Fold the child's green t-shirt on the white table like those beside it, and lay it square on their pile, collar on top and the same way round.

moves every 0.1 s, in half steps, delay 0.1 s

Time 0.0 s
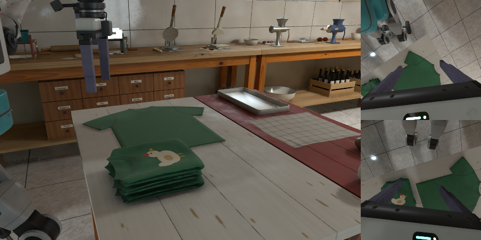C520 R442546449500600500503500600128e413488380 L414529533500600500503500600128e348476567

hold
B502500505
B508500517
B517500532
R503502503 L501502502 B525501546
L501502502 B530502558
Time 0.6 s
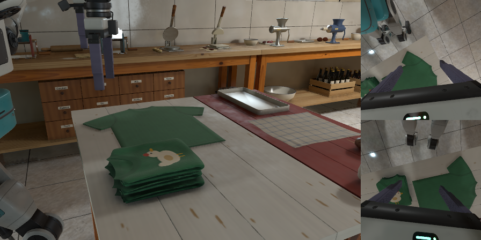C520 R446545456500600500496500600128e419488384 L412529538500600500496500600128e345476567

B533502565
L497500503 B535502568
R500500500 B534502567
B531502561
L500500500 B526502552
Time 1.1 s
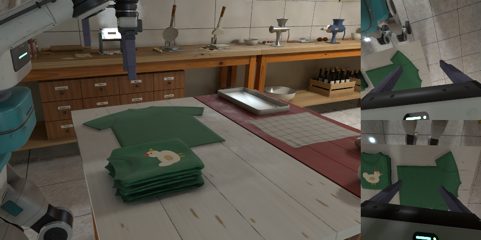C520 R458546487500600500471500596128e449488410 L405529557500600500471500596128e333476569

B520501539
B512500524
R500498497 L502498499 B504500509
R499498496
hold
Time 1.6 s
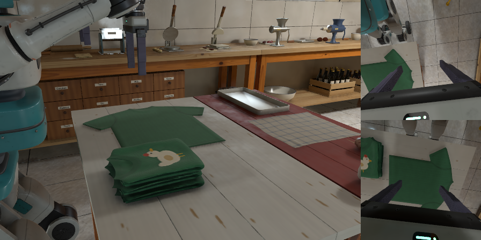C520 R461546500500600500461500592128e462488426 L400529564500600500461500592128e326476568

hold
hold
hold
R499502496500500500492
R500514474500500497500
R501528450502500496479
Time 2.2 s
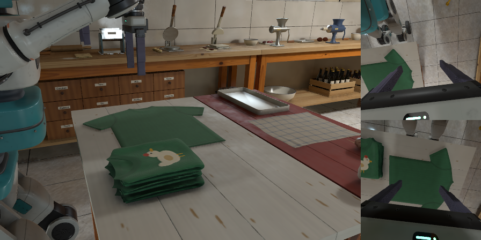C520 R460546499500600500462500592128e462488424 L400529564500600500462500592128e327476568

R502538429505500493500
R501546415504500492481
R500552408502502490500e516512405
R500554408502502490487e509512406
R497552417504500492500
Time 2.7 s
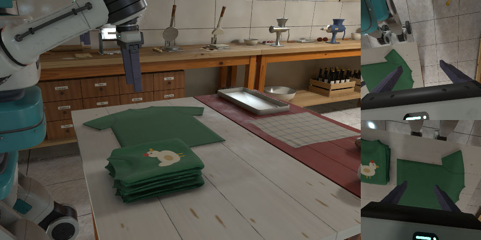C520 R461557479507600503462500593093e468491403 L400529564500600500462500592128e327476568

R495550427502500493489
R492550439501500492500
R490548452501500492489
R490548456501500492500
R491546461504500492491
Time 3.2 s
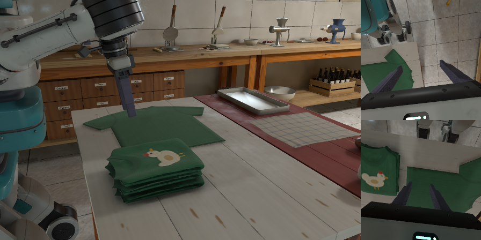C520 R459571460516598507462500593058e469497384 L400529564500600500462500592128e327476568

R491544463504500492500
R492542468502500493495
R494532477501500494500e499510486
R495522484502500496500e497504493
R497510493
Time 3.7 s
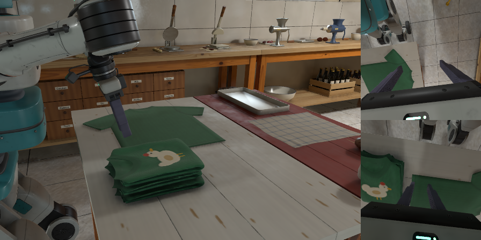C520 R457582451523597509462500593044e468503376 L400529564500600500462500592128e327476568

R499504496
hold
R500500500
hold
L498502501500498500500
L495506504499494498500
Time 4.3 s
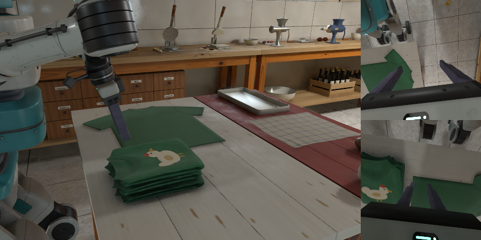C520 R457584450524597510462500593044e468503375 L400529564500600500462500592128e327476568

L493510508496490498500
L490518510495486497500
L487526513492480496500
L487532513489476496500
L488540510486474496500
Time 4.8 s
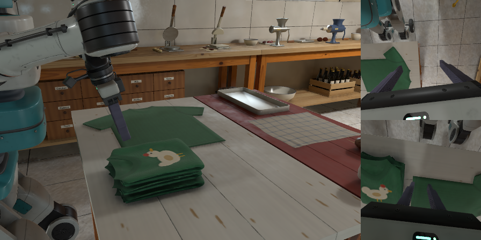C520 R457584450524597510462500593044e468503375 L398533567503600496451505587128e323482571

L490548503486472496500
L495556497485470497500
L504560486482472499500e492570525
L513564474480474501500e504584530
L520566464478476502500e513586528
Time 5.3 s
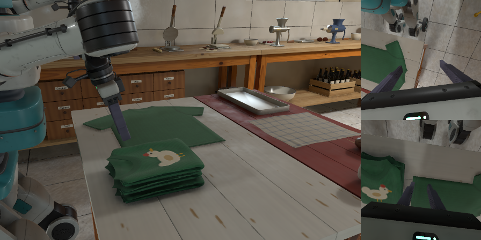C520 R457584450524597510462499593044e468503375 L396547566509598482430519569128e317499577

L528564449480480504500e525586528
L537560437483486504500e544580529
L542554425484490505500e557578526
L543548414488494507500e570568523
L542540409492498509500e582552519
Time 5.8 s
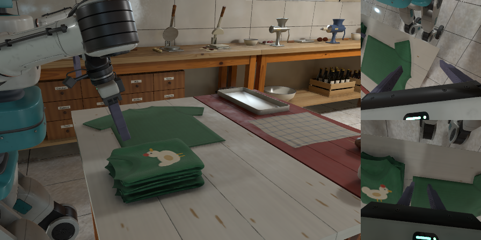C520 R457584450524597510462500593044e468503375 L405564551510594466419527552128e327522584

L540530406496500508500e588536514
L531526405501502507500e593526507
L525522410507504505500e598510501
L517520419511506504500e594496496
L509518428514506504500e591486491
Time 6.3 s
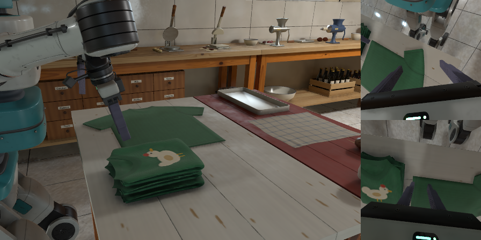C520 R457584450524597510462500593044e468503375 L415573526503594466417521552128e353532587

L502518439517506505500e585476488
L500518452520506502500e580470484
L497516461520504499500e570468482
L494514474520504499500e560462482
L493512482519502498500e549462481
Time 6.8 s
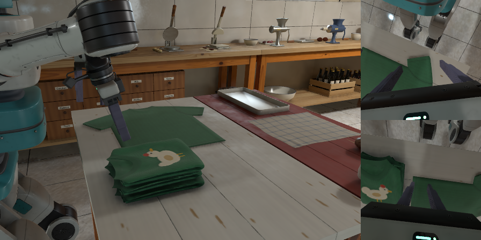C520 R457584450524597510462500593044e468503375 L416578510498598483420509559128e377525583

L494512489516502497500e539470481
L496510495513502497500e529472485
L496508498512500498500e524476486
L497504500509500498500e518484488
hold
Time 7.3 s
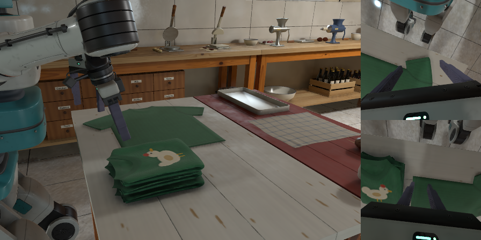C520 R457584450524597510462500593044e468503375 L414581507500600498421501561128e388516578

hold
R500502500 L500502500500500500483
R503508500 L500510500
R505514503 L500520500500500500460
R508522504 L500530500500500500460
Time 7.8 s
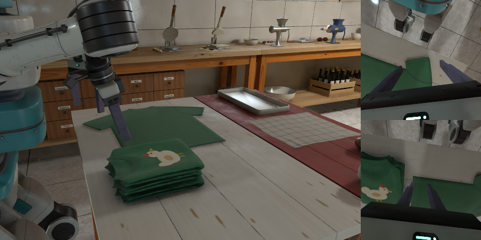C520 R457585450524597510462500593044e468503375 L414582507500600500421500561128e389516578

R509526505500500500503 L500534500500500500460
R509528505 L502536499500500500463
R509526505 L500536500500500500470
R508524504 L500532500
R504522502500500500503 L500528500
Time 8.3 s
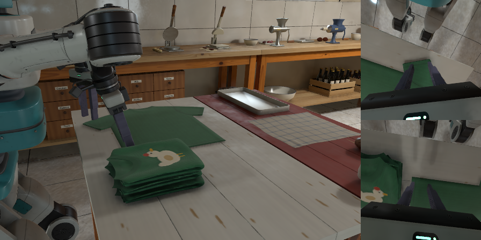C520 R459592451524597510462500593044e470508377 L414591507500600500421500561046e389522578

R503520500 L500522500
R503516500 L500516500
R501512502 L500514500
R500512500 L500512500
R500510500 L500510500
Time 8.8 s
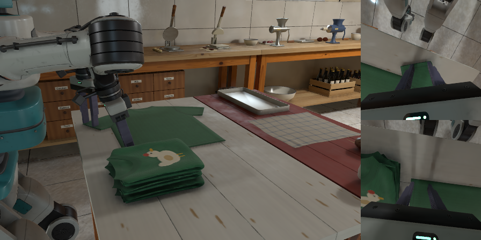C520 R460597452524597510462500593047e471511378 L414597507500600500421500561046e389525578

R500508500500500500497 L500508500
R500506500500500500509
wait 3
R500504500500500500490
hold
hold
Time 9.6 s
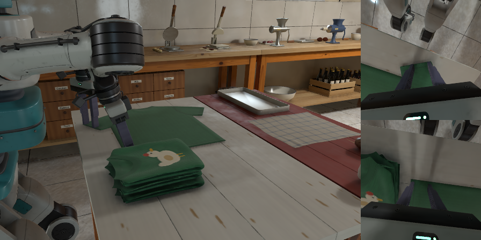C520 R460598452524596510462500593046e471511378 L414598507500600500421500561045e389526578

R500504503501500502504 L500506500500500500495
R498504504501500502497 L500506500500500500490
hold
R498504504500500500490 L500506500500500500490
R498504504
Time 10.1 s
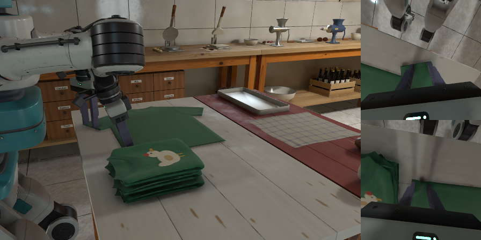C520 R460598452524596510462500593040e471511379 L414598507500600500421500561045e389526578

R498504504500500500494 L500506500498500501490
R498504504 L500506500498500501490
R498504504500500503494 L500506500500500500490
R497504505 L500504500500500500490
R497504505501500502495 L498504501501500502490
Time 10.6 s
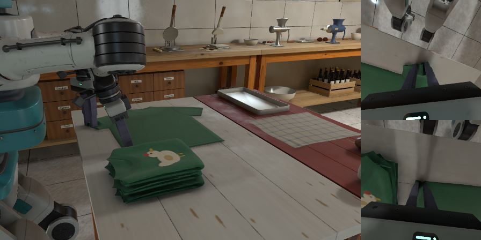C520 R460598453524596510462500593017e472511380 L415598507500600500421500561026e389526578

L498506501501500502490
R497504503500500500496 L498504501500500500492e500492500
R497504505 Le498492501
R497504505500500500495e502496509 L498504501500500500495
R498504504
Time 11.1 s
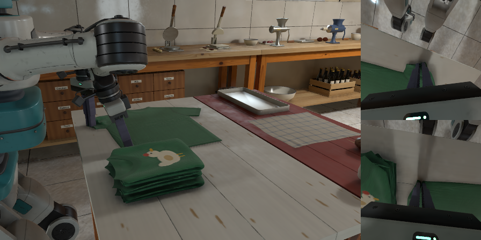C520 R459598454525596509462500593007e472511382 L415598507501600500421501561008e389524578

R498504504
hold
hold
hold
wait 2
R500500500500500503500 L498492501501502502500
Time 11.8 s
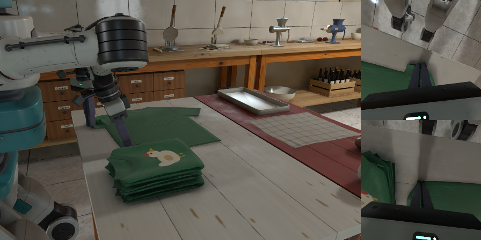C520 R459598455525596510462500593004e472511383 L415598507501600500421501561004e389524578

R500494500 L501480502501504502500
R500488500500500503500 L504468502500506500500
R500482500498500504500 L504460502500506500500
R500480500498500507500 L505458503500506500500
R500482500498500507500 L507458505500508500500
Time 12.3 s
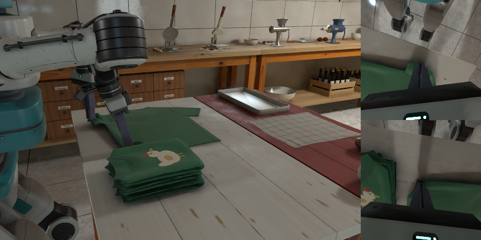C520 R459595455521597509462500593004e472509382 L415591508500600500424500565004e389521578

R503484500498500507500 L511458504500510500500
R506484501497500505500 L515460506501510502500
R508484501496500508500 L520460509501512502500
R510484502495500509500 L527460511500514500500
R511484504496500511500 L530466512500514500500
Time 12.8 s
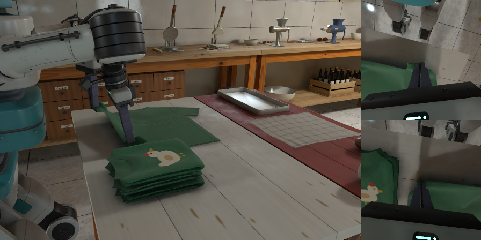C520 R460590455514599506462500593004e471507381 L420579509500600500431500572004e389515578

R511486504496500511500 L531470513500514500500
R511490504496500511500 L534474514500516500500
R512492506496500511500 L535476515498518501500
R514492504494500512500 L538478515498518501500
R515492503493500513500e503496513 L541480516497518503500
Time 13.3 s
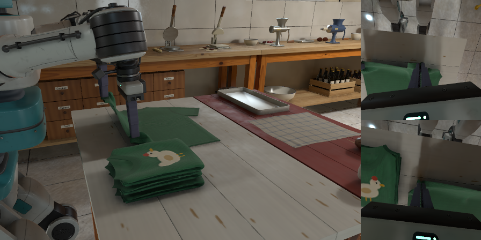C520 R464587456503600501462500593004e471507382 L429571513499600499443500582004e389512577

R517492505493500513500e503494516 L542484517498520504500
R518494506496500514500 L542486520498520504500
R518496506496500514500 L543490519498520504500
R515498506494500512500 L542494517498520504500
R516500507494500512500 L542502517499520506500
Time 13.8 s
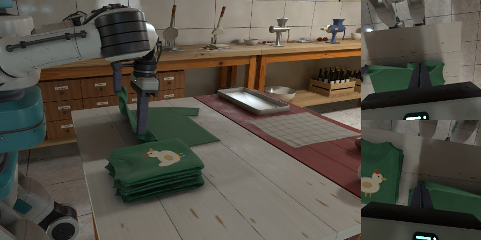C520 R468585458489599496462500593004e472507386 L441567518494600497459500591004e393512575

R519502508494500515500 L543506519499520506500
R519504508494500515500 L546512519499522506500
R519506508494500512500 L546516519499522506500e528500477
R518508506494500512500 L543520519501520507500
R517510505494500512500 L539520517502518506500
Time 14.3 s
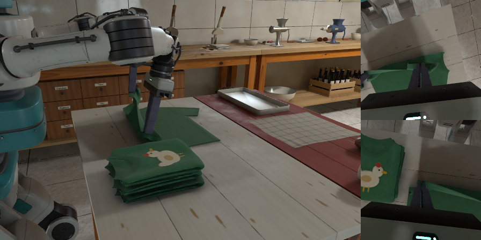C520 R473585460476597490462500593004e473510393 L453570524486599497478500598004e401513569

R511506504 L524514511501512502500
L508504504500504500500
R498498501500500500500
hold
hold
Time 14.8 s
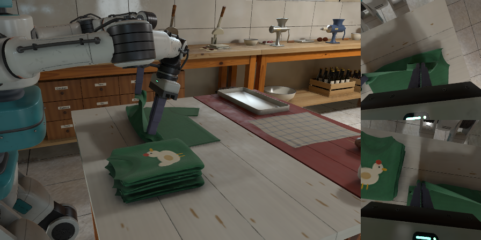C520 R475586461472595488462500593004e474512397 L457572525484599499485499599004e405514566

hold
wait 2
R497502497500500503500 L493502498
R493504495499500506500 L485504494500500503500
R488504494496500508500 L480504491498500504500
R487504493496500508500 L476504489498498504500
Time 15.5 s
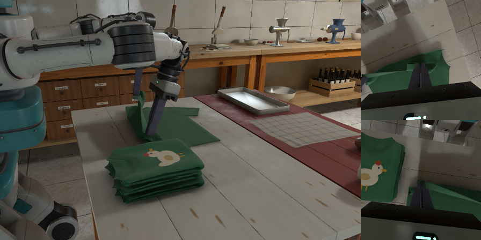C520 R474587460469594488462500593004e474513397 L455573525483599499485499599004e404515566

R484506493495500509500 L471506490499498506500
R481506492496500511500 L470506488499498506500
R482506491496500511500 L470508488498500507500
R484504493496500511500 L470508488497500505500
R485504494496500511500 L473506489498498504500
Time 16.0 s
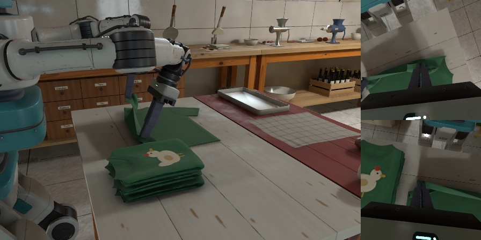C520 R469588458460590484462500593004e474515398 L447574521478598497483499599004e402516568

R487506493496500508500 L474504490498498504500
R489504493497500505500 L481504492498500504500
R492502496497500505500 L488504494500500503500
L492502496
hold
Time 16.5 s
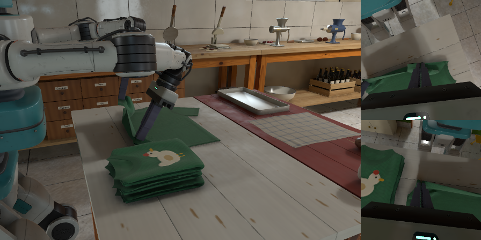C520 R466589457454587481462500593004e474517399 L442576519476597496482500598004e401518570

hold
hold
R497502500503500495500 L492502496502494499500
R493504498505500491500 L481506492502488499500
R492504496506500488500e498482478 L473510489502484496500
R490504498506500485500 L469512487502480496500e477498519
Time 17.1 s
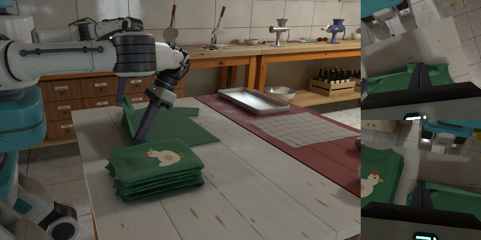C520 R465590456457589482462500592004e474517397 L440576518477597495477499597004e399518571

R487504497507500484500 L463514486503478495500
R486506496508500481500 L461514483503476495500
R488506494508502481500 L461516483505474496500
R489504496509500482500 L462516485505474496500
R487506497509500482500 L465518485503476495500
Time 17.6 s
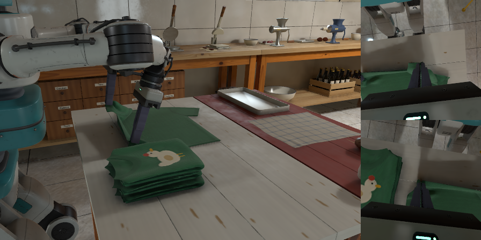C520 R462591455473596489462500593004e473512390 L430580514483598495457497590004e393518575

R487506497506500482500 L467518485503478495500
R490506498506500482500 L470518488503480495500
R490506498507500484500 L473520489503480495500
R489506496509500482500 L473524489503480495500
R489508496508500481500 L473528489504480492500
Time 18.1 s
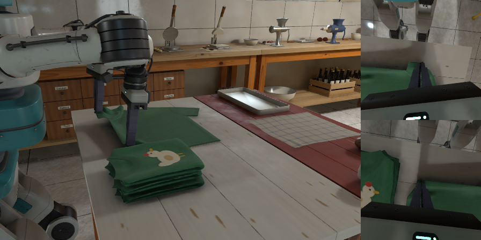C520 R459593455490599496462500593004e472510384 L421585510490599495439497579004e389520578

R490508498508500481500 L473528489504480492500e496506501
R490506498506500482500 L476528489504482492500e502504499
R492506496505500483500 L480526491505484493500
R493508498504500486500 L482524491503486495500
R494508499505500491500 L488522494502490496500
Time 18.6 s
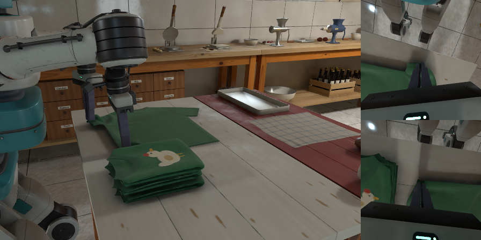C520 R456595454508600503462500593004e471509382 L414593507498600499426499567004e389522578

R496508498503500495500 L492518496502494499500
R499508498500500497500 L496514498502496499500
R500510500e503498503 L498510501
R499508498e501496504 L500506500
R500506500 L500504500
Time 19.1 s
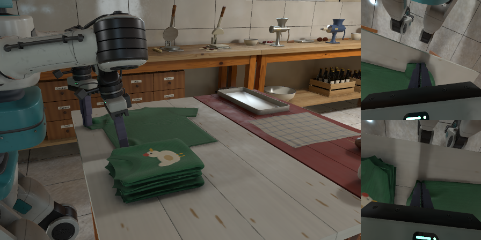C520 R456597453513599505462500593004e472510382 L412598506500600500422500562004e390525578

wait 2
L500502500
hold
R500502500500500500510 L500502500500500500510
R500502497500500500505 L500502500500500500505
R502502496500500500517 L500502500500500500516
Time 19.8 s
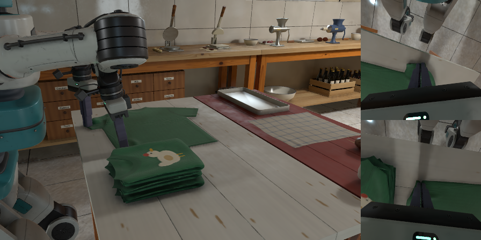C520 R456598453513599505462500593008e472509382 L412598506500600500422500563004e390525577

R501502494
R502502493500500500521 L500502500500500500520
R501502492
R501502492500500500512 L500502500500500500537
R502502493
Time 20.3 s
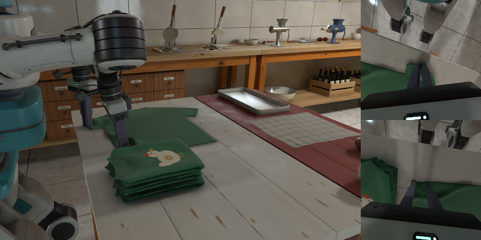C520 R456598452513599506462500593044e471510380 L412598506500600500422500563016e390525577

R502502493500500500505 L500500500500500500523
R502502493
R502498493498498501500 L500498500500502500500
R502488496497494503500 L500488500500508500500
R502480499497490503500 L498478501500514500500
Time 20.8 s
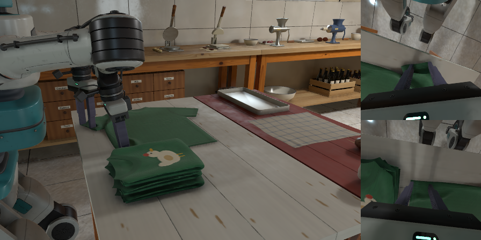C520 R456597450512599505461500592050e471510378 L412598506500600500423500564050e389525578

R502474499497484503500 L498472501500522500500
R502474499497478503500 L501474502500528500500
R500482497497474503500 L501482502500534500500
R502490496496468501497 L500490503500542500500
R502492496494460502500 L498492504500554500500
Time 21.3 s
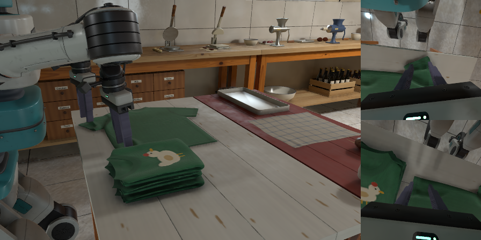C520 R457592449509599504443502582050e470507376 L412591506500600500442500582050e389521578

R503492497495454504500 L497492503500562500496
R502492496497448503500e494492489 L497492503500570500500
R502494496496442501500e496492495 L498494504500576500494e497490503
R502494496496438501495 L497494505500580500500
R502494496496438501492 L497494505500582500497
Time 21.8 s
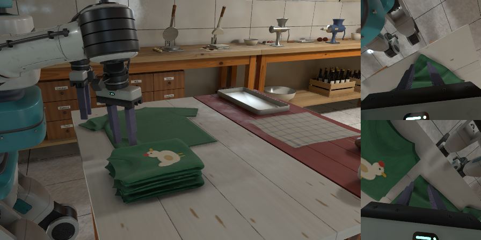C520 R457589448505600503411503545042e469506374 L411589507500600499503501600044e387520579

R502496496497440503500 L498496504502582499500
R502496496497440503500 L498496504502580499500
R502496496496442501500 L498496504500576500500
R502496496496448501495 L498496504500570500496
R502498499496454501500e501494504 L499498506500562500500
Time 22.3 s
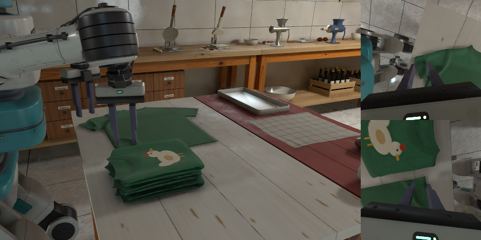C520 R458588447502600502400502490034e469507373 L410588508500600499571500570036e386520580

R502498496497462503500 L498498504501552502500
R500498497498470501500 L500498503500540500500
R502498499500480500500 L500498500500526500500e498492501
L498500501500512500500
L500500500
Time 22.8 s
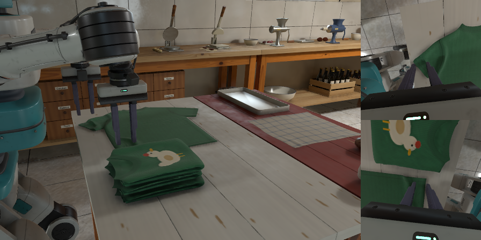C520 R458588447500600501407500462034e469507373 L410588509500600500592500538037e385519580

hold
hold
R500510500 L498508501
R503518500500500500497 L497518503500500500497
R504524499 L497524503
R504528499 L498528504
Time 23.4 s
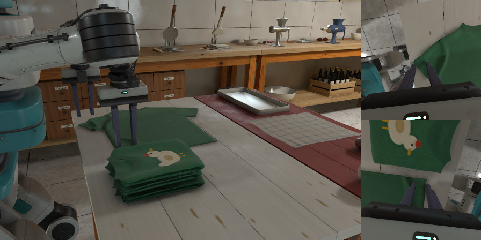C520 R458590447500600500407500462034e469508373 L410589510500600500593500538037e384520580

R503528500500500500496 L498528504
R503524500 L497524503
R503520500 L497520503
R500518500 L500518500
R500514500 L500514500
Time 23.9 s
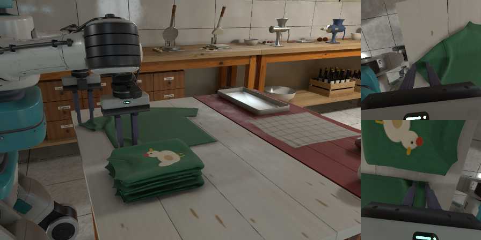C520 R459597447500600500407500462029e470511374 L409596510500600500593500538034e383524581

R500510500 L500510500
R500506500 L500506500
hold
R500506500500500500496 L500504500500500500495
hold
R500506500500500500496 L500504500500500500495
hold
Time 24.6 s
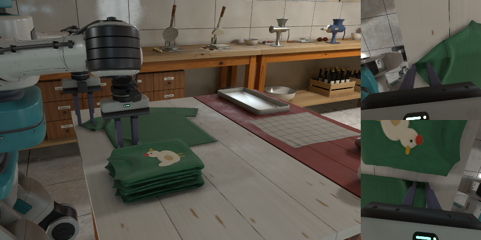C520 R459598447501600500407501462029e470512375 L409598510500600500593500538034e383526581

hold
R500506500498500501497 L500504500500500500497
hold
hold
R499506498501500502497 L500504500501500502496
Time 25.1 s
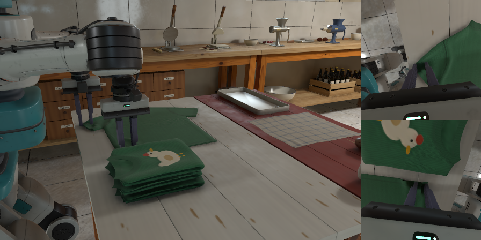C520 R459598447501600500407500462023e470512375 L409598510500600500593500538026e383526581

hold
hold
R499506498500500500495 L500504500500500500494
hold
R499506498498500501497
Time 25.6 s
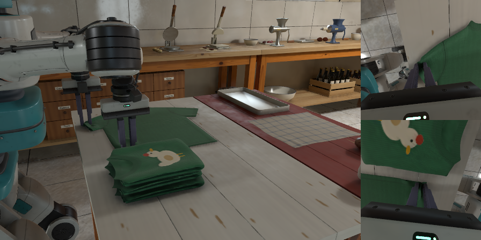C520 R459598447501600501407501462016e470512375 L409598510500600500593500538017e384526581

R499506498498500501494 L500504500500500500494
hold
hold
R499506498500500500497 L501504502500500500496
hold
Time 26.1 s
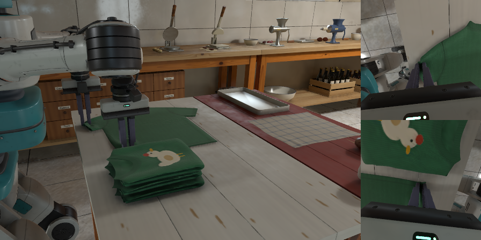C520 R459598447501600500407501462010e470512375 L409598510500600500593500538011e384526581

hold
R499506498500500503495 L500504500500500500495
hold
hold
hold
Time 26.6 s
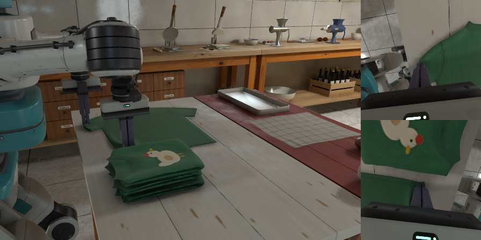C520 R459598447500600501407501462002e470512375 L409598510501600500593499538002e383526581

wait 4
R502502499 L501496502
R502498499 L501486502
R500492500e498488501 L504476502
R499488498 L504470502
R499488498 L504468502
R500488500 L507468502
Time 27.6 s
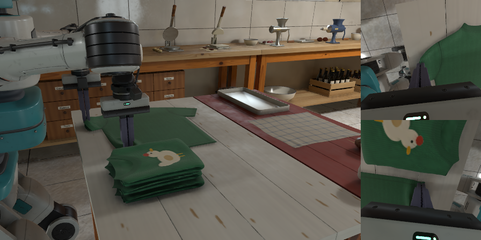C520 R459597447500600500407500462002e470510374 L410593511501600500593499538002e383523581

R501488502 L511468504500500503500
R504490502498500501500 L516468507
R507492502498500504500 L523468510498500501500
R508492504498500504500 L529468510498500501500
R508492504498500504500 L531472513500500503500
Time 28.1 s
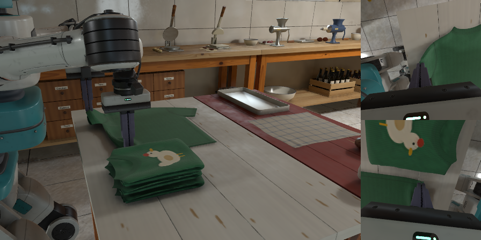C520 R460594447499600500407499462002e470509375 L414584512499600499593501538002e383518581

R508494504498500507500 L531476513499500506500e508480494
R508496504498500507500 L534478514498500504500e506482495
R510496502498498507500 L536480512498500504500e511492494
R511496504496500508500 L535482515498500507500
R511498504495500509500 L538482515496500508500
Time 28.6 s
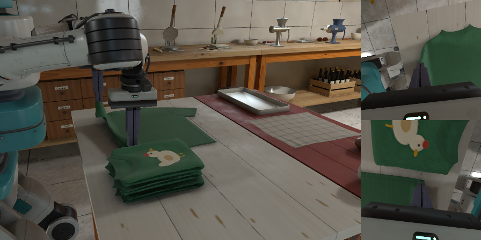C520 R462592448493600498408493462002e470509376 L423577516495600498592506538002e385515580

R514498504495500509500 L541484519496500508500
R513498503496500511500 L541488519496500508500
R511498504496500511500 L539492517498500510500
R511498504498500510500 L538494515498500510500
R511500504496500508500 L538500515496500508500
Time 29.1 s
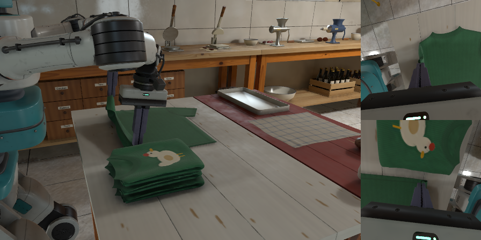C520 R466591449483598493409482463002e471510380 L434573521486599494592515537002e390514577

R508502504495500509500 L537506514498500507500
R508502504496500511500 L537510517498500507500
R508502504496500511500 L537512517498500507500
R510502502496500511500 L535516515496500508500
R511502504496500511500 L534518514496500508500
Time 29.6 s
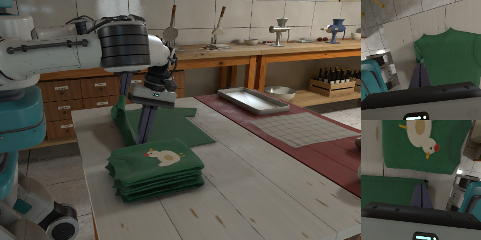C520 R468591450474596489411472464002e473512385 L444575525478597491590524536002e397516573

R508502504495500509500 L531520513498500507500
R508502504495500509500 L528520513498500507500
R507504502496500511500 L527522511498500507500
R507506502498500510500 L527526511498500507500e527508476
R507506502496500508500 L524530511496500508500e524508476
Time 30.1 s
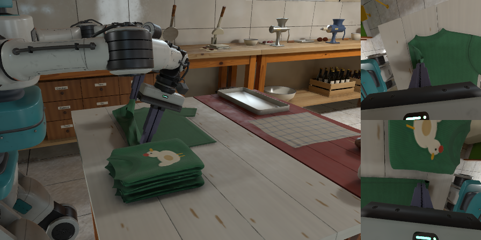C520 R470592451465593486414462465002e474515390 L452580528471595488588532536002e404520567

R505504503495500509500 L523534510496498508500
R504506502495500509500 L523536510498500507500
R504506502496500508500 L520532509498500507500
R504504502498500507500 L513524507499500506500
R504502502498500504500 L509520505500500503500
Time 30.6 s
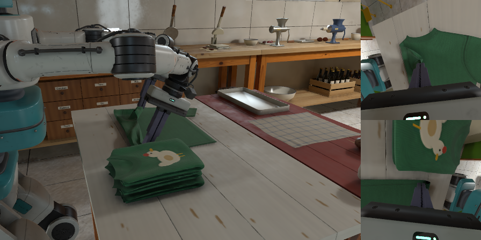C520 R472593452456588482419452467002e474518396 L459589531462591484585541535002e411524559

hold
hold
L500500500500500500500
R500502500501500502500
hold
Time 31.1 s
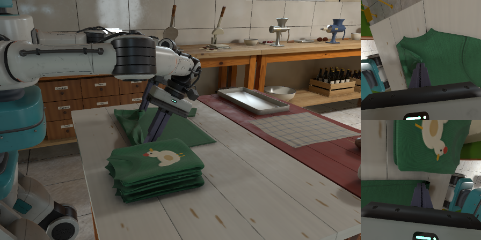C520 R473594452454587481419451467002e474519397 L460592532461591484584542535002e413525557

R500500500
hold
R506500501 L503502500
R511502504 L507502502
R515502506 L508504504
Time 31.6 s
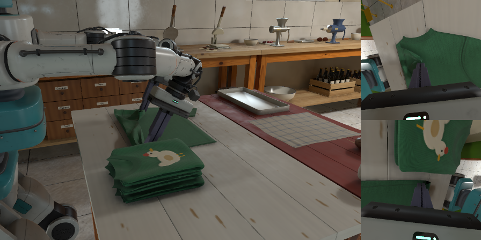C520 R473594452454587482420450467002e475519397 L461592532461591484584542535002e413526557

R519502508 L508506504
R519502508 L510508502
R518502506e499494518 L510506502
R514502504e501498517 L507504502
R510500502e500498510 L505502503
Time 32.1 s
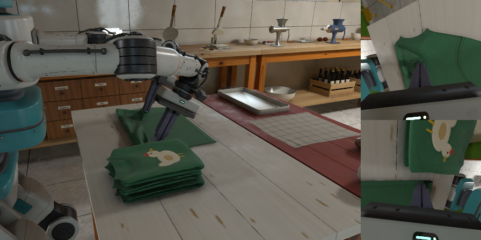C520 R478595454454587482420450467002e474519402 L463593533461591484584542534002e415526554

Re501502504
R501500502500500500510 L500500500500500500510
R501500502499500498505 L501500502500500500505
R504498502500500497513 L504498502500500500513
R507496502502500496500 L507498502500500497500
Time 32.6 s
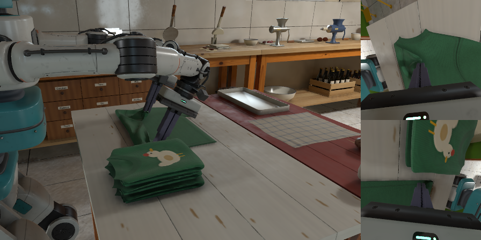C520 R479595455455587481419451467011e474520403 L464594534461591484584542535004e415527553

R510496502502500496514 L510496502502500496522
R511496504502500496500 L509496505502500496500
R509496505502500493527 L508496504502500496525
R507496502 L508498504502500496500
R504496502502500496500 L507498502
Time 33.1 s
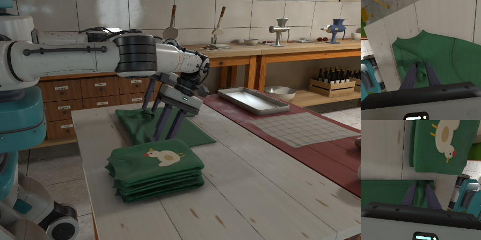C520 R482593456459590483417455466032e474518402 L466593534464592485585538535032e416526553

R504498502
R503500500500500500500
hold
hold
R500498500502500496500 L502502499504500492500
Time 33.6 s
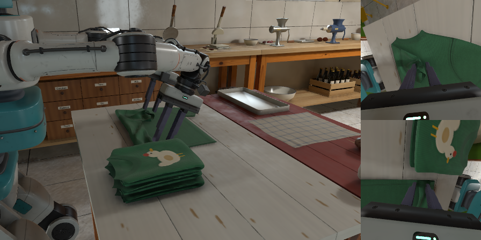C520 R483593456460590483417456466032e474518402 L467593535465593486586538535032e416525552

R501496502504500492500 L503504497506500485500
R504492502505500491500 L506504495508500481500
R505492503504500489500 L508506494508500478500e470488537
R507492502506500488500 L506506495508500478500
R508492504506500488500 L506506498508500481500
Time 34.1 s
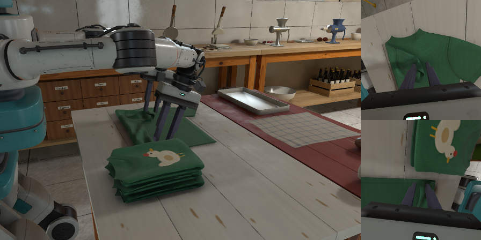C520 R483592456467594487413465465032e474515399 L468594534481598492591521537032e410524560

R508492504506500488500 L511506501506500485500
R511490504504500486500 L513504507504500489500
R514488504504500486500 L516502510502500490500
R515486506506500488500 L518502513502500490500
R515484506506500488500 L523502515504500492500
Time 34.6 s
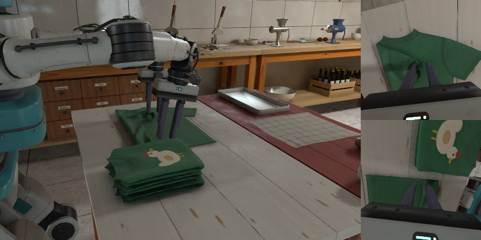C520 R487589457480598492410478463032e474512394 L472595535493600497592507538032e407523564

R518486506506500488500 L525502516502500493500
R518486509506500488500e496482495 L527502514502500493500
R519488508504500489500 L527502517503500495500
R518490506502500490500 L525500516502500496500
R518494506504500492500 L523498512
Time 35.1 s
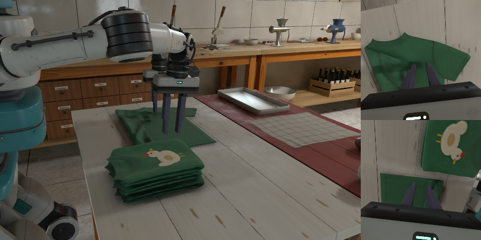C520 R491585459491599496408490462032e473508392 L479595540499600500593501538032e408524563

R516494507504500492500 L520494509e514490486
R518496506502500493500 L522488508
R519496508502500496500 L522476508
R519498508502500496500 L521468506
R516498507503500495500 L519464508
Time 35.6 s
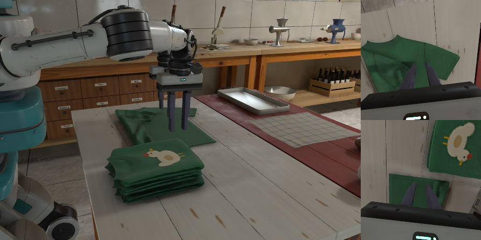C520 R496584461497600499408496462032e473507392 L485591542500600500592501538032e411522559

R516498507502500496500 L518466506
R515498506500500497500 L514472504
R509500505500500497500 L510480502
R504500502 L504488502
hold
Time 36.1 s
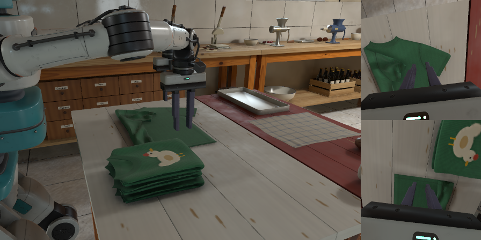C520 R500583463500600500407500462032e473508393 L488584543500600500592501538032e414518555

hold
hold
B504500500
B516500500
B531500500
B540500500
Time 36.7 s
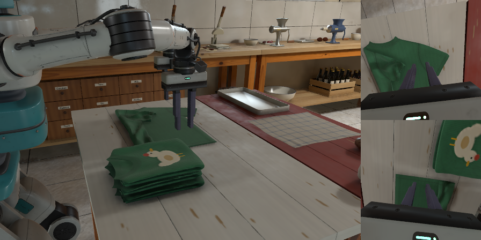C520 R502583464500600500407500462032e475508394 L490583544500600500592500538032e417518556

B539500500
B528500500
hold
hold
hold
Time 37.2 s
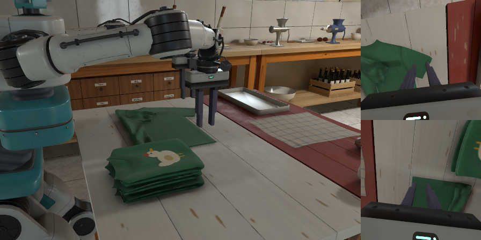C520 R518584470500600500407499462032e491508401 L507584551499600500592501538032e432518562

hold
hold
hold
R500500500 L500500500
R504508502 L505508503
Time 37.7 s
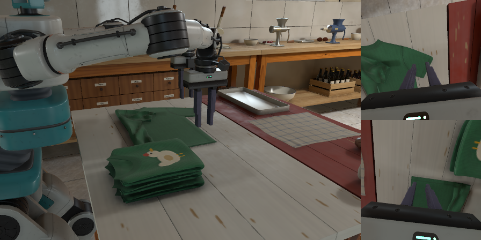C520 R517583470500600500407500462032e490508400 L505584551500600500592500538032e431518562

R508518504 L509516505
R511524504 L512522508
R514526504 L515528509
R514530504 L516530510
R512532506 L516530510
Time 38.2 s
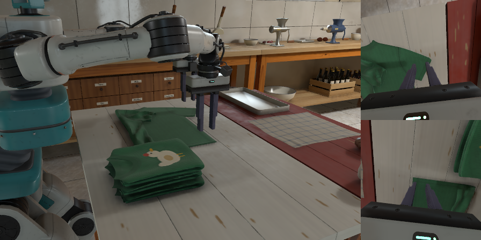C520 R519588471500600500407500462032e491510402 L508588552499600500592501538032e434521559

R511528504 L513528507
R507526502 L508526504502500499500
R503524500 L504522502
R500522500 L501520502
R500518500 L500516500
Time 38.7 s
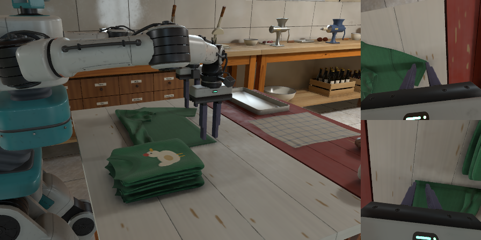C520 R522596472500600500407500462032e491515404 L511596554500600500593500538032e436525555

R500514500 L500514500
R500506500500500500497
R500504500500500500504 L500504500500500500494
L499504498
R497504500500500500490 L496504498500500500490
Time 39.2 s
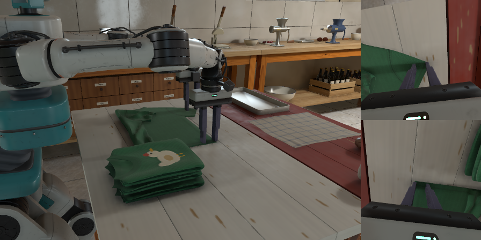C520 R522598472500600500407500462032e491516405 L511598554500600500593500538032e436526554

R496504498 L494504499
R495504497500500500493 L494504499498500501490
R495504497 L494504499498500501494
R496504498500500500496 L493504498500500500490
R496504498 L493504498
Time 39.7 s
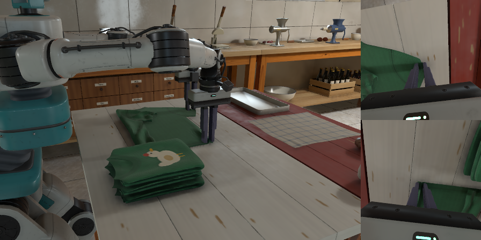C520 R521598471500600500407500462014e491516404 L510598554500600500593500538016e435526556

R496504498500500500497 L494504499501500502496
R495504497e499494496 L495504497
R495504497500500500495e500492500 L495506497
R495504497 L493504498498500501500
R495504497 L493504498
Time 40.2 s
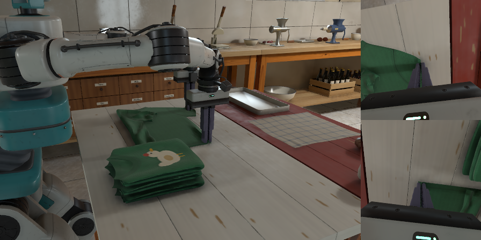C520 R520598471501600500408501462004e491515403 L509598553500600501593499538006e434526558

hold
hold
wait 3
R499502498 L497496500500500500500
R499496498 L494486499
R499492498502500499500 L496476498502500499495
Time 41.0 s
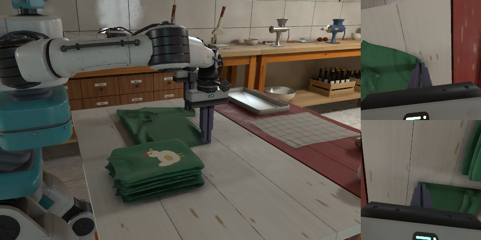C520 R519598471501600500408501462004e491515403 L508598553500600500593500538005e433526560

R499488498e499494493 L496468498502500496500e491476515
R499486498500500497500 L494466499
R498486501502500496500 L492468499500500497500
R497488500503500495500 L489468493500500497500
R496490498502500493500 L484466493502500496500
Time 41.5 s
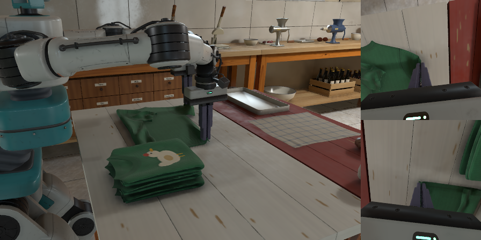C520 R519595471503600501408503462004e491513401 L506590552503600501593497538003e430521564

R493490498502500493500 L477466490503500495500
R493490498504500492500 L473470489502500496500
R493490495502500490500 L472470487501500494500
R491494495502500490500 L467472485501500494500
R489494496505500491500 L466476486502500493500
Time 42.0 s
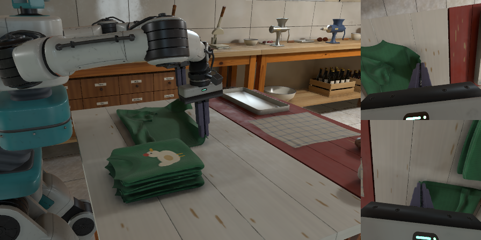C520 R517592470510599504408511462004e490510396 L500581549508600504592491538003e423517571

R489494496505500491500 L466478486502500493500
R489496496502500490500 L463480483502500493500e470484524
R489496496502500490500 L461482483503500495500
R489496496505500491500 L459484484502500493500
R488498494505500491500 L459486484502500493500
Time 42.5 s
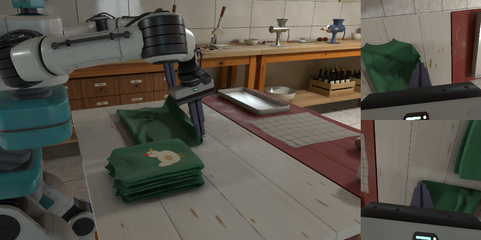C520 R514591469520598508410521463004e489509391 L490575545515599507591483537003e415513579

R488498494504500489500 L461490483504500492500
R489498496504500489500 L461494483504500492500
R489500496504500489500 L461498483504500492500
R488502494504500489500 L462504485504500492500
R488502494506500488500 L462510485504500492500
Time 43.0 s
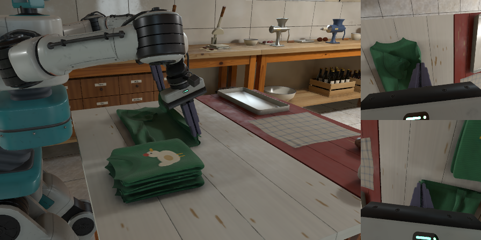C520 R511590467530595512412532464004e488508386 L479572540524597510589474537003e407512584

R489502496506500488500e497496490 L462514485504500492500e478500510
R489502496504500489500 L463514483504500492500e480498511
R489502496504500489500 L465516485502500490500
R491504495504500489500 L466518486504500492500
R489504496504500489500 L469520487504500492500
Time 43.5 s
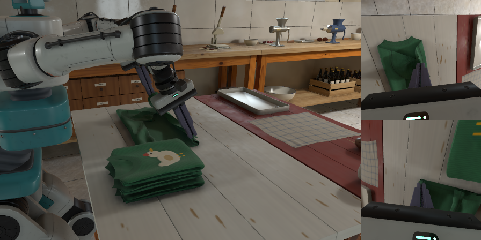C520 R508591466540590516417543466004e487508383 L468576536533594513587465536003e401513587

R489504496506500488500 L472522487504500492500
R489506496506500488500 L471526490504500492500
R491506495504500489500 L471532490504500492500
R492506496504500489500 L474534490504500492500
R492508496504500489500 L477534490504500492500
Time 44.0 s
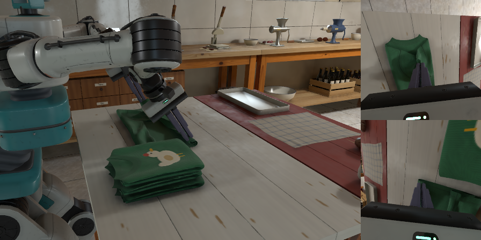C520 R505592465550584521422554468004e487511382 L460583533540590517583456534003e399517588

R492508496504500489500 L480532491502500493500
R493504498504500492500 L484526493502500496500
R496504498502500496500 L489520496502500496500
R497502500500500497500 L495510497
hold
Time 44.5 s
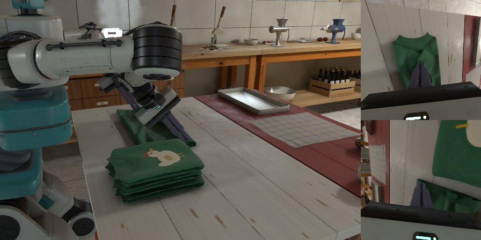C520 R503594464556579523427561470004e487514381 L455590530546587519580451533003e400522588

L500500500
hold
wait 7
R500502500 L497504500498500501500
R500502500500500503500 L497506500498500504500
R500502500498500504500 L497506500499500506500
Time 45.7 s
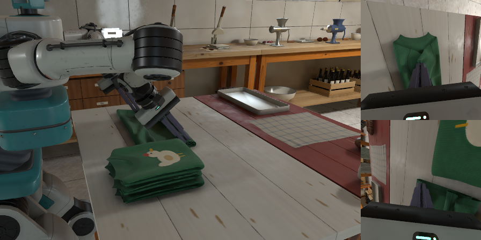C520 R503594464557579523427561470004e487514382 L455591530546587519581451533003e400523588

R502502499497500505510 L497506497498500507510
R499502498498500507504 L496502498496500508504
R496500498498500510511 L493500498496500508512
R493498498496500511500e498482501 L492498496496500508500
R490496498494500512518 L491498495496500511515
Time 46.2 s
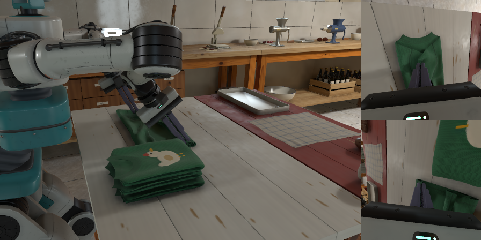C520 R502594464552583521423556469008e487513381 L453592530539590516584457534011e400522588

R489496496494500512500 L491496495496500511500
R491496495494500512505 L491496495496500508524
R492496496496500511500 L493498498496500508500
R493498498498500507500 L496498498
R496500498498500504500
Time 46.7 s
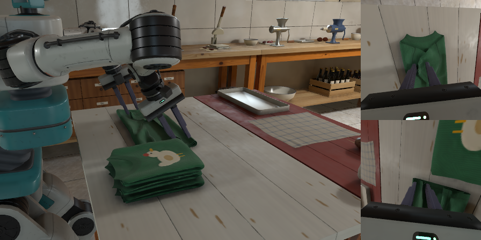C520 R500593463542589517418545466031e487509382 L451591529531594513587466536032e400521588

hold
hold
hold
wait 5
R500486503500498503503 L497488500497498503503
R500472503497498505504 L497474500497494505504
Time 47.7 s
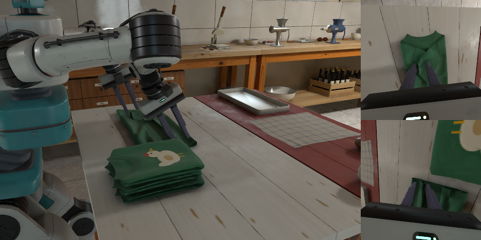C520 R499593463540590516417543465031e487509382 L451591528530595512587467536032e400521588

R501466504495498507500 L497470500495492507500e500476497
R498470507493494508500 L499474498494490505500
R498480514493490508500 L502482499494484505500
R498488522493486508500 L502490499494480505500
R498492535491478508500 L503494497492476506500
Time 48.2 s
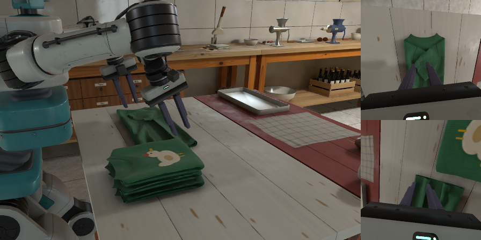C520 R499586465533593514416535458035e486505383 L450584528524597510584474547036e400516588

R496492547489472506500 L503494495492470506500
R494494559489466509500e511488558 L507496492492464506500
R493494567489460509500e510492566 L508496491492460506500
R493494575488456507500e508498573 L508496491491456505500
R493496580488452507500e506506577 L508498491491454505500
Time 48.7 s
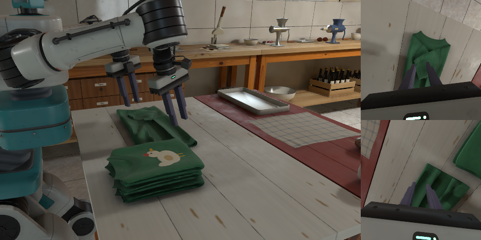C520 R497584481521597512432523430035e489502397 L452583526515598509565483574036e404515586

R493494583489450509500e503510583 L510498490492454506500
R493496583489450509500e497510585 L508498488492454506500
R492498586491450508500 L510498490492454506500
R493496583489452506500 L510498490491456505500
R494496579491456505500 L508498488491458505500
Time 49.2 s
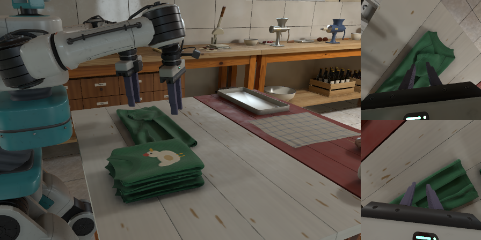C520 R495583504508599507470509405035e488505422 L454582523506600506527493596036e410516583

R495498573494458505500 L507498489494462505500
R496498565494462505500 L507498492494466505500
R497498554493468503500 L508498494494470502500
R497498541495476504500 L503500495496478501500
R498498530498482501500 L502500496497484503500
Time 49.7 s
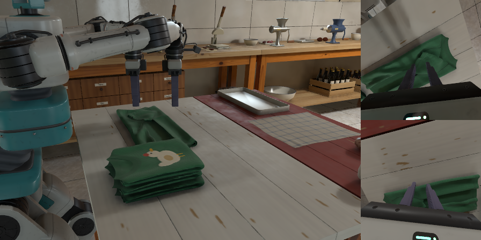C520 R493582522500600501506501400035e480511446 L456582521501600501494499600036e412517581

R501498517500490500500 L503498497
L502500499500498500500
hold
L500500500
B500500501
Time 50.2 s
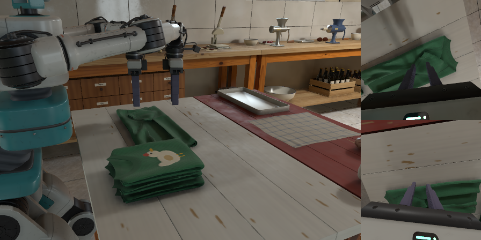C520 R493582525499600500512500401035e476512451 L457582520500600500489500599036e412517581

B500500510
B500500526
R498500501 L498500501 B500500543
R497500503 B500500555
L498500501 B500500560
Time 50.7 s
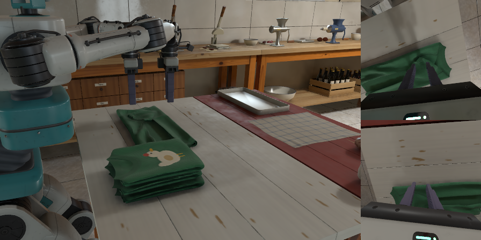C520 R486582535499600500521500402035e477512458 L450582528500600500479500598036e403517583

R498500501 B500500558
B500500550
B500500536
R502500499 B500500518
R503500497 L502500499
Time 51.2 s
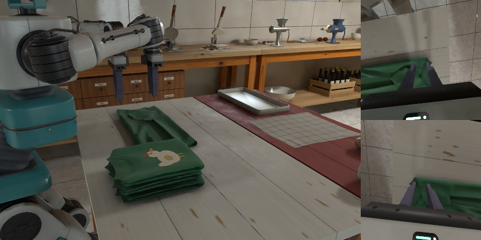C520 R469582554500600500539500408035e474512478 L436582540500600500462500592036e377517585

hold
R502500499 L502500499
hold
hold
R500508500 L500508500
R502518499 L499516498
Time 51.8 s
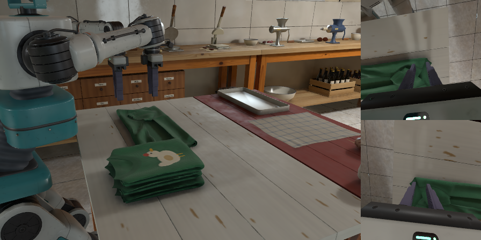C520 R470582553500600500539500408035e474512478 L436582539500600500462500592036e377517585

R503524497 L500524497
R503528497 L500528497
R502532499 L500532497
R502532499500502500500 L499532498
R502530499 L500530500
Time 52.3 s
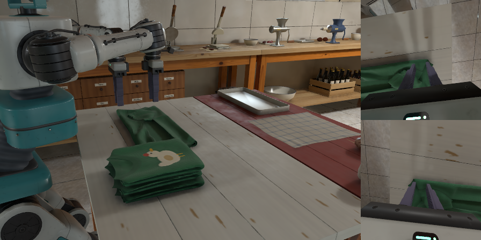C520 R470588553500600500539500408035e475516478 L436588539500600500462500592036e377520585

R503528500 L500528500
R500528500 L500526500
R498526501 L500524500
R500520500 L500522500
R500516500 L500518500
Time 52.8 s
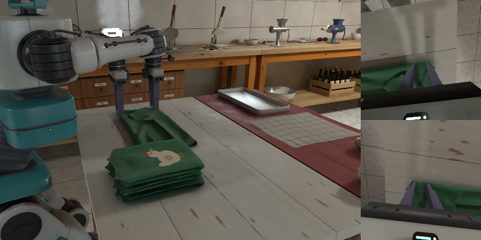C520 R471596553499600500538500407035e475520478 L436596539500600500462500592036e377524585

R500510500
R500506500500500500494 L500506500500500500494
R500506497 L502506499
R502506496500500500490 L502504496500500500490
R503506495500500500490 L502506493500502500490
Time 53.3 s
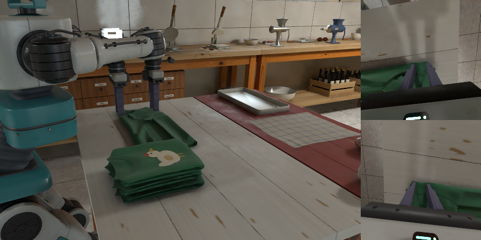C520 R471598553500600500538500407035e476521478 L436598539500600500462500592035e377525585

R502506493500500500490 L502506493500502500490
R501506494500500500492 L502504496498500501492
R502506493498500501490 L502506496498500501490
R503506495498500501493 L501506494500500500490
R503506495500500500492e505494496 L501504494500500500492
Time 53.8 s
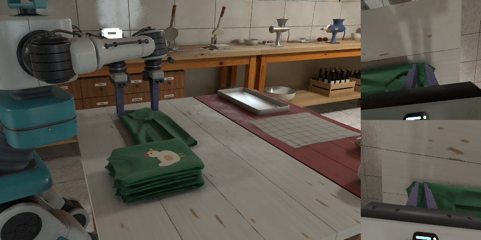C520 R471598551500600500538500407016e477521477 L437598537500600500462500593017e379526585

R502506493 L501506494
R502506493500500500495 L502506493500500500492
R502506493 L502504493
R503506495498500501500 L501506494
L500506497
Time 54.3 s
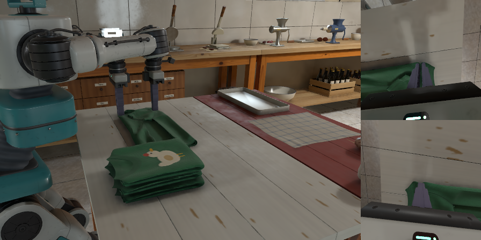C520 R471598550500600501538501407000e478520476 L437598536501600500462500592007e380525584

hold
hold
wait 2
R503496497
R502488499
R500482500
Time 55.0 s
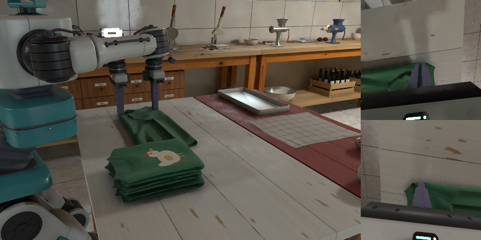C520 R472597550500600500538500407000e479520475 L438598536501600500462500592007e380525584

R498480501500500500511
R500486500
R500494497499500498531
R500498497497500500500
R500500497497500500519
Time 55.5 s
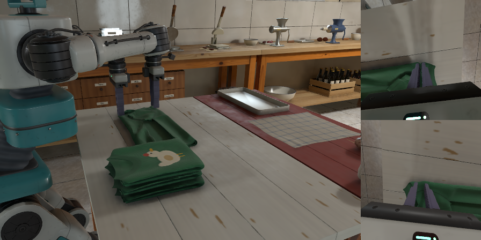C520 R472593549501600500538499407031e479518475 L438598536501600500462500592007e380525584

hold
hold
R502504499
R502510499
R500518500
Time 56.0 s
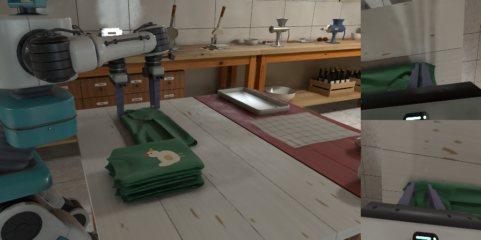C520 R472594549501600499538499407042e478518476 L438598536501600500462500592007e380525584

R500522500
R501520502
R503514500
R500510500
R500508500499500498496
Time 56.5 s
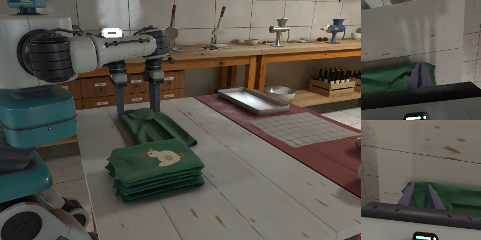C520 R472598549501600499538499407042e478520476 L438598536501600500462500592007e380525584

R502508499
R503508497498500501490
hold
R502508496500500500496
R503508495
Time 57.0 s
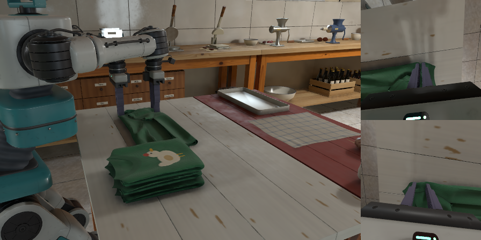C520 R472598549501600498538498407032e478520476 L438598536501600500462500592007e380525584

R503508495500500500494
hold
R502508496497500500495
R501508494
R501508494498500501494
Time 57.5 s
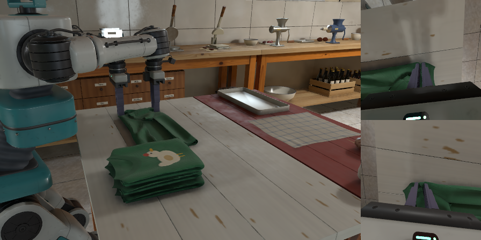C520 R472598548501600498538498407020e479520475 L438598536501600500462500592007e380525584

R502508493
R502508496500500500495
R502508496
R503508495499500498496
hold
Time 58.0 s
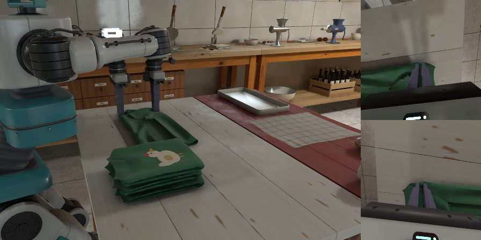C520 R472598547501600499538499407008e480520474 L438598536501600500462500592007e380525584

R502508493498500501500
hold
R503508495
hold
hold
R502508496
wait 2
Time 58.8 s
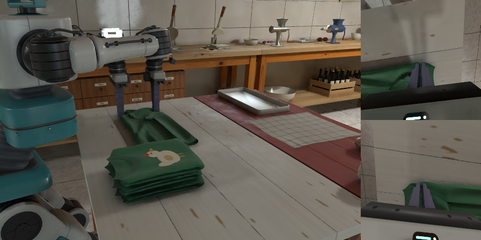C520 R473598547501600499538499407008e481520474 L438598536501600500462500592007e380525584

R502500496 L500496497
R502490493500500500500e507488492 L501488494
R503480495504500502500e513478484 L502478493
R503472495504500502500e513480484 L503470495500500500495
R503470495504500502500 L503468495
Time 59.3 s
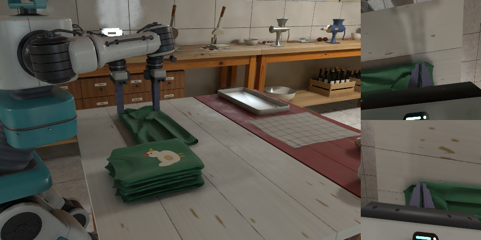C520 R473595546500600501538501407006e482518472 L438594534501600500462500592007e381524584

R503470495507500502495 L504470492
R505468491507500502500 L506468485
R506468485505500503500 L508466481500500503500e520474489
R510468477505500503500e525482461 L510464474e527474486
R512466470507500502500e529474456 L513464469501500502500
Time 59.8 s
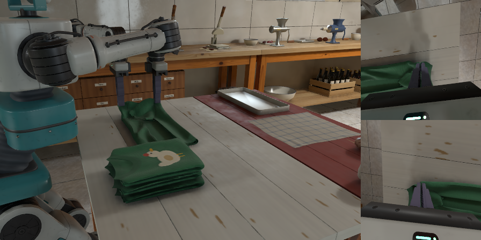C520 R475586543498600506538507408004e487514465 L439585531500600500462500592004e384519582

R515464467508500504500e531480449 L515464465
R514474463507498505500e530492448 L515470462
R517476463507500505500e527492447 L517472461
R515478465507500502500e523490448 L515476462501500502500
R515482465507500502500 L515480462503500500500
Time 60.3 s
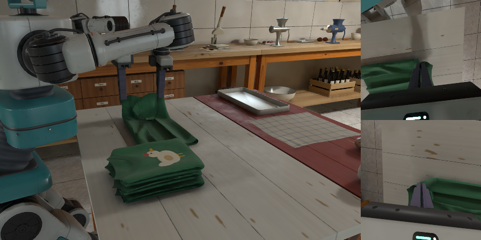C520 R479578533494599514537515408004e495509452 L444576521499600501462499592004e393514577

R517488463508500504500 L517484461
R517490461509500505500 L519488457503500500500
R517490458508500504500 L520488455
R517492458508500504500 L519488454503502500500
R519492459508500504500 L518490455503500500500
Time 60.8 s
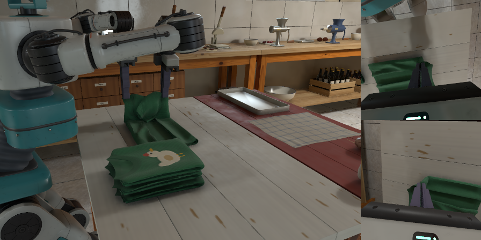C520 R483574522492597522537523410004e501509435 L449572509498600504462496592004e404510568

R518494462508500504500 L519492459503500500500
R515494467508500504500e505504449 L517494463501500502500
R510494474e503500462 L511494473501500502500
R508496481503500500500e501502473 L508496481
Re500500487 L504498489
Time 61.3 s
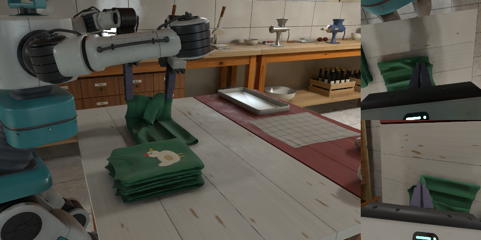C520 R487572513489595528536530412004e504511420 L453570499497600506462493592004e413508558

R502500499501500502500
hold
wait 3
L498502501501500502500
B500500498
R500500503500498500500 L498500501 B500500496
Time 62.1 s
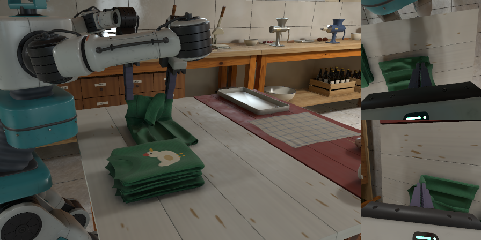C520 R488572513488595529536531412004e504511419 L453570498497600506462493592004e413508556

R498500504 L500500503500498500500 B500500494
R496500508 L498500504 B500500492
R496500511500498500500 L497500505500498500500 B500500490
R496500511 L496500508500496500500 B500500489
R493500513502496499500 L495500509500496500500 B500500487
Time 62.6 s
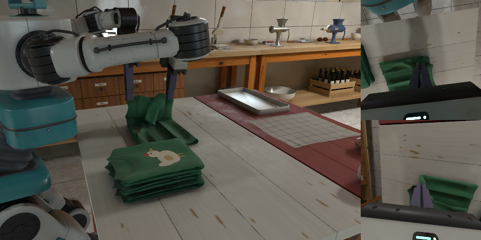C520 R488572511488595529535531411004e503511417 L454570497497600506463493593004e415508556

R491500518502494499500 L493500511500496500500 B500500485
R491500520500494500500 L493500513500496500500 B500500483
R489500522500494500500 L493500516500494500500 B500500482
R489500524500494500500 L490500516500494500500 B500500481
R487500526500494500500 L488500517501494502500 B500500480
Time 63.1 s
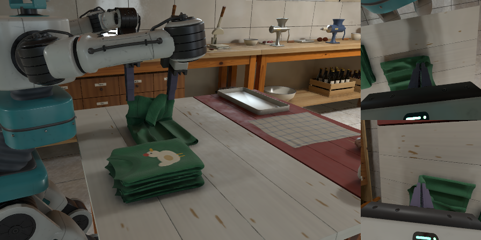C520 R489572510489595529534531411004e500511415 L455570496498600506464493593004e419508557

R486500527500494500500 L491500520501492502500 B500500479
R485500530502492499500 L489500522500492500500 B500500478
R485500533503492500500e498494532 L488500523500492500500e484494521 B500500477
R484500534501492502500 L489500522500492500500 B500500477
R484500534500492500500 L488498523500490500500 B500500477
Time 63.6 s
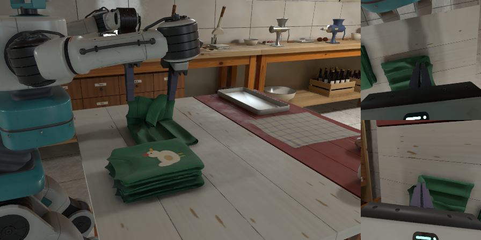C520 R489572509489595529533531411004e496511414 L455570496498600506466493594004e424507559

R485500535502492499500 L486500524500490500500 B500500477
R483500537502490499500 L486500524501492502500 B500500477
R484500534500490500500 L488500523501492502500 B500500477
R484500534500492500500 L488500523500490500500 B500500477
R484498534500492500500 L488500523500490500500 B500500478
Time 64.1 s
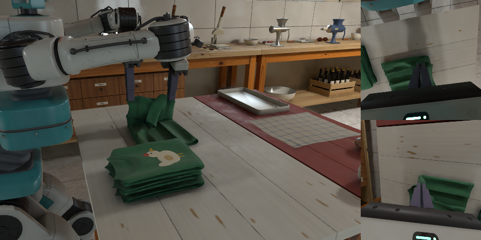C520 R490572508489595529533531411004e492511414 L455570495498600507466493594004e429507561

R484498534502492499500 L488500523500492500500 B500500479
R484500534502492499500 L488500523500492500500 B500500479
R484500534500492500500e495496538 L488500523500492503500 B500500480
R487500531500492500500e495496535 L489500522500492503500 B500500482
R488500530502492499500e495498529 L489500522500492500500 B500500484
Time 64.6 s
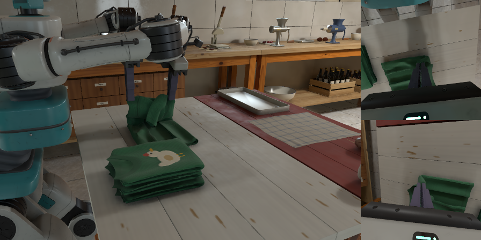C520 R489572509490595529533531411004e487512415 L455570496497600506465493594004e433508563

R487500528503492500500 L489500519502492499500 B500500485
R487500526501494502500 L491500518500494500500 B500500486
R489500522500494500500 L491500515500494500500 B500500488
R489500522500494500500 L493500513500494500500 B500500490
R491500518500496500500 L494500512500496500500 B500500492
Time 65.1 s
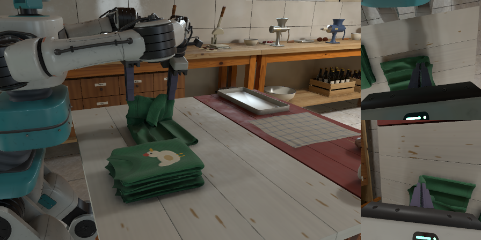C520 R489572510489595529534531411004e483512416 L455570497497600506464493593004e436508564

R493500516500496500500 L493500511501496502500 B500500494
R494500512 L495500509 B500500496
R495500509500498500500 L498500507500498500500
R496500508 L497500505
R497500505500498500500 L497500503500498500500
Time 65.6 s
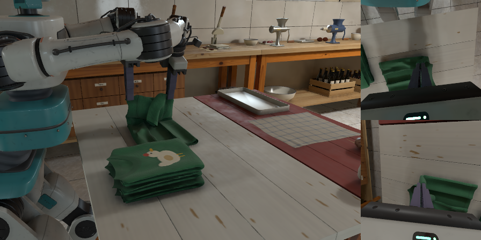C520 R488572512488595529535531412004e482512419 L454570498497600507463493593004e436508566

R498500504 L498500501
hold
hold
R500500500
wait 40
R504502489503500500500 L506502488503500500500
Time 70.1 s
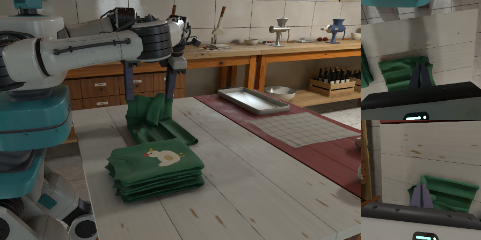C520 R487572513488595529536531412004e482512420 L454570498497600507462493592004e436508566

R511506476505500503500 L510506474504500502500
R515508465508500504500 L515508462508500504500
R518508462510500502500 L519510459508500504500
R519508459511500504500 L520510455508500504500
R519510457509500505500 L519512454510500502500
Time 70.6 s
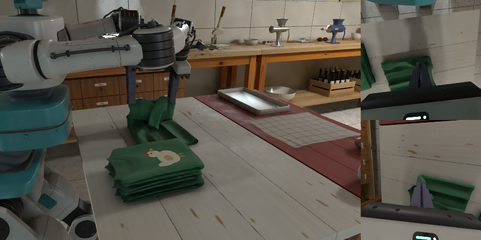C520 R491574506487593534535536414004e484516410 L457571491495599512462487592004e443508556

R519512459508500504500 L518514455510500502500
R517514463508500504500e500514456 L517514461508500504500
R513516469508500504500 L515518465508500504500
R513520472507500502500 L515522467507502502500
R511524473505500503500 L513526469507502502500
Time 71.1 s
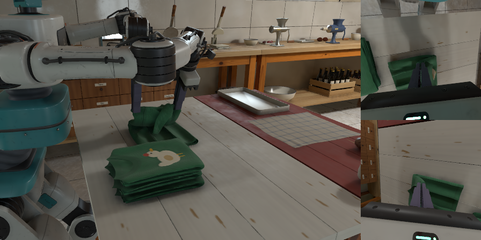C520 R495577495483589541534545417004e484521396 L462575479491597521463477590004e450508538

R511526473505500503500 L512530470510500502500
R511528476507500502500 L513534472510500502500
R512528477507500502500 L514534473508500504500
R509528480504500502500 L511532476507500502500
R509524482504500502500 L509528480507500502500
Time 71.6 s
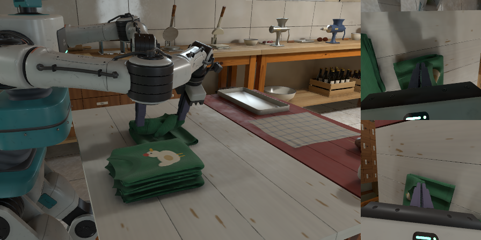C520 R499585488480586546533550420004e483527387 L466584471488595529464469588004e453513524

R507518487 L507522484506500501500
R504514489503502500500 L504516489503500500500
L501508494
R502502499 L500502497
hold
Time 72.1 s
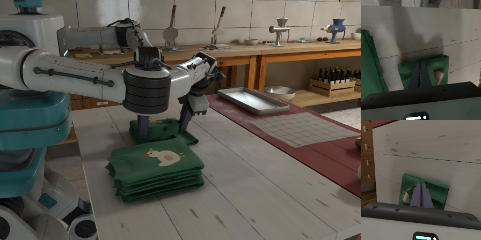C520 R500589485480585549532553421004e482531384 L467589467487593533465464587004e454516516

hold
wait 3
L500500500501500502500
hold
hold
hold
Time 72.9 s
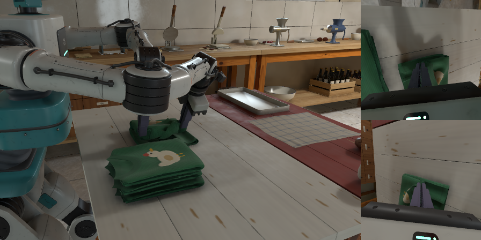C520 R500589485480585549532553421004e482531384 L467589467486593533465464586004e454516516

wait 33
R502502499503500500500 L502504499
R503506497504500502500 L502506496499500498500
R505506496504500502500 L502506496
R505504496504500502510 L502506496497500500510
R503502495503500500504 L503504495496500498504
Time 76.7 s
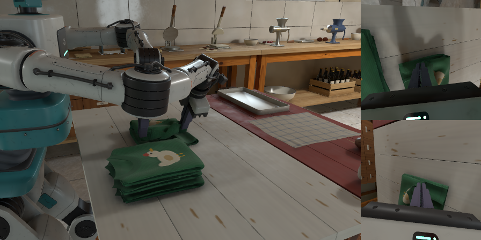C520 R501590484479584551531555422004e481532383 L468590467487594533465465587004e454517516

R504500492499500498514 L504500492496500498514
R504496489496500498500e502486496 L504498489496500498500
R504494489496500498517 L504498489494500499527e500498500
R504494489493500498500 L504496489494500499500e498490504
R504494489493500498507 L505496491495500497526e500494503
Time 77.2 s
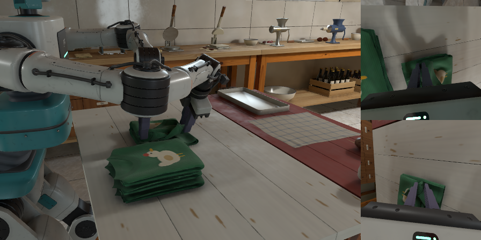C520 R502590482480584550532554422031e481531381 L469591464488595529464469588012e454517516

R504496492496500498500 L504498492496500498500e500500503
R505494493496500498500
L500500497
R500500500
hold
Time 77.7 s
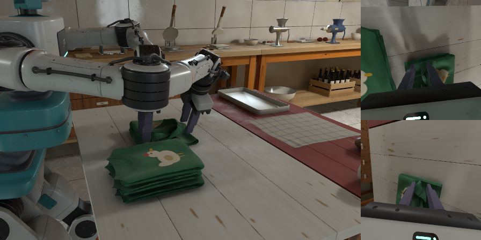C520 R503588480481587546533550420038e482528382 L469590463489596526464472589038e454516516

hold
R500488500498502501500 L498488501499500498500
R502476499496504501503 L496476501496500498500
R502466499493504501500 L494468502493500498500
R503464497492506499504 L494466502493500498500
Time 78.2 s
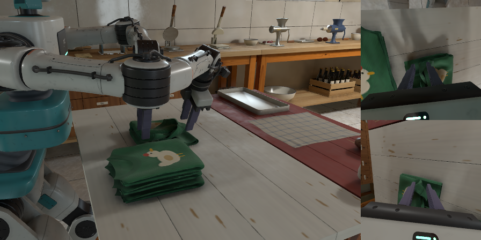C520 R503585480482588544531548418038e482527382 L469586463490597524464474590038e453515517

R502470499490508500500 L494468502495500497500
R500476500490510500500 L491474505495500497503
R497486503488514502500 L488484514493500498500
R491494505487520503505 L484490525492500499504
R482498509487532503500e502476512 L478494543490500498500
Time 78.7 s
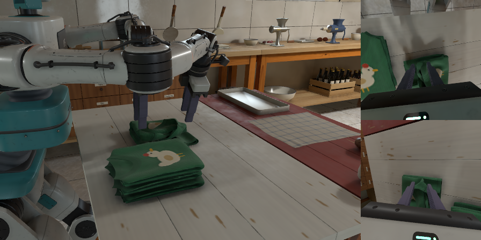C520 R503579480485592537521539411047e483521386 L466580465493598517463481591042e453511525

R476498514487542506504e501470514 L472494558490500498500
R470498517485548507500 L467494573490500498500
R465498520482554507503 L463494584490498498503
R459498523481560508500 L459494592489498496500
R455498524482564509504 L458494598489500496500e432500616
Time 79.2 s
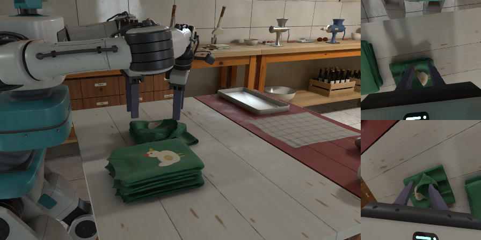C520 R495578484495596527478525406054e483514391 L457578484497600507462492592045e446511550

R455498524483564508500 L457496599490500498500
R455498524483564508503e495466558 L457496599490500498503
R458498524483562508500e494470559 L459498595493500498500
R459498523485556507500e492476560 L462498590493500498500
R463500517485550507500e490480554 L468498578493500498500
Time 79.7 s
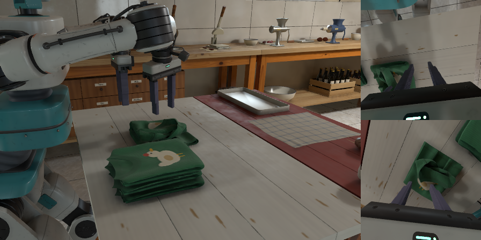C520 R482577491500599512427508433061e482505406 L446577511502600497462503592048e422514581

R467500516488542504503 L473498565494500499500
R474500513491532505500 L481498549496500501500
R482502509494522502500 L485500533497500500500
R489508506496514501500 L492502519499500498500
R491516505496506501500 L498502510499500498500
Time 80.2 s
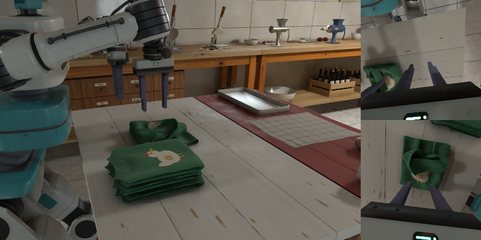C520 R475578494499600503409500459064e480502417 L439576525503600492462509592048e398518593

R494528502497504500500 L500504503
R494534502 L500506503
R496530501499502498500 L500504503498500501500
R497524500 L498502501
R498512501497500500500 L498502501
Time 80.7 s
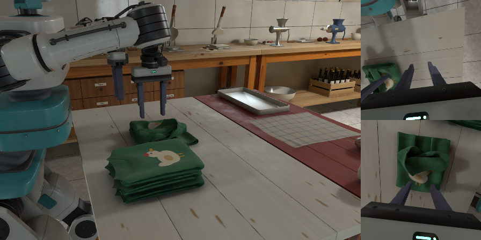C520 R474585495500600500407500462064e480505421 L439577526503599490462510592048e395518594

hold
hold
hold
R503506500
R504514499502500499504
R504518499e502504499
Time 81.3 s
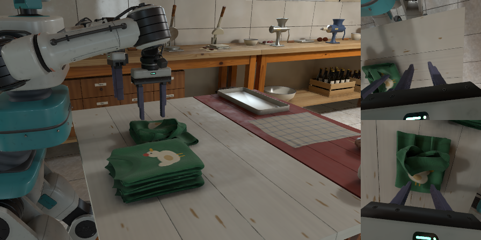C520 R474587495500600499407500462064e480506422 L439578526503599490462510592048e394519594

R503518497500500500506e501506502
R503518497e502506499
R505514496
R507506492
R506504488
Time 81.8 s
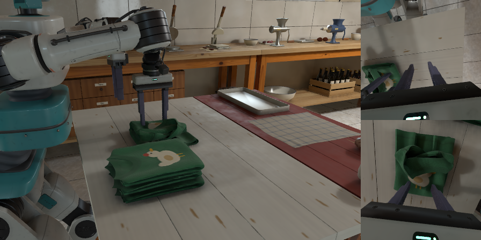C520 R475591494500600500407500462070e480508421 L439578526503599490462510592048e394518594

R505502483
R508502481
R510502477
R510502474
R511500473
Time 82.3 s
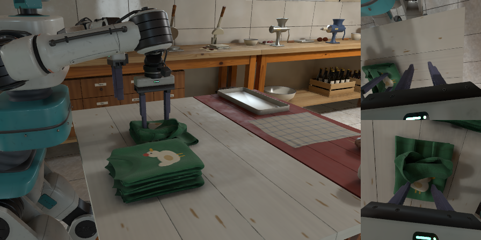C520 R477592490500600500408500462070e482508417 L439578526503599490462510592048e394519594

R511500473
R510500474
R510500474500500500503
R511502476e501494479
R511502476498500501506
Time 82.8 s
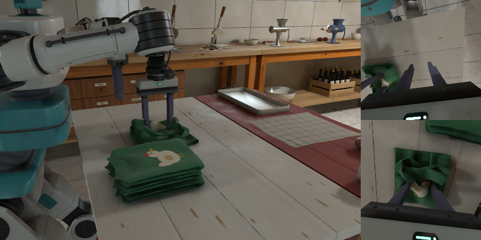C520 R480592482500600500407500462070e483508409 L439578526503599490462510592048e394519594

R511500473
R512502470500500500504
R513502472
R511502473
R511502476
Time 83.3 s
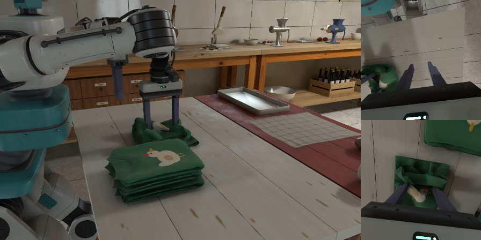C520 R483592476500600500408500462080e483507402 L439578526503599490462510592048e394518594

R508500478500500500504
R506500482
R506500488
hold
hold
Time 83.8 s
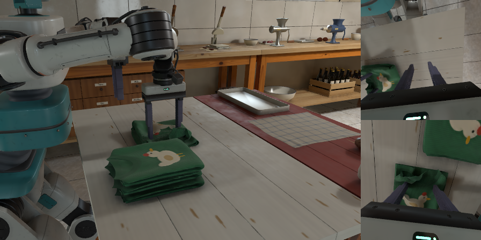C520 R485593469500600500408500462084e483508396 L439578526503599490462510592048e394518594

R500500500
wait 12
R499500496498500504500
R500498490497500505500
R500498487496500508500
R500498484496500508500
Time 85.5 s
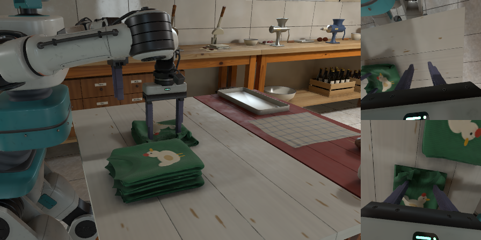C520 R485593468498600499408497462084e483508396 L439578526503599490462510592048e394518594

R502498483498500507500
R505498483497500505500e498494491
R505498483
R507498484
R509500480
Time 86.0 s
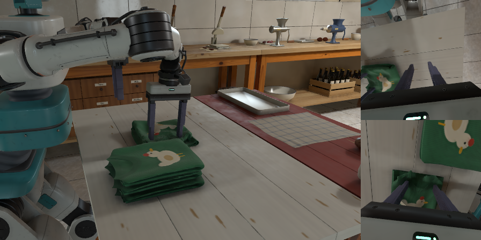C520 R486592464492600496408491462084e483508394 L439578526503599490462510592048e394518594

R511500478
R511500478
R512500480
R512500480
R512500480
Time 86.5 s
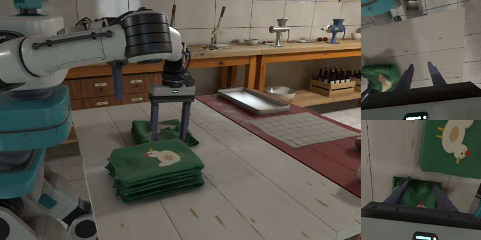C520 R489592458492600496408491462084e482508389 L439578526503599490462510592048e394518594

R512500483
R510500487
R508500491
R506498495
R504488499502498499500
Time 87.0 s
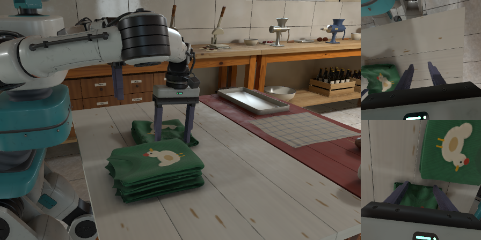C520 R492592454492600496408491462084e481509385 L439578526503599490462510592048e394518594

R504476502502496499500
R503464503502494499500
R501456504502494496500e493474498
R501458504502494496500e493474498
R501468502500494497500e496484498
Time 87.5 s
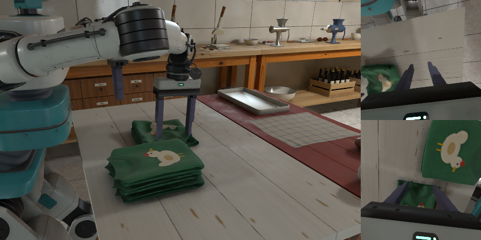C520 R493584455494600498409494458084e480505384 L439578526503599490462510592048e394519594

R501484502e498492501
hold
R500500500
hold
R501500502500498500496 L502500499
R503500513500488500500 L505500493
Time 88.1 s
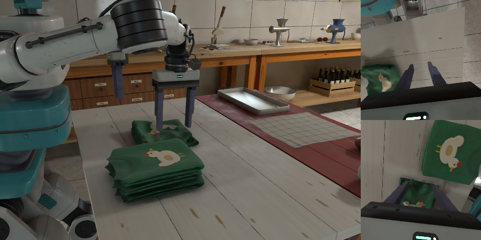C520 R493580455495600498410495456084e480503384 L439578526503599490462510592048e394519594

R507500528500474500489 L507500487
R509498539499462498500 L511502481499500498500
R512498547499456498493 L514502479
R513498554499450498500 L516502475
R514498556497448497493e503496562 L517502473500500500497
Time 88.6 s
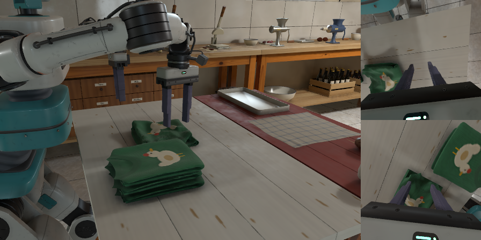C520 R495579465497600496429495430066e482504393 L442578521504599490462511592048e399518592

R512496557499446496500 L517504471
R509496559500446497496 L517504471497500500500
R507498556499450498500 L517502471
R503500552499454498497 L519502469
R499502550499456498500 L519506467499500498500
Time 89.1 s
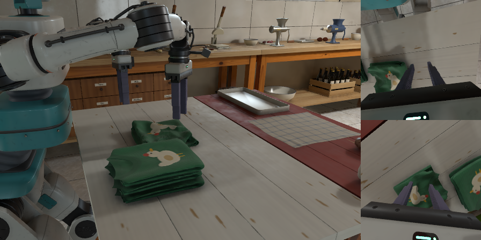C520 R498579480501600493471494404052e482505410 L447579513504599489462512592045e410518588

R495504551497458500497 L520508464
R493506555496460501500e486504563 L521508460499500498500e541496475
R493510555494460499500 L525510457e545496469
R491512553496460501500 L526512456497500500500e542500469
R490516552494462502496 L523514456497500500500e539504469
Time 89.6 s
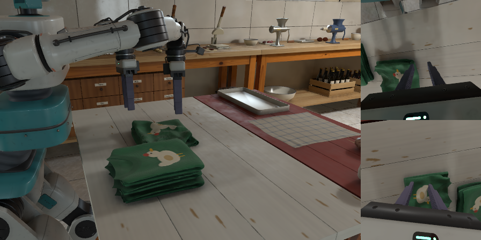C520 R496581495504599490511490401049e479507426 L453581502504599488463512592045e422518581

R491518546496468501500 L523516461
R490518539496472501500 L521516465
R494516528497480500500 L514516473499500498500
R495520519498488501500 L509518485
R499522511500494500500 L505520493
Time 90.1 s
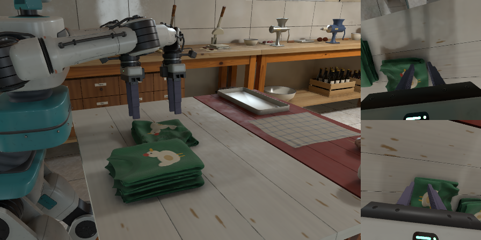C520 R494585505505599487536486408045e473512441 L458586493505599488463513592045e431520573

R501524504 L502524496
R500526500 L500526497
R500528500 L500528500
R500528500 L500528500
R500526500 L500524500
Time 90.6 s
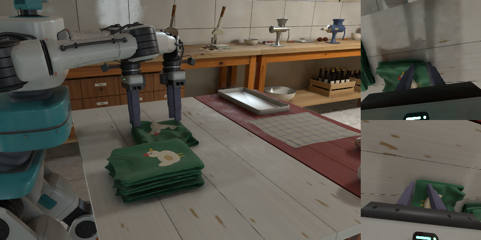C520 R494593506505599487538486408045e472516443 L459593492505599487463514592045e432524572

R500520500 L500522500
R500518500e500504503 L500520500
R500516500e498498501 L500514500
R500512500e500504503 L500510500
L500508500
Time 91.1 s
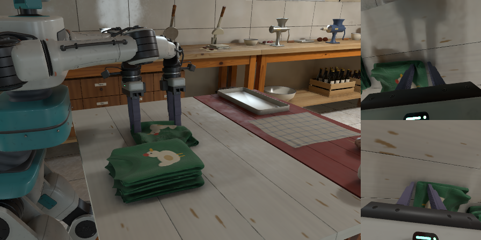C520 R494598506505599487538486408045e472518443 L459598492505599487463514592045e432527572

hold
hold
R499504498501500502495 L502506499500500500495
R500504497501500502490 L502506496500500500490
R502504496
R503504495500500500485 L502506493498500501484
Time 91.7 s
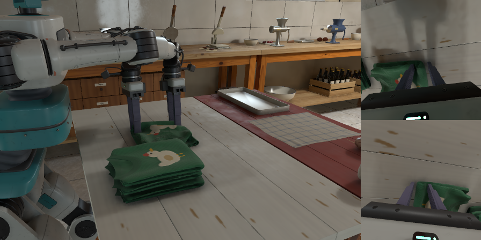C520 R493598506505599487538486408045e473519443 L459598492505599488463513592046e432526572

R503504495 L502504496
R500506497501500502494 L500506497501500502495
R500506497 L500506497
R500506497501500502495 L500506497500500500494
R502506496 L502506496
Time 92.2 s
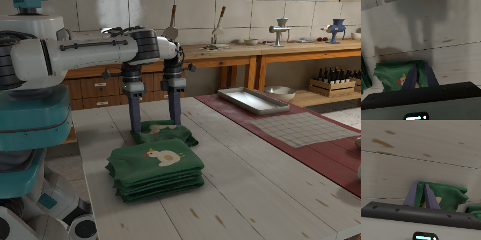C520 R494597505506599487537486408025e473519442 L459598491505599487463514592026e433527571

R502506496500500500493 L500506497501500502494
R502506496 L502506496
R502508496501500502494 L500508497501500502494
R502506496 L499506496
R502508496500500500495 L499506496500500503495
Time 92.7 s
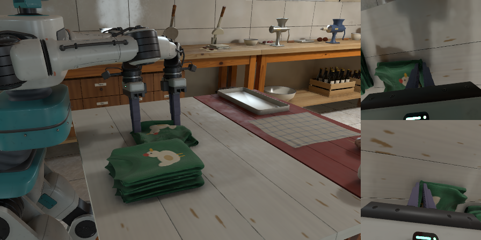C520 R494597504506599487538486408012e474518440 L460597490506599487463514592013e434527570

R503508495
R503508495500500500495 L501508494501500502495
R502508493501500502495 L502508493501500502495
R502508493
R502508496498500501500
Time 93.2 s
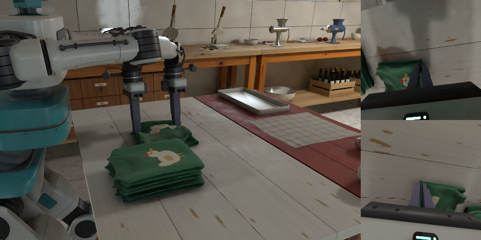C520 R495597503506599487538486408008e475518439 L460597489506599487463514592008e435527569

hold
hold
hold
hold
R502500496 L499498496498500501500
R502490496 L499490496
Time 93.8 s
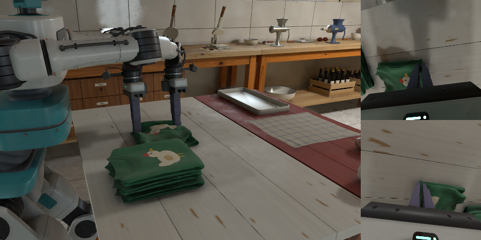C520 R495597503505599487538486408008e475518439 L460597489506599487463514592008e435527569

R502480496 L502480496
R502472496499500498500 L502472496
R502468496 L501468494497500500500
R502466496497500500500 L502466496
R502466496 L502466496
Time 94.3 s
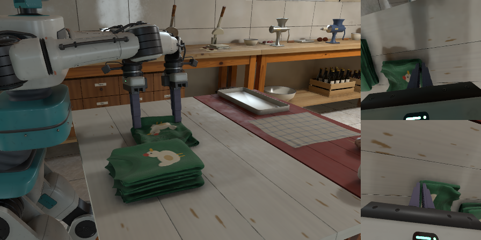C520 R495591502506599486538485409008e475515438 L461591487506599486463515592007e435524569

R502466496497500500500e494474499 L502466493499500498500
R504464492496502498500 L502462490497502500500
R504460489 L502462490497502500500
R503458487499502498500 L504460489497502500500
R504458486497504500500 L503458487497502500500
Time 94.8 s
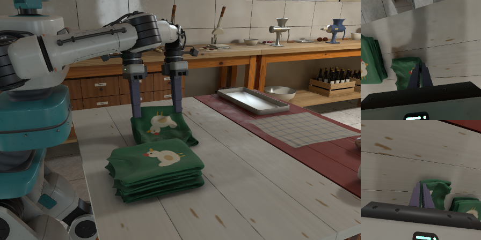C520 R496581500506598484537482409008e474509438 L461581486506598484464517592007e436520568

R504458486497504500500 L501458489497504500500e502476496
R505458483496504498500 L502458490496504498500e501474494
R505458483496504498500 L502458490
R505458483497504500500 L502460490497504500500
R505460481497506500500 L501460492497506500500
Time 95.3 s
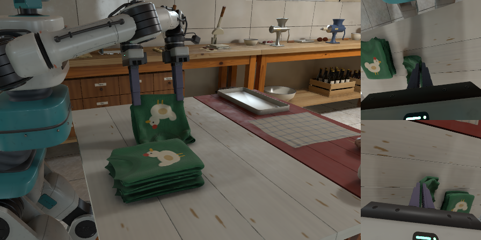C520 R497570496507598481534480408008e474503436 L462570483507598481466520592007e436513567

R504460479497508500500 L500460490497508500500
R501460479497508500500 L498458488497510500500
R502458478496510498500e494474492 L498458491497512500500
R503458475494514499500e492474493 L498458491496514498500
R501458473496516501500e495476491 L498460491496514498500
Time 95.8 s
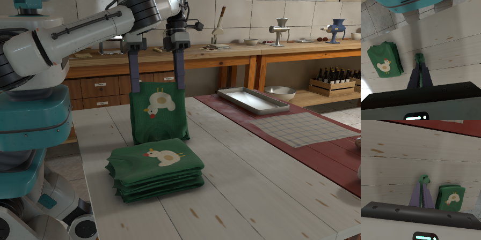C520 R498558490506597478526477406007e473497433 L462558480505597478474523594007e437509565

R501462473497516500500e494472487 L497462493497516500500
R500464472496516498500e490468488 L495464491497516500500
R499466473497516500500e492472486 L495468494497516500500
R499470473499518498500e493474482 L495470497500518500500
R497474471499520498500e494472479 L495472497500518500500
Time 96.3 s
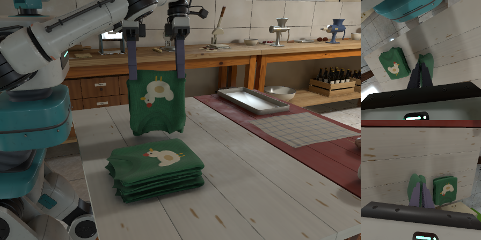C520 R498547482503597475512474404007e472489429 L461547478503597474489526596007e437506563

R493474469500520500500e495474478 L493474495500520500500
R491476469500522500500e499480473 L492478496499522498500
R491478466498524501500e494476474 L493480498500524500500
R488478466498524501500e490470472 L493478498500524500500
R488480466500524500500e493476469 L492480496500524500500
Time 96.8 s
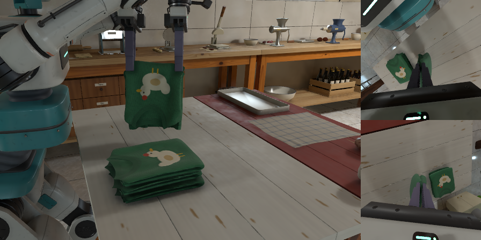C520 R496540474498597474492474404007e470482422 L459540477498597474508526596007e439504560

R489482470500524500500 L493482498500522500500
R490484472500520500500 L496484498500520500500
R492488478500516500500 L496488498500516500500
R493492485500512500500 L496492498500512500500
L499496498500506500500
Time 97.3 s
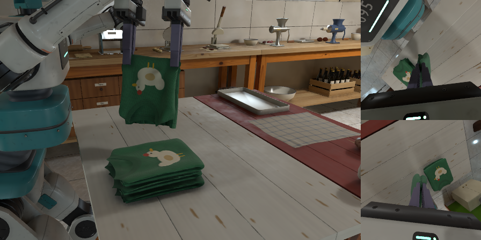C520 R494535466493597475473474407007e469478414 L458536476493597475527526593007e440503557

R499500498498502501500
R500500500
hold
hold
hold
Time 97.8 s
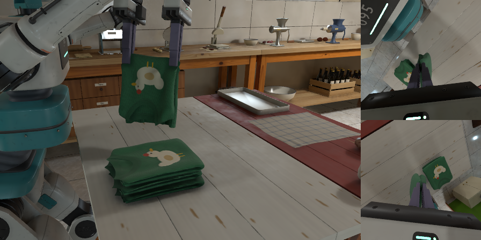C520 R493535465492596475471474408007e469478413 L457535476492597475529526592007e441502557

hold
hold
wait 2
L500500500500502500500
hold
hold
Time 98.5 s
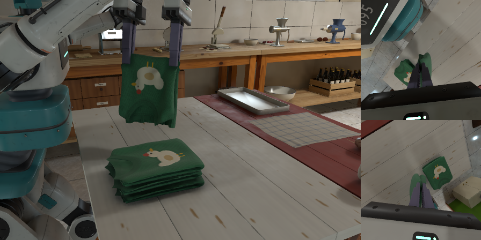C520 R493535465492596475471474408007e469478413 L458535476492597475529526592007e441502557

hold
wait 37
B498500493
B495500478
B492500462
R499500496502502499500 B488501448
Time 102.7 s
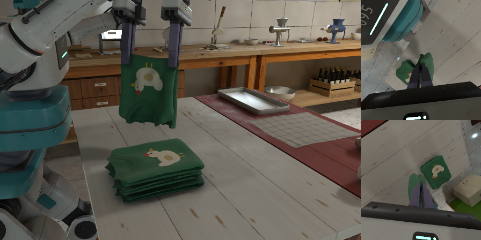C520 R492535460491596475467473409007e467478410 L457535472491596475534526590007e443503555

B486501439
R499498498 B485501435
B486501437
L500500500 B488501444
B490500456
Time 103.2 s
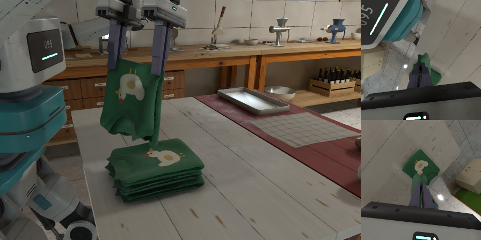C520 R482535432486597479446474420007e447478390 L451535453485597479554526580007e456503537

R501500502 B494500472
R501500502 B498500488
R503500503498500501500 L503500503
R503500503
hold
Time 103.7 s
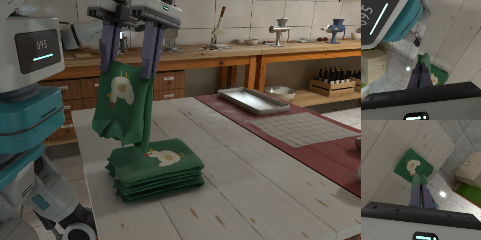C520 R478535424484596480441474424007e437478384 L448535447484597480559526576007e460502529

hold
hold
hold
R493500488500506500500 L498500491500504500500
R486500473500510500500 L495500481500510500500
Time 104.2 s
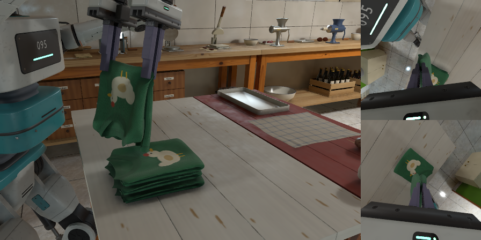C520 R478535424483596479440474424007e438478384 L448535447484597479560526576007e460503529

R480500459500514500500 L491500473500514500500
R475500453500516500500 L491500469500516500500
R473500450498518501500e476492448 L490500465500518500500
R472500446498520501500e473492450 L488500463498520501500
R470500444498520501500e471496449 L488500463497520500500
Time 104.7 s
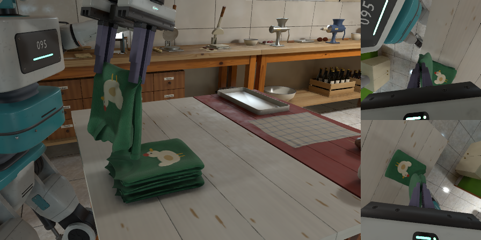C520 R471535412481596482430473434007e433477372 L446535439480596482570526566007e461502520

R470500447498518501500e471500449 L488502463497518500500
R472500453498518501500e474500454 L488500466500516500500
R476500458498516501500e476500460 L489500470500516500500e492486471
R477502462498514501500e478502466 L491502473498514501500e494482479
R476504468500512503500e478504469 L491504476498512501500e495488481
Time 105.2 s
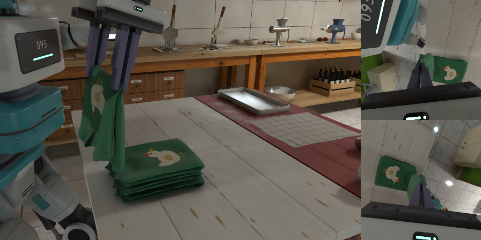C520 R464535399478596485420473446007e426476358 L443535430477596485580527554007e461501509

R478504469500512503500 L491506476498512501500e495494478
R479506468498512501500 L491506476498512501500e497502477
R479508471498512501500 L492506478498510501500
R481508474497510503500 L492508481497510503500
R483508475498510504500 L492508481497510503500
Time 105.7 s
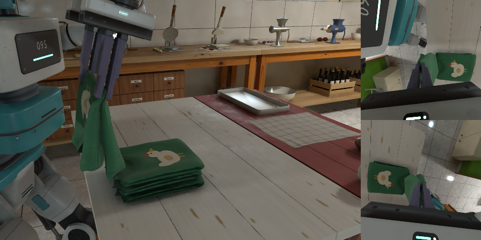C520 R458537390474596487415471456007e420478350 L441537423474596486585529545007e460500503

R485508479500508503500 L495508484498508501500
R487506484498506501500 L494506487500506500500
R491504489498504501500 L497504493500504500500
L500502497
R499500498
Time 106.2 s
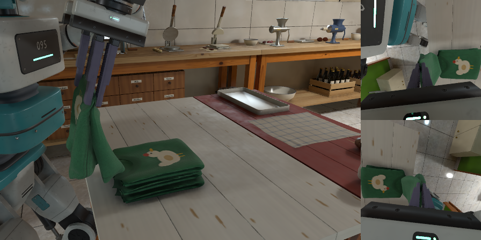C520 R455539385472595487413469461007e417480345 L439539420472595487587530539007e459501499

L499500498
hold
hold
hold
hold
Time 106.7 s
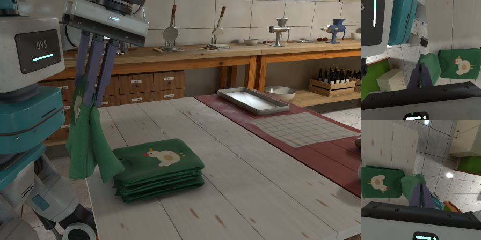C520 R455539385472595487414469461007e417480345 L439539419472595487587530539007e459501498

hold
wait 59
R495506497 L493506498
R488510494 L486510496
R481514492500502500500 L482514494
R481516492 L481516492
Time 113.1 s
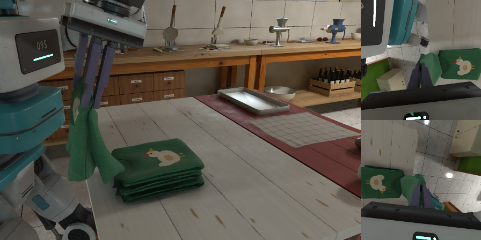C520 R453540385472595487414469460007e416480344 L438540419472595487587530540007e459502498

R484514493 L484514493
R489510496 L491508495
R500504500e498494501 L500504500
R511500504 L509500505
R522498508 L522498511
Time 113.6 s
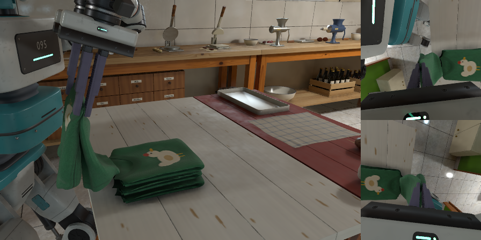C520 R450543383472595487413469461007e414482341 L435543417473595487587530540007e459503497

R530498512500500497500 L530498512
R537498514 L537498514
R539498517 L538498515502502499500
R539498517 L539498517
R538498515500500497500 L539498517500500497500
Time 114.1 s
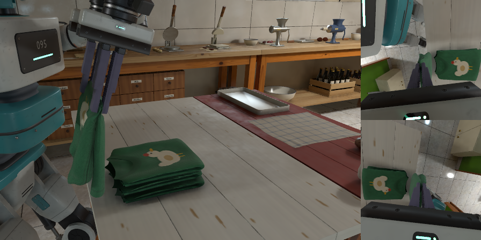C520 R458543387472595488413470461007e420481347 L443543421472595488587530539007e460504500

R538500515e521496526 L539500517
R538502515e522496531 L538502515
R541504516e524502530 L541504516502500499500
R542506517500500497500e527506530 L542506517
R542508517e527506530 L542508517500500497500
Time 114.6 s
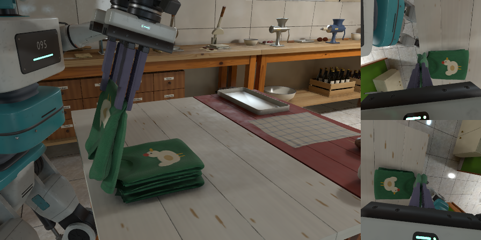C520 R469543391473596488413471461007e427481355 L454543426474596488587529539007e461505503

R542510517e527508530 L542510517
R541510516e527510530 L541512516
R540512514500502497500e524512530 L540512514502500499500
R538514515e523514528 L538514515
R537516514500500497500e523514528 L535516515500502497500
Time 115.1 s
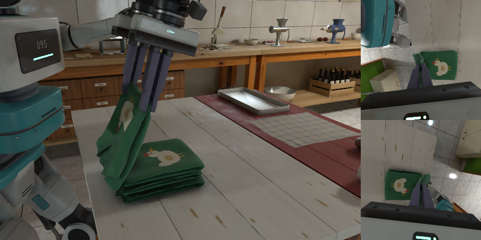C520 R481546396475596488412472461007e434483364 L465546430475596488587528540007e462506506

R537520514e523516528 L535520515
R535524515502500496500e521516526 L535524515502500496500
R534528514e519516523 L535526515
R533528512 L534528514500500497500
R530530512500500497500 L530530512500500497500
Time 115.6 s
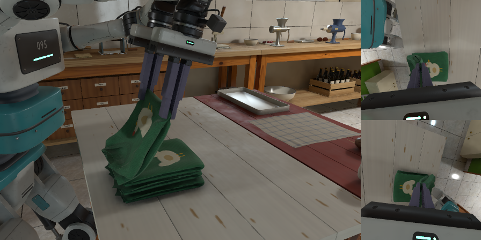C520 R491552400476597489412474460007e441488371 L475552434477597489588526540007e462509507

R527530511502500496500 L526530510502500496500
R526530510 L523530510
R523534510502502496500 L522534508500500497500
R520540509 L523540510502500496500
R521542506501500494500 L522542508e501512507
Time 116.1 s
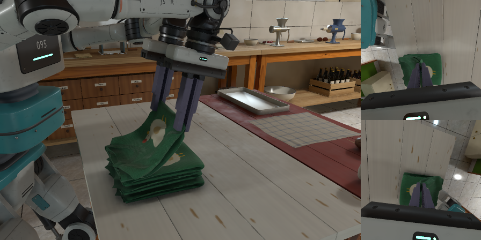C520 R498560403478597491411477460007e445494376 L483560437479597490588523540007e463513509

R521542506 L519542508502500496500
R519540508502500496500 L518540509
R516538507 L516538507500502497500
R515534506500500497500e506516511 L515534506500500497500
R511528504500500497500e505508509 L510526502500500497500
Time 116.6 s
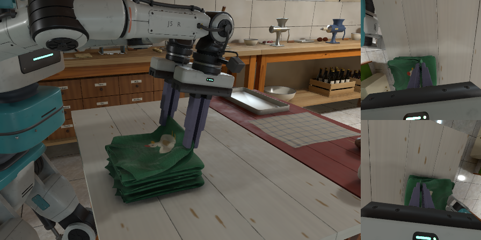C520 R503572405481598492411480460007e448501379 L488572440481598492589520540007e464517510

R508518504 L507520502
R504510502
hold
L500500500
hold
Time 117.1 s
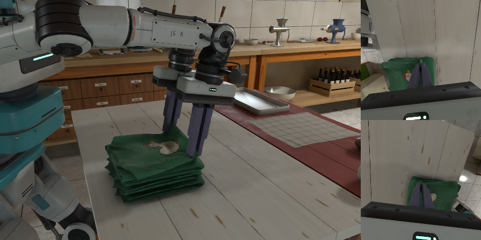C520 R505576406482598492411481459007e449503380 L490576440482598492589519540007e464520510

hold
R500504500502502499500 L500504500500500497500
R500508500502502496500 L500508500502500496500
R500512500503500495500 L502512499503502495500
R500514500503500495500 L502514499503502495500
R500516500502502496500 L500516500502502496500
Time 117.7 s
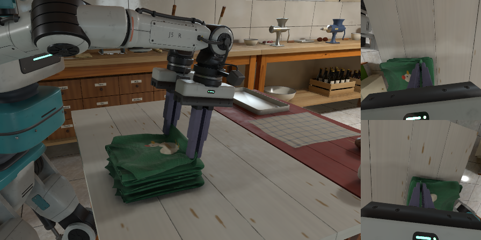C520 R505578406485599493410483460007e448503378 L490578440485599493590517540007e464520510

R500516500502502496500 L501516502502502496500
R500514500502500496500 L501514502502500496500
R500510500502500496500 L500510500502500496500
R500508500
L501508502
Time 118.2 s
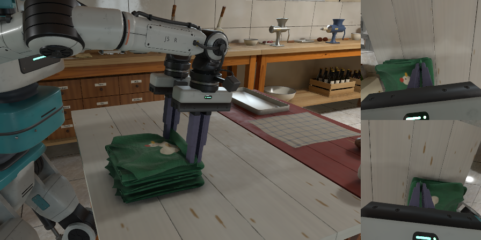C520 R505581406489599495409488460007e447503374 L490581440489599495591512540007e464521510

hold
R500508500
R500508500500500500509
R503508500 L503506503
R506508501500500500510 L505506503502500499509
R507508502502500499509 L507508505
R510506502500500497513 L509508505503500497521
R510502502500500497500 L509504505
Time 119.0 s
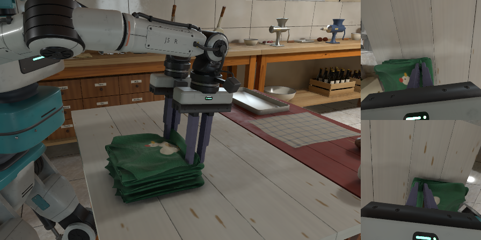C520 R506581406489599496409489460018e447503374 L491581441490599495591511540016e464521511

R511502504500500497523 L508502504502500499512
R512504506502500496500 L512502506502500496500
R509504505502500496510 L511502504502500496509
R510502502 L511502504
R508502504500500497505 L508502504502500499505
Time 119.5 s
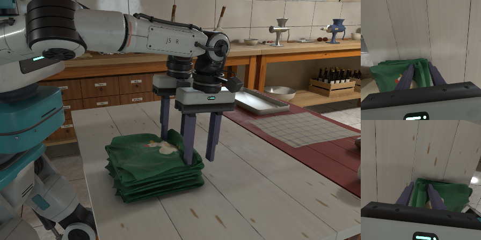C520 R509582407492600497409492460049e448504375 L494582442492600497591508540049e464521510

R508502504 L508502504
R507502502 L506502501500500497500
hold
L504502502
R503502500502500499500
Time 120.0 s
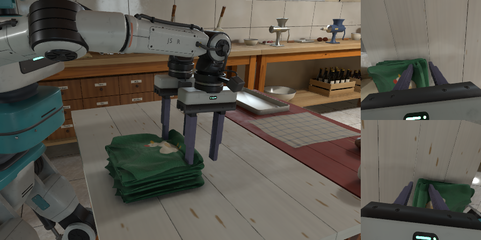C520 R510582408493600497409492460054e448504376 L495582442493600497591507540054e464520510

hold
hold
hold
R503498500 L503498500
R503492500500500497500 L504492502502498499500
R504488502 L504488502502500496500
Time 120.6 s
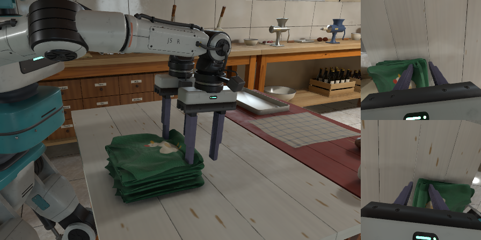C520 R510581408493600497409493460054e448504376 L495581442493600497591507540054e464520510

R504486502502500496500 L503486500502500496500
R505488503 L507488502
R510490502 L510490502
R512492506 L511492504500500497500
R513492507502500499500 L512492506
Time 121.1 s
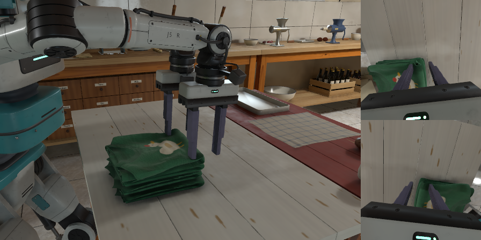C520 R512578409496600498409495460054e448503376 L497578443495600498591505540054e464518510

R512490506 L513490507
R511488504e500494516 L512488506
R508480504500500497500 L508480504502500499500
R507468502 L504470502e498476494
R503458500500500497500 L503458500502500496500
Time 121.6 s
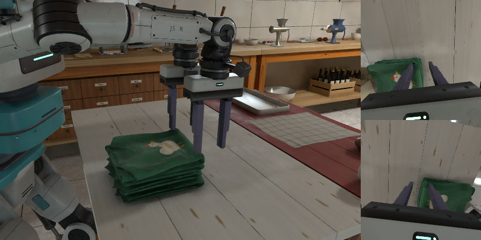C520 R515574410497600499409497460054e448502380 L500574444497600499591503541054e464516509

R504450502 L504450502
R504448502500500497500 L504448502500500497500
R504452502 L503452500
R500460500502500499500 L503460500502500499500
R500472500502500499500 L500470500
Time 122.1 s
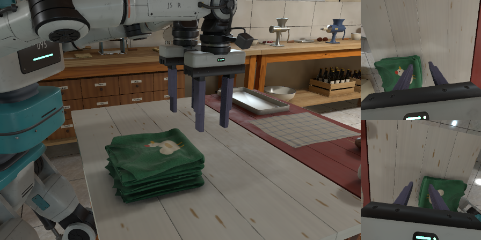C520 R516560411499600499409499460054e447497381 L501560445500600499591501541054e463509508

R502484499 L500484500
hold
hold
hold
R492498491500504500504e494488489 L489498512500498500504
R488494482500506500511 L478494523500494500511
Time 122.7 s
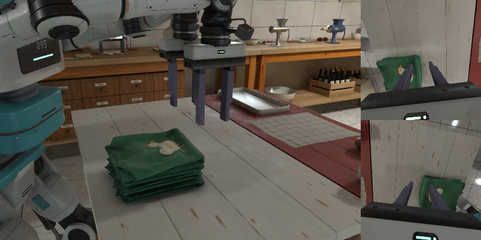C520 R516557410500600500409500460054e447496382 L501557445500600500591500541054e462507507

R483490473500508500500 L468490531500492500500
R479490468500510500508 L464490534500492500519e498494555
R477488462500512500500 L459488541500490500500e496490559
R473486457500514500510 L452486546500488500510e492484563
R471486454500514500500 L449484551501488502500e487482564
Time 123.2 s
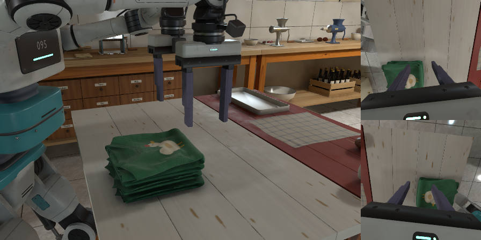C520 R511555403500600500405500467073e442491372 L492555453501600500588500547073e462506520

R470484453501516502510 L446484554501486502510e483480565
R471484451501516502500 L444484555500486503500e480482565
R470484450500516500509 L443484556500486503510
R467482450500516500500 L443482556501486502500
R467484450498516501510 L443482556501486502509e472484558
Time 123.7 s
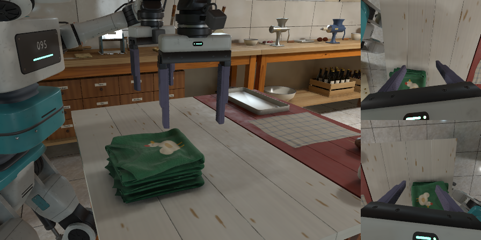C520 R503551389501600500402501482102e434487359 L477551468501600499581500558103e457501539

R470484453498514501500 L446484554501486502500e468482556
R472486456501514502507e469490471 L449486551500488503507e469488551
R473486457501514502500 L451486547500488503500
R476486460500512500506 L456486544501488502506
R478488466498510501500 L462488539501490502500
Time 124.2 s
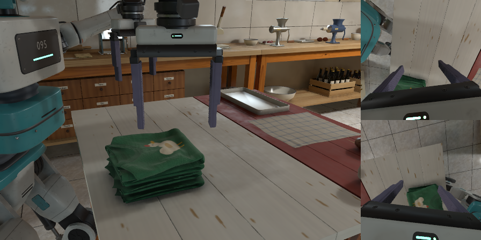C520 R495546376500600501400500496119e425485349 L462546483501600499573500568119e448498555

R481490469498510501503 L467490532501492502503
R487494477500508500500 L474492526501494502500
R491496482500506500500 L481494518501496502500
R495498491 L490498510
L498500504
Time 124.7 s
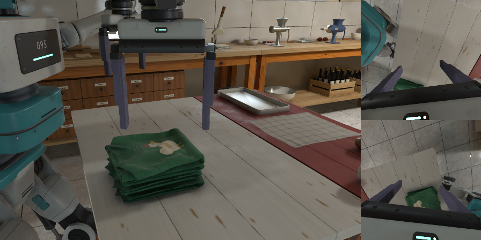C520 R490544369500600500400500505128e420485343 L453544491500600500568500573128e443498562

hold
hold
hold
hold
hold
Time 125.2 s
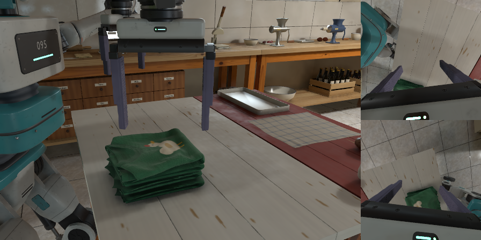C520 R490544369500600500400500505128e420485343 L453544491500600500568500573128e443498562

hold
hold
hold
hold
hold
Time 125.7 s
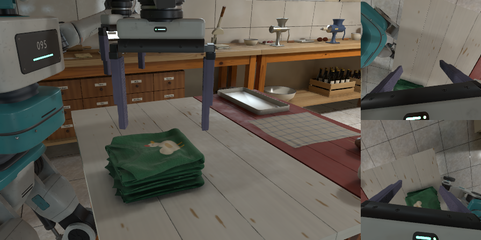C520 R490544369500600500400500505128e420485343 L453544491500600500568500573128e443498562

done
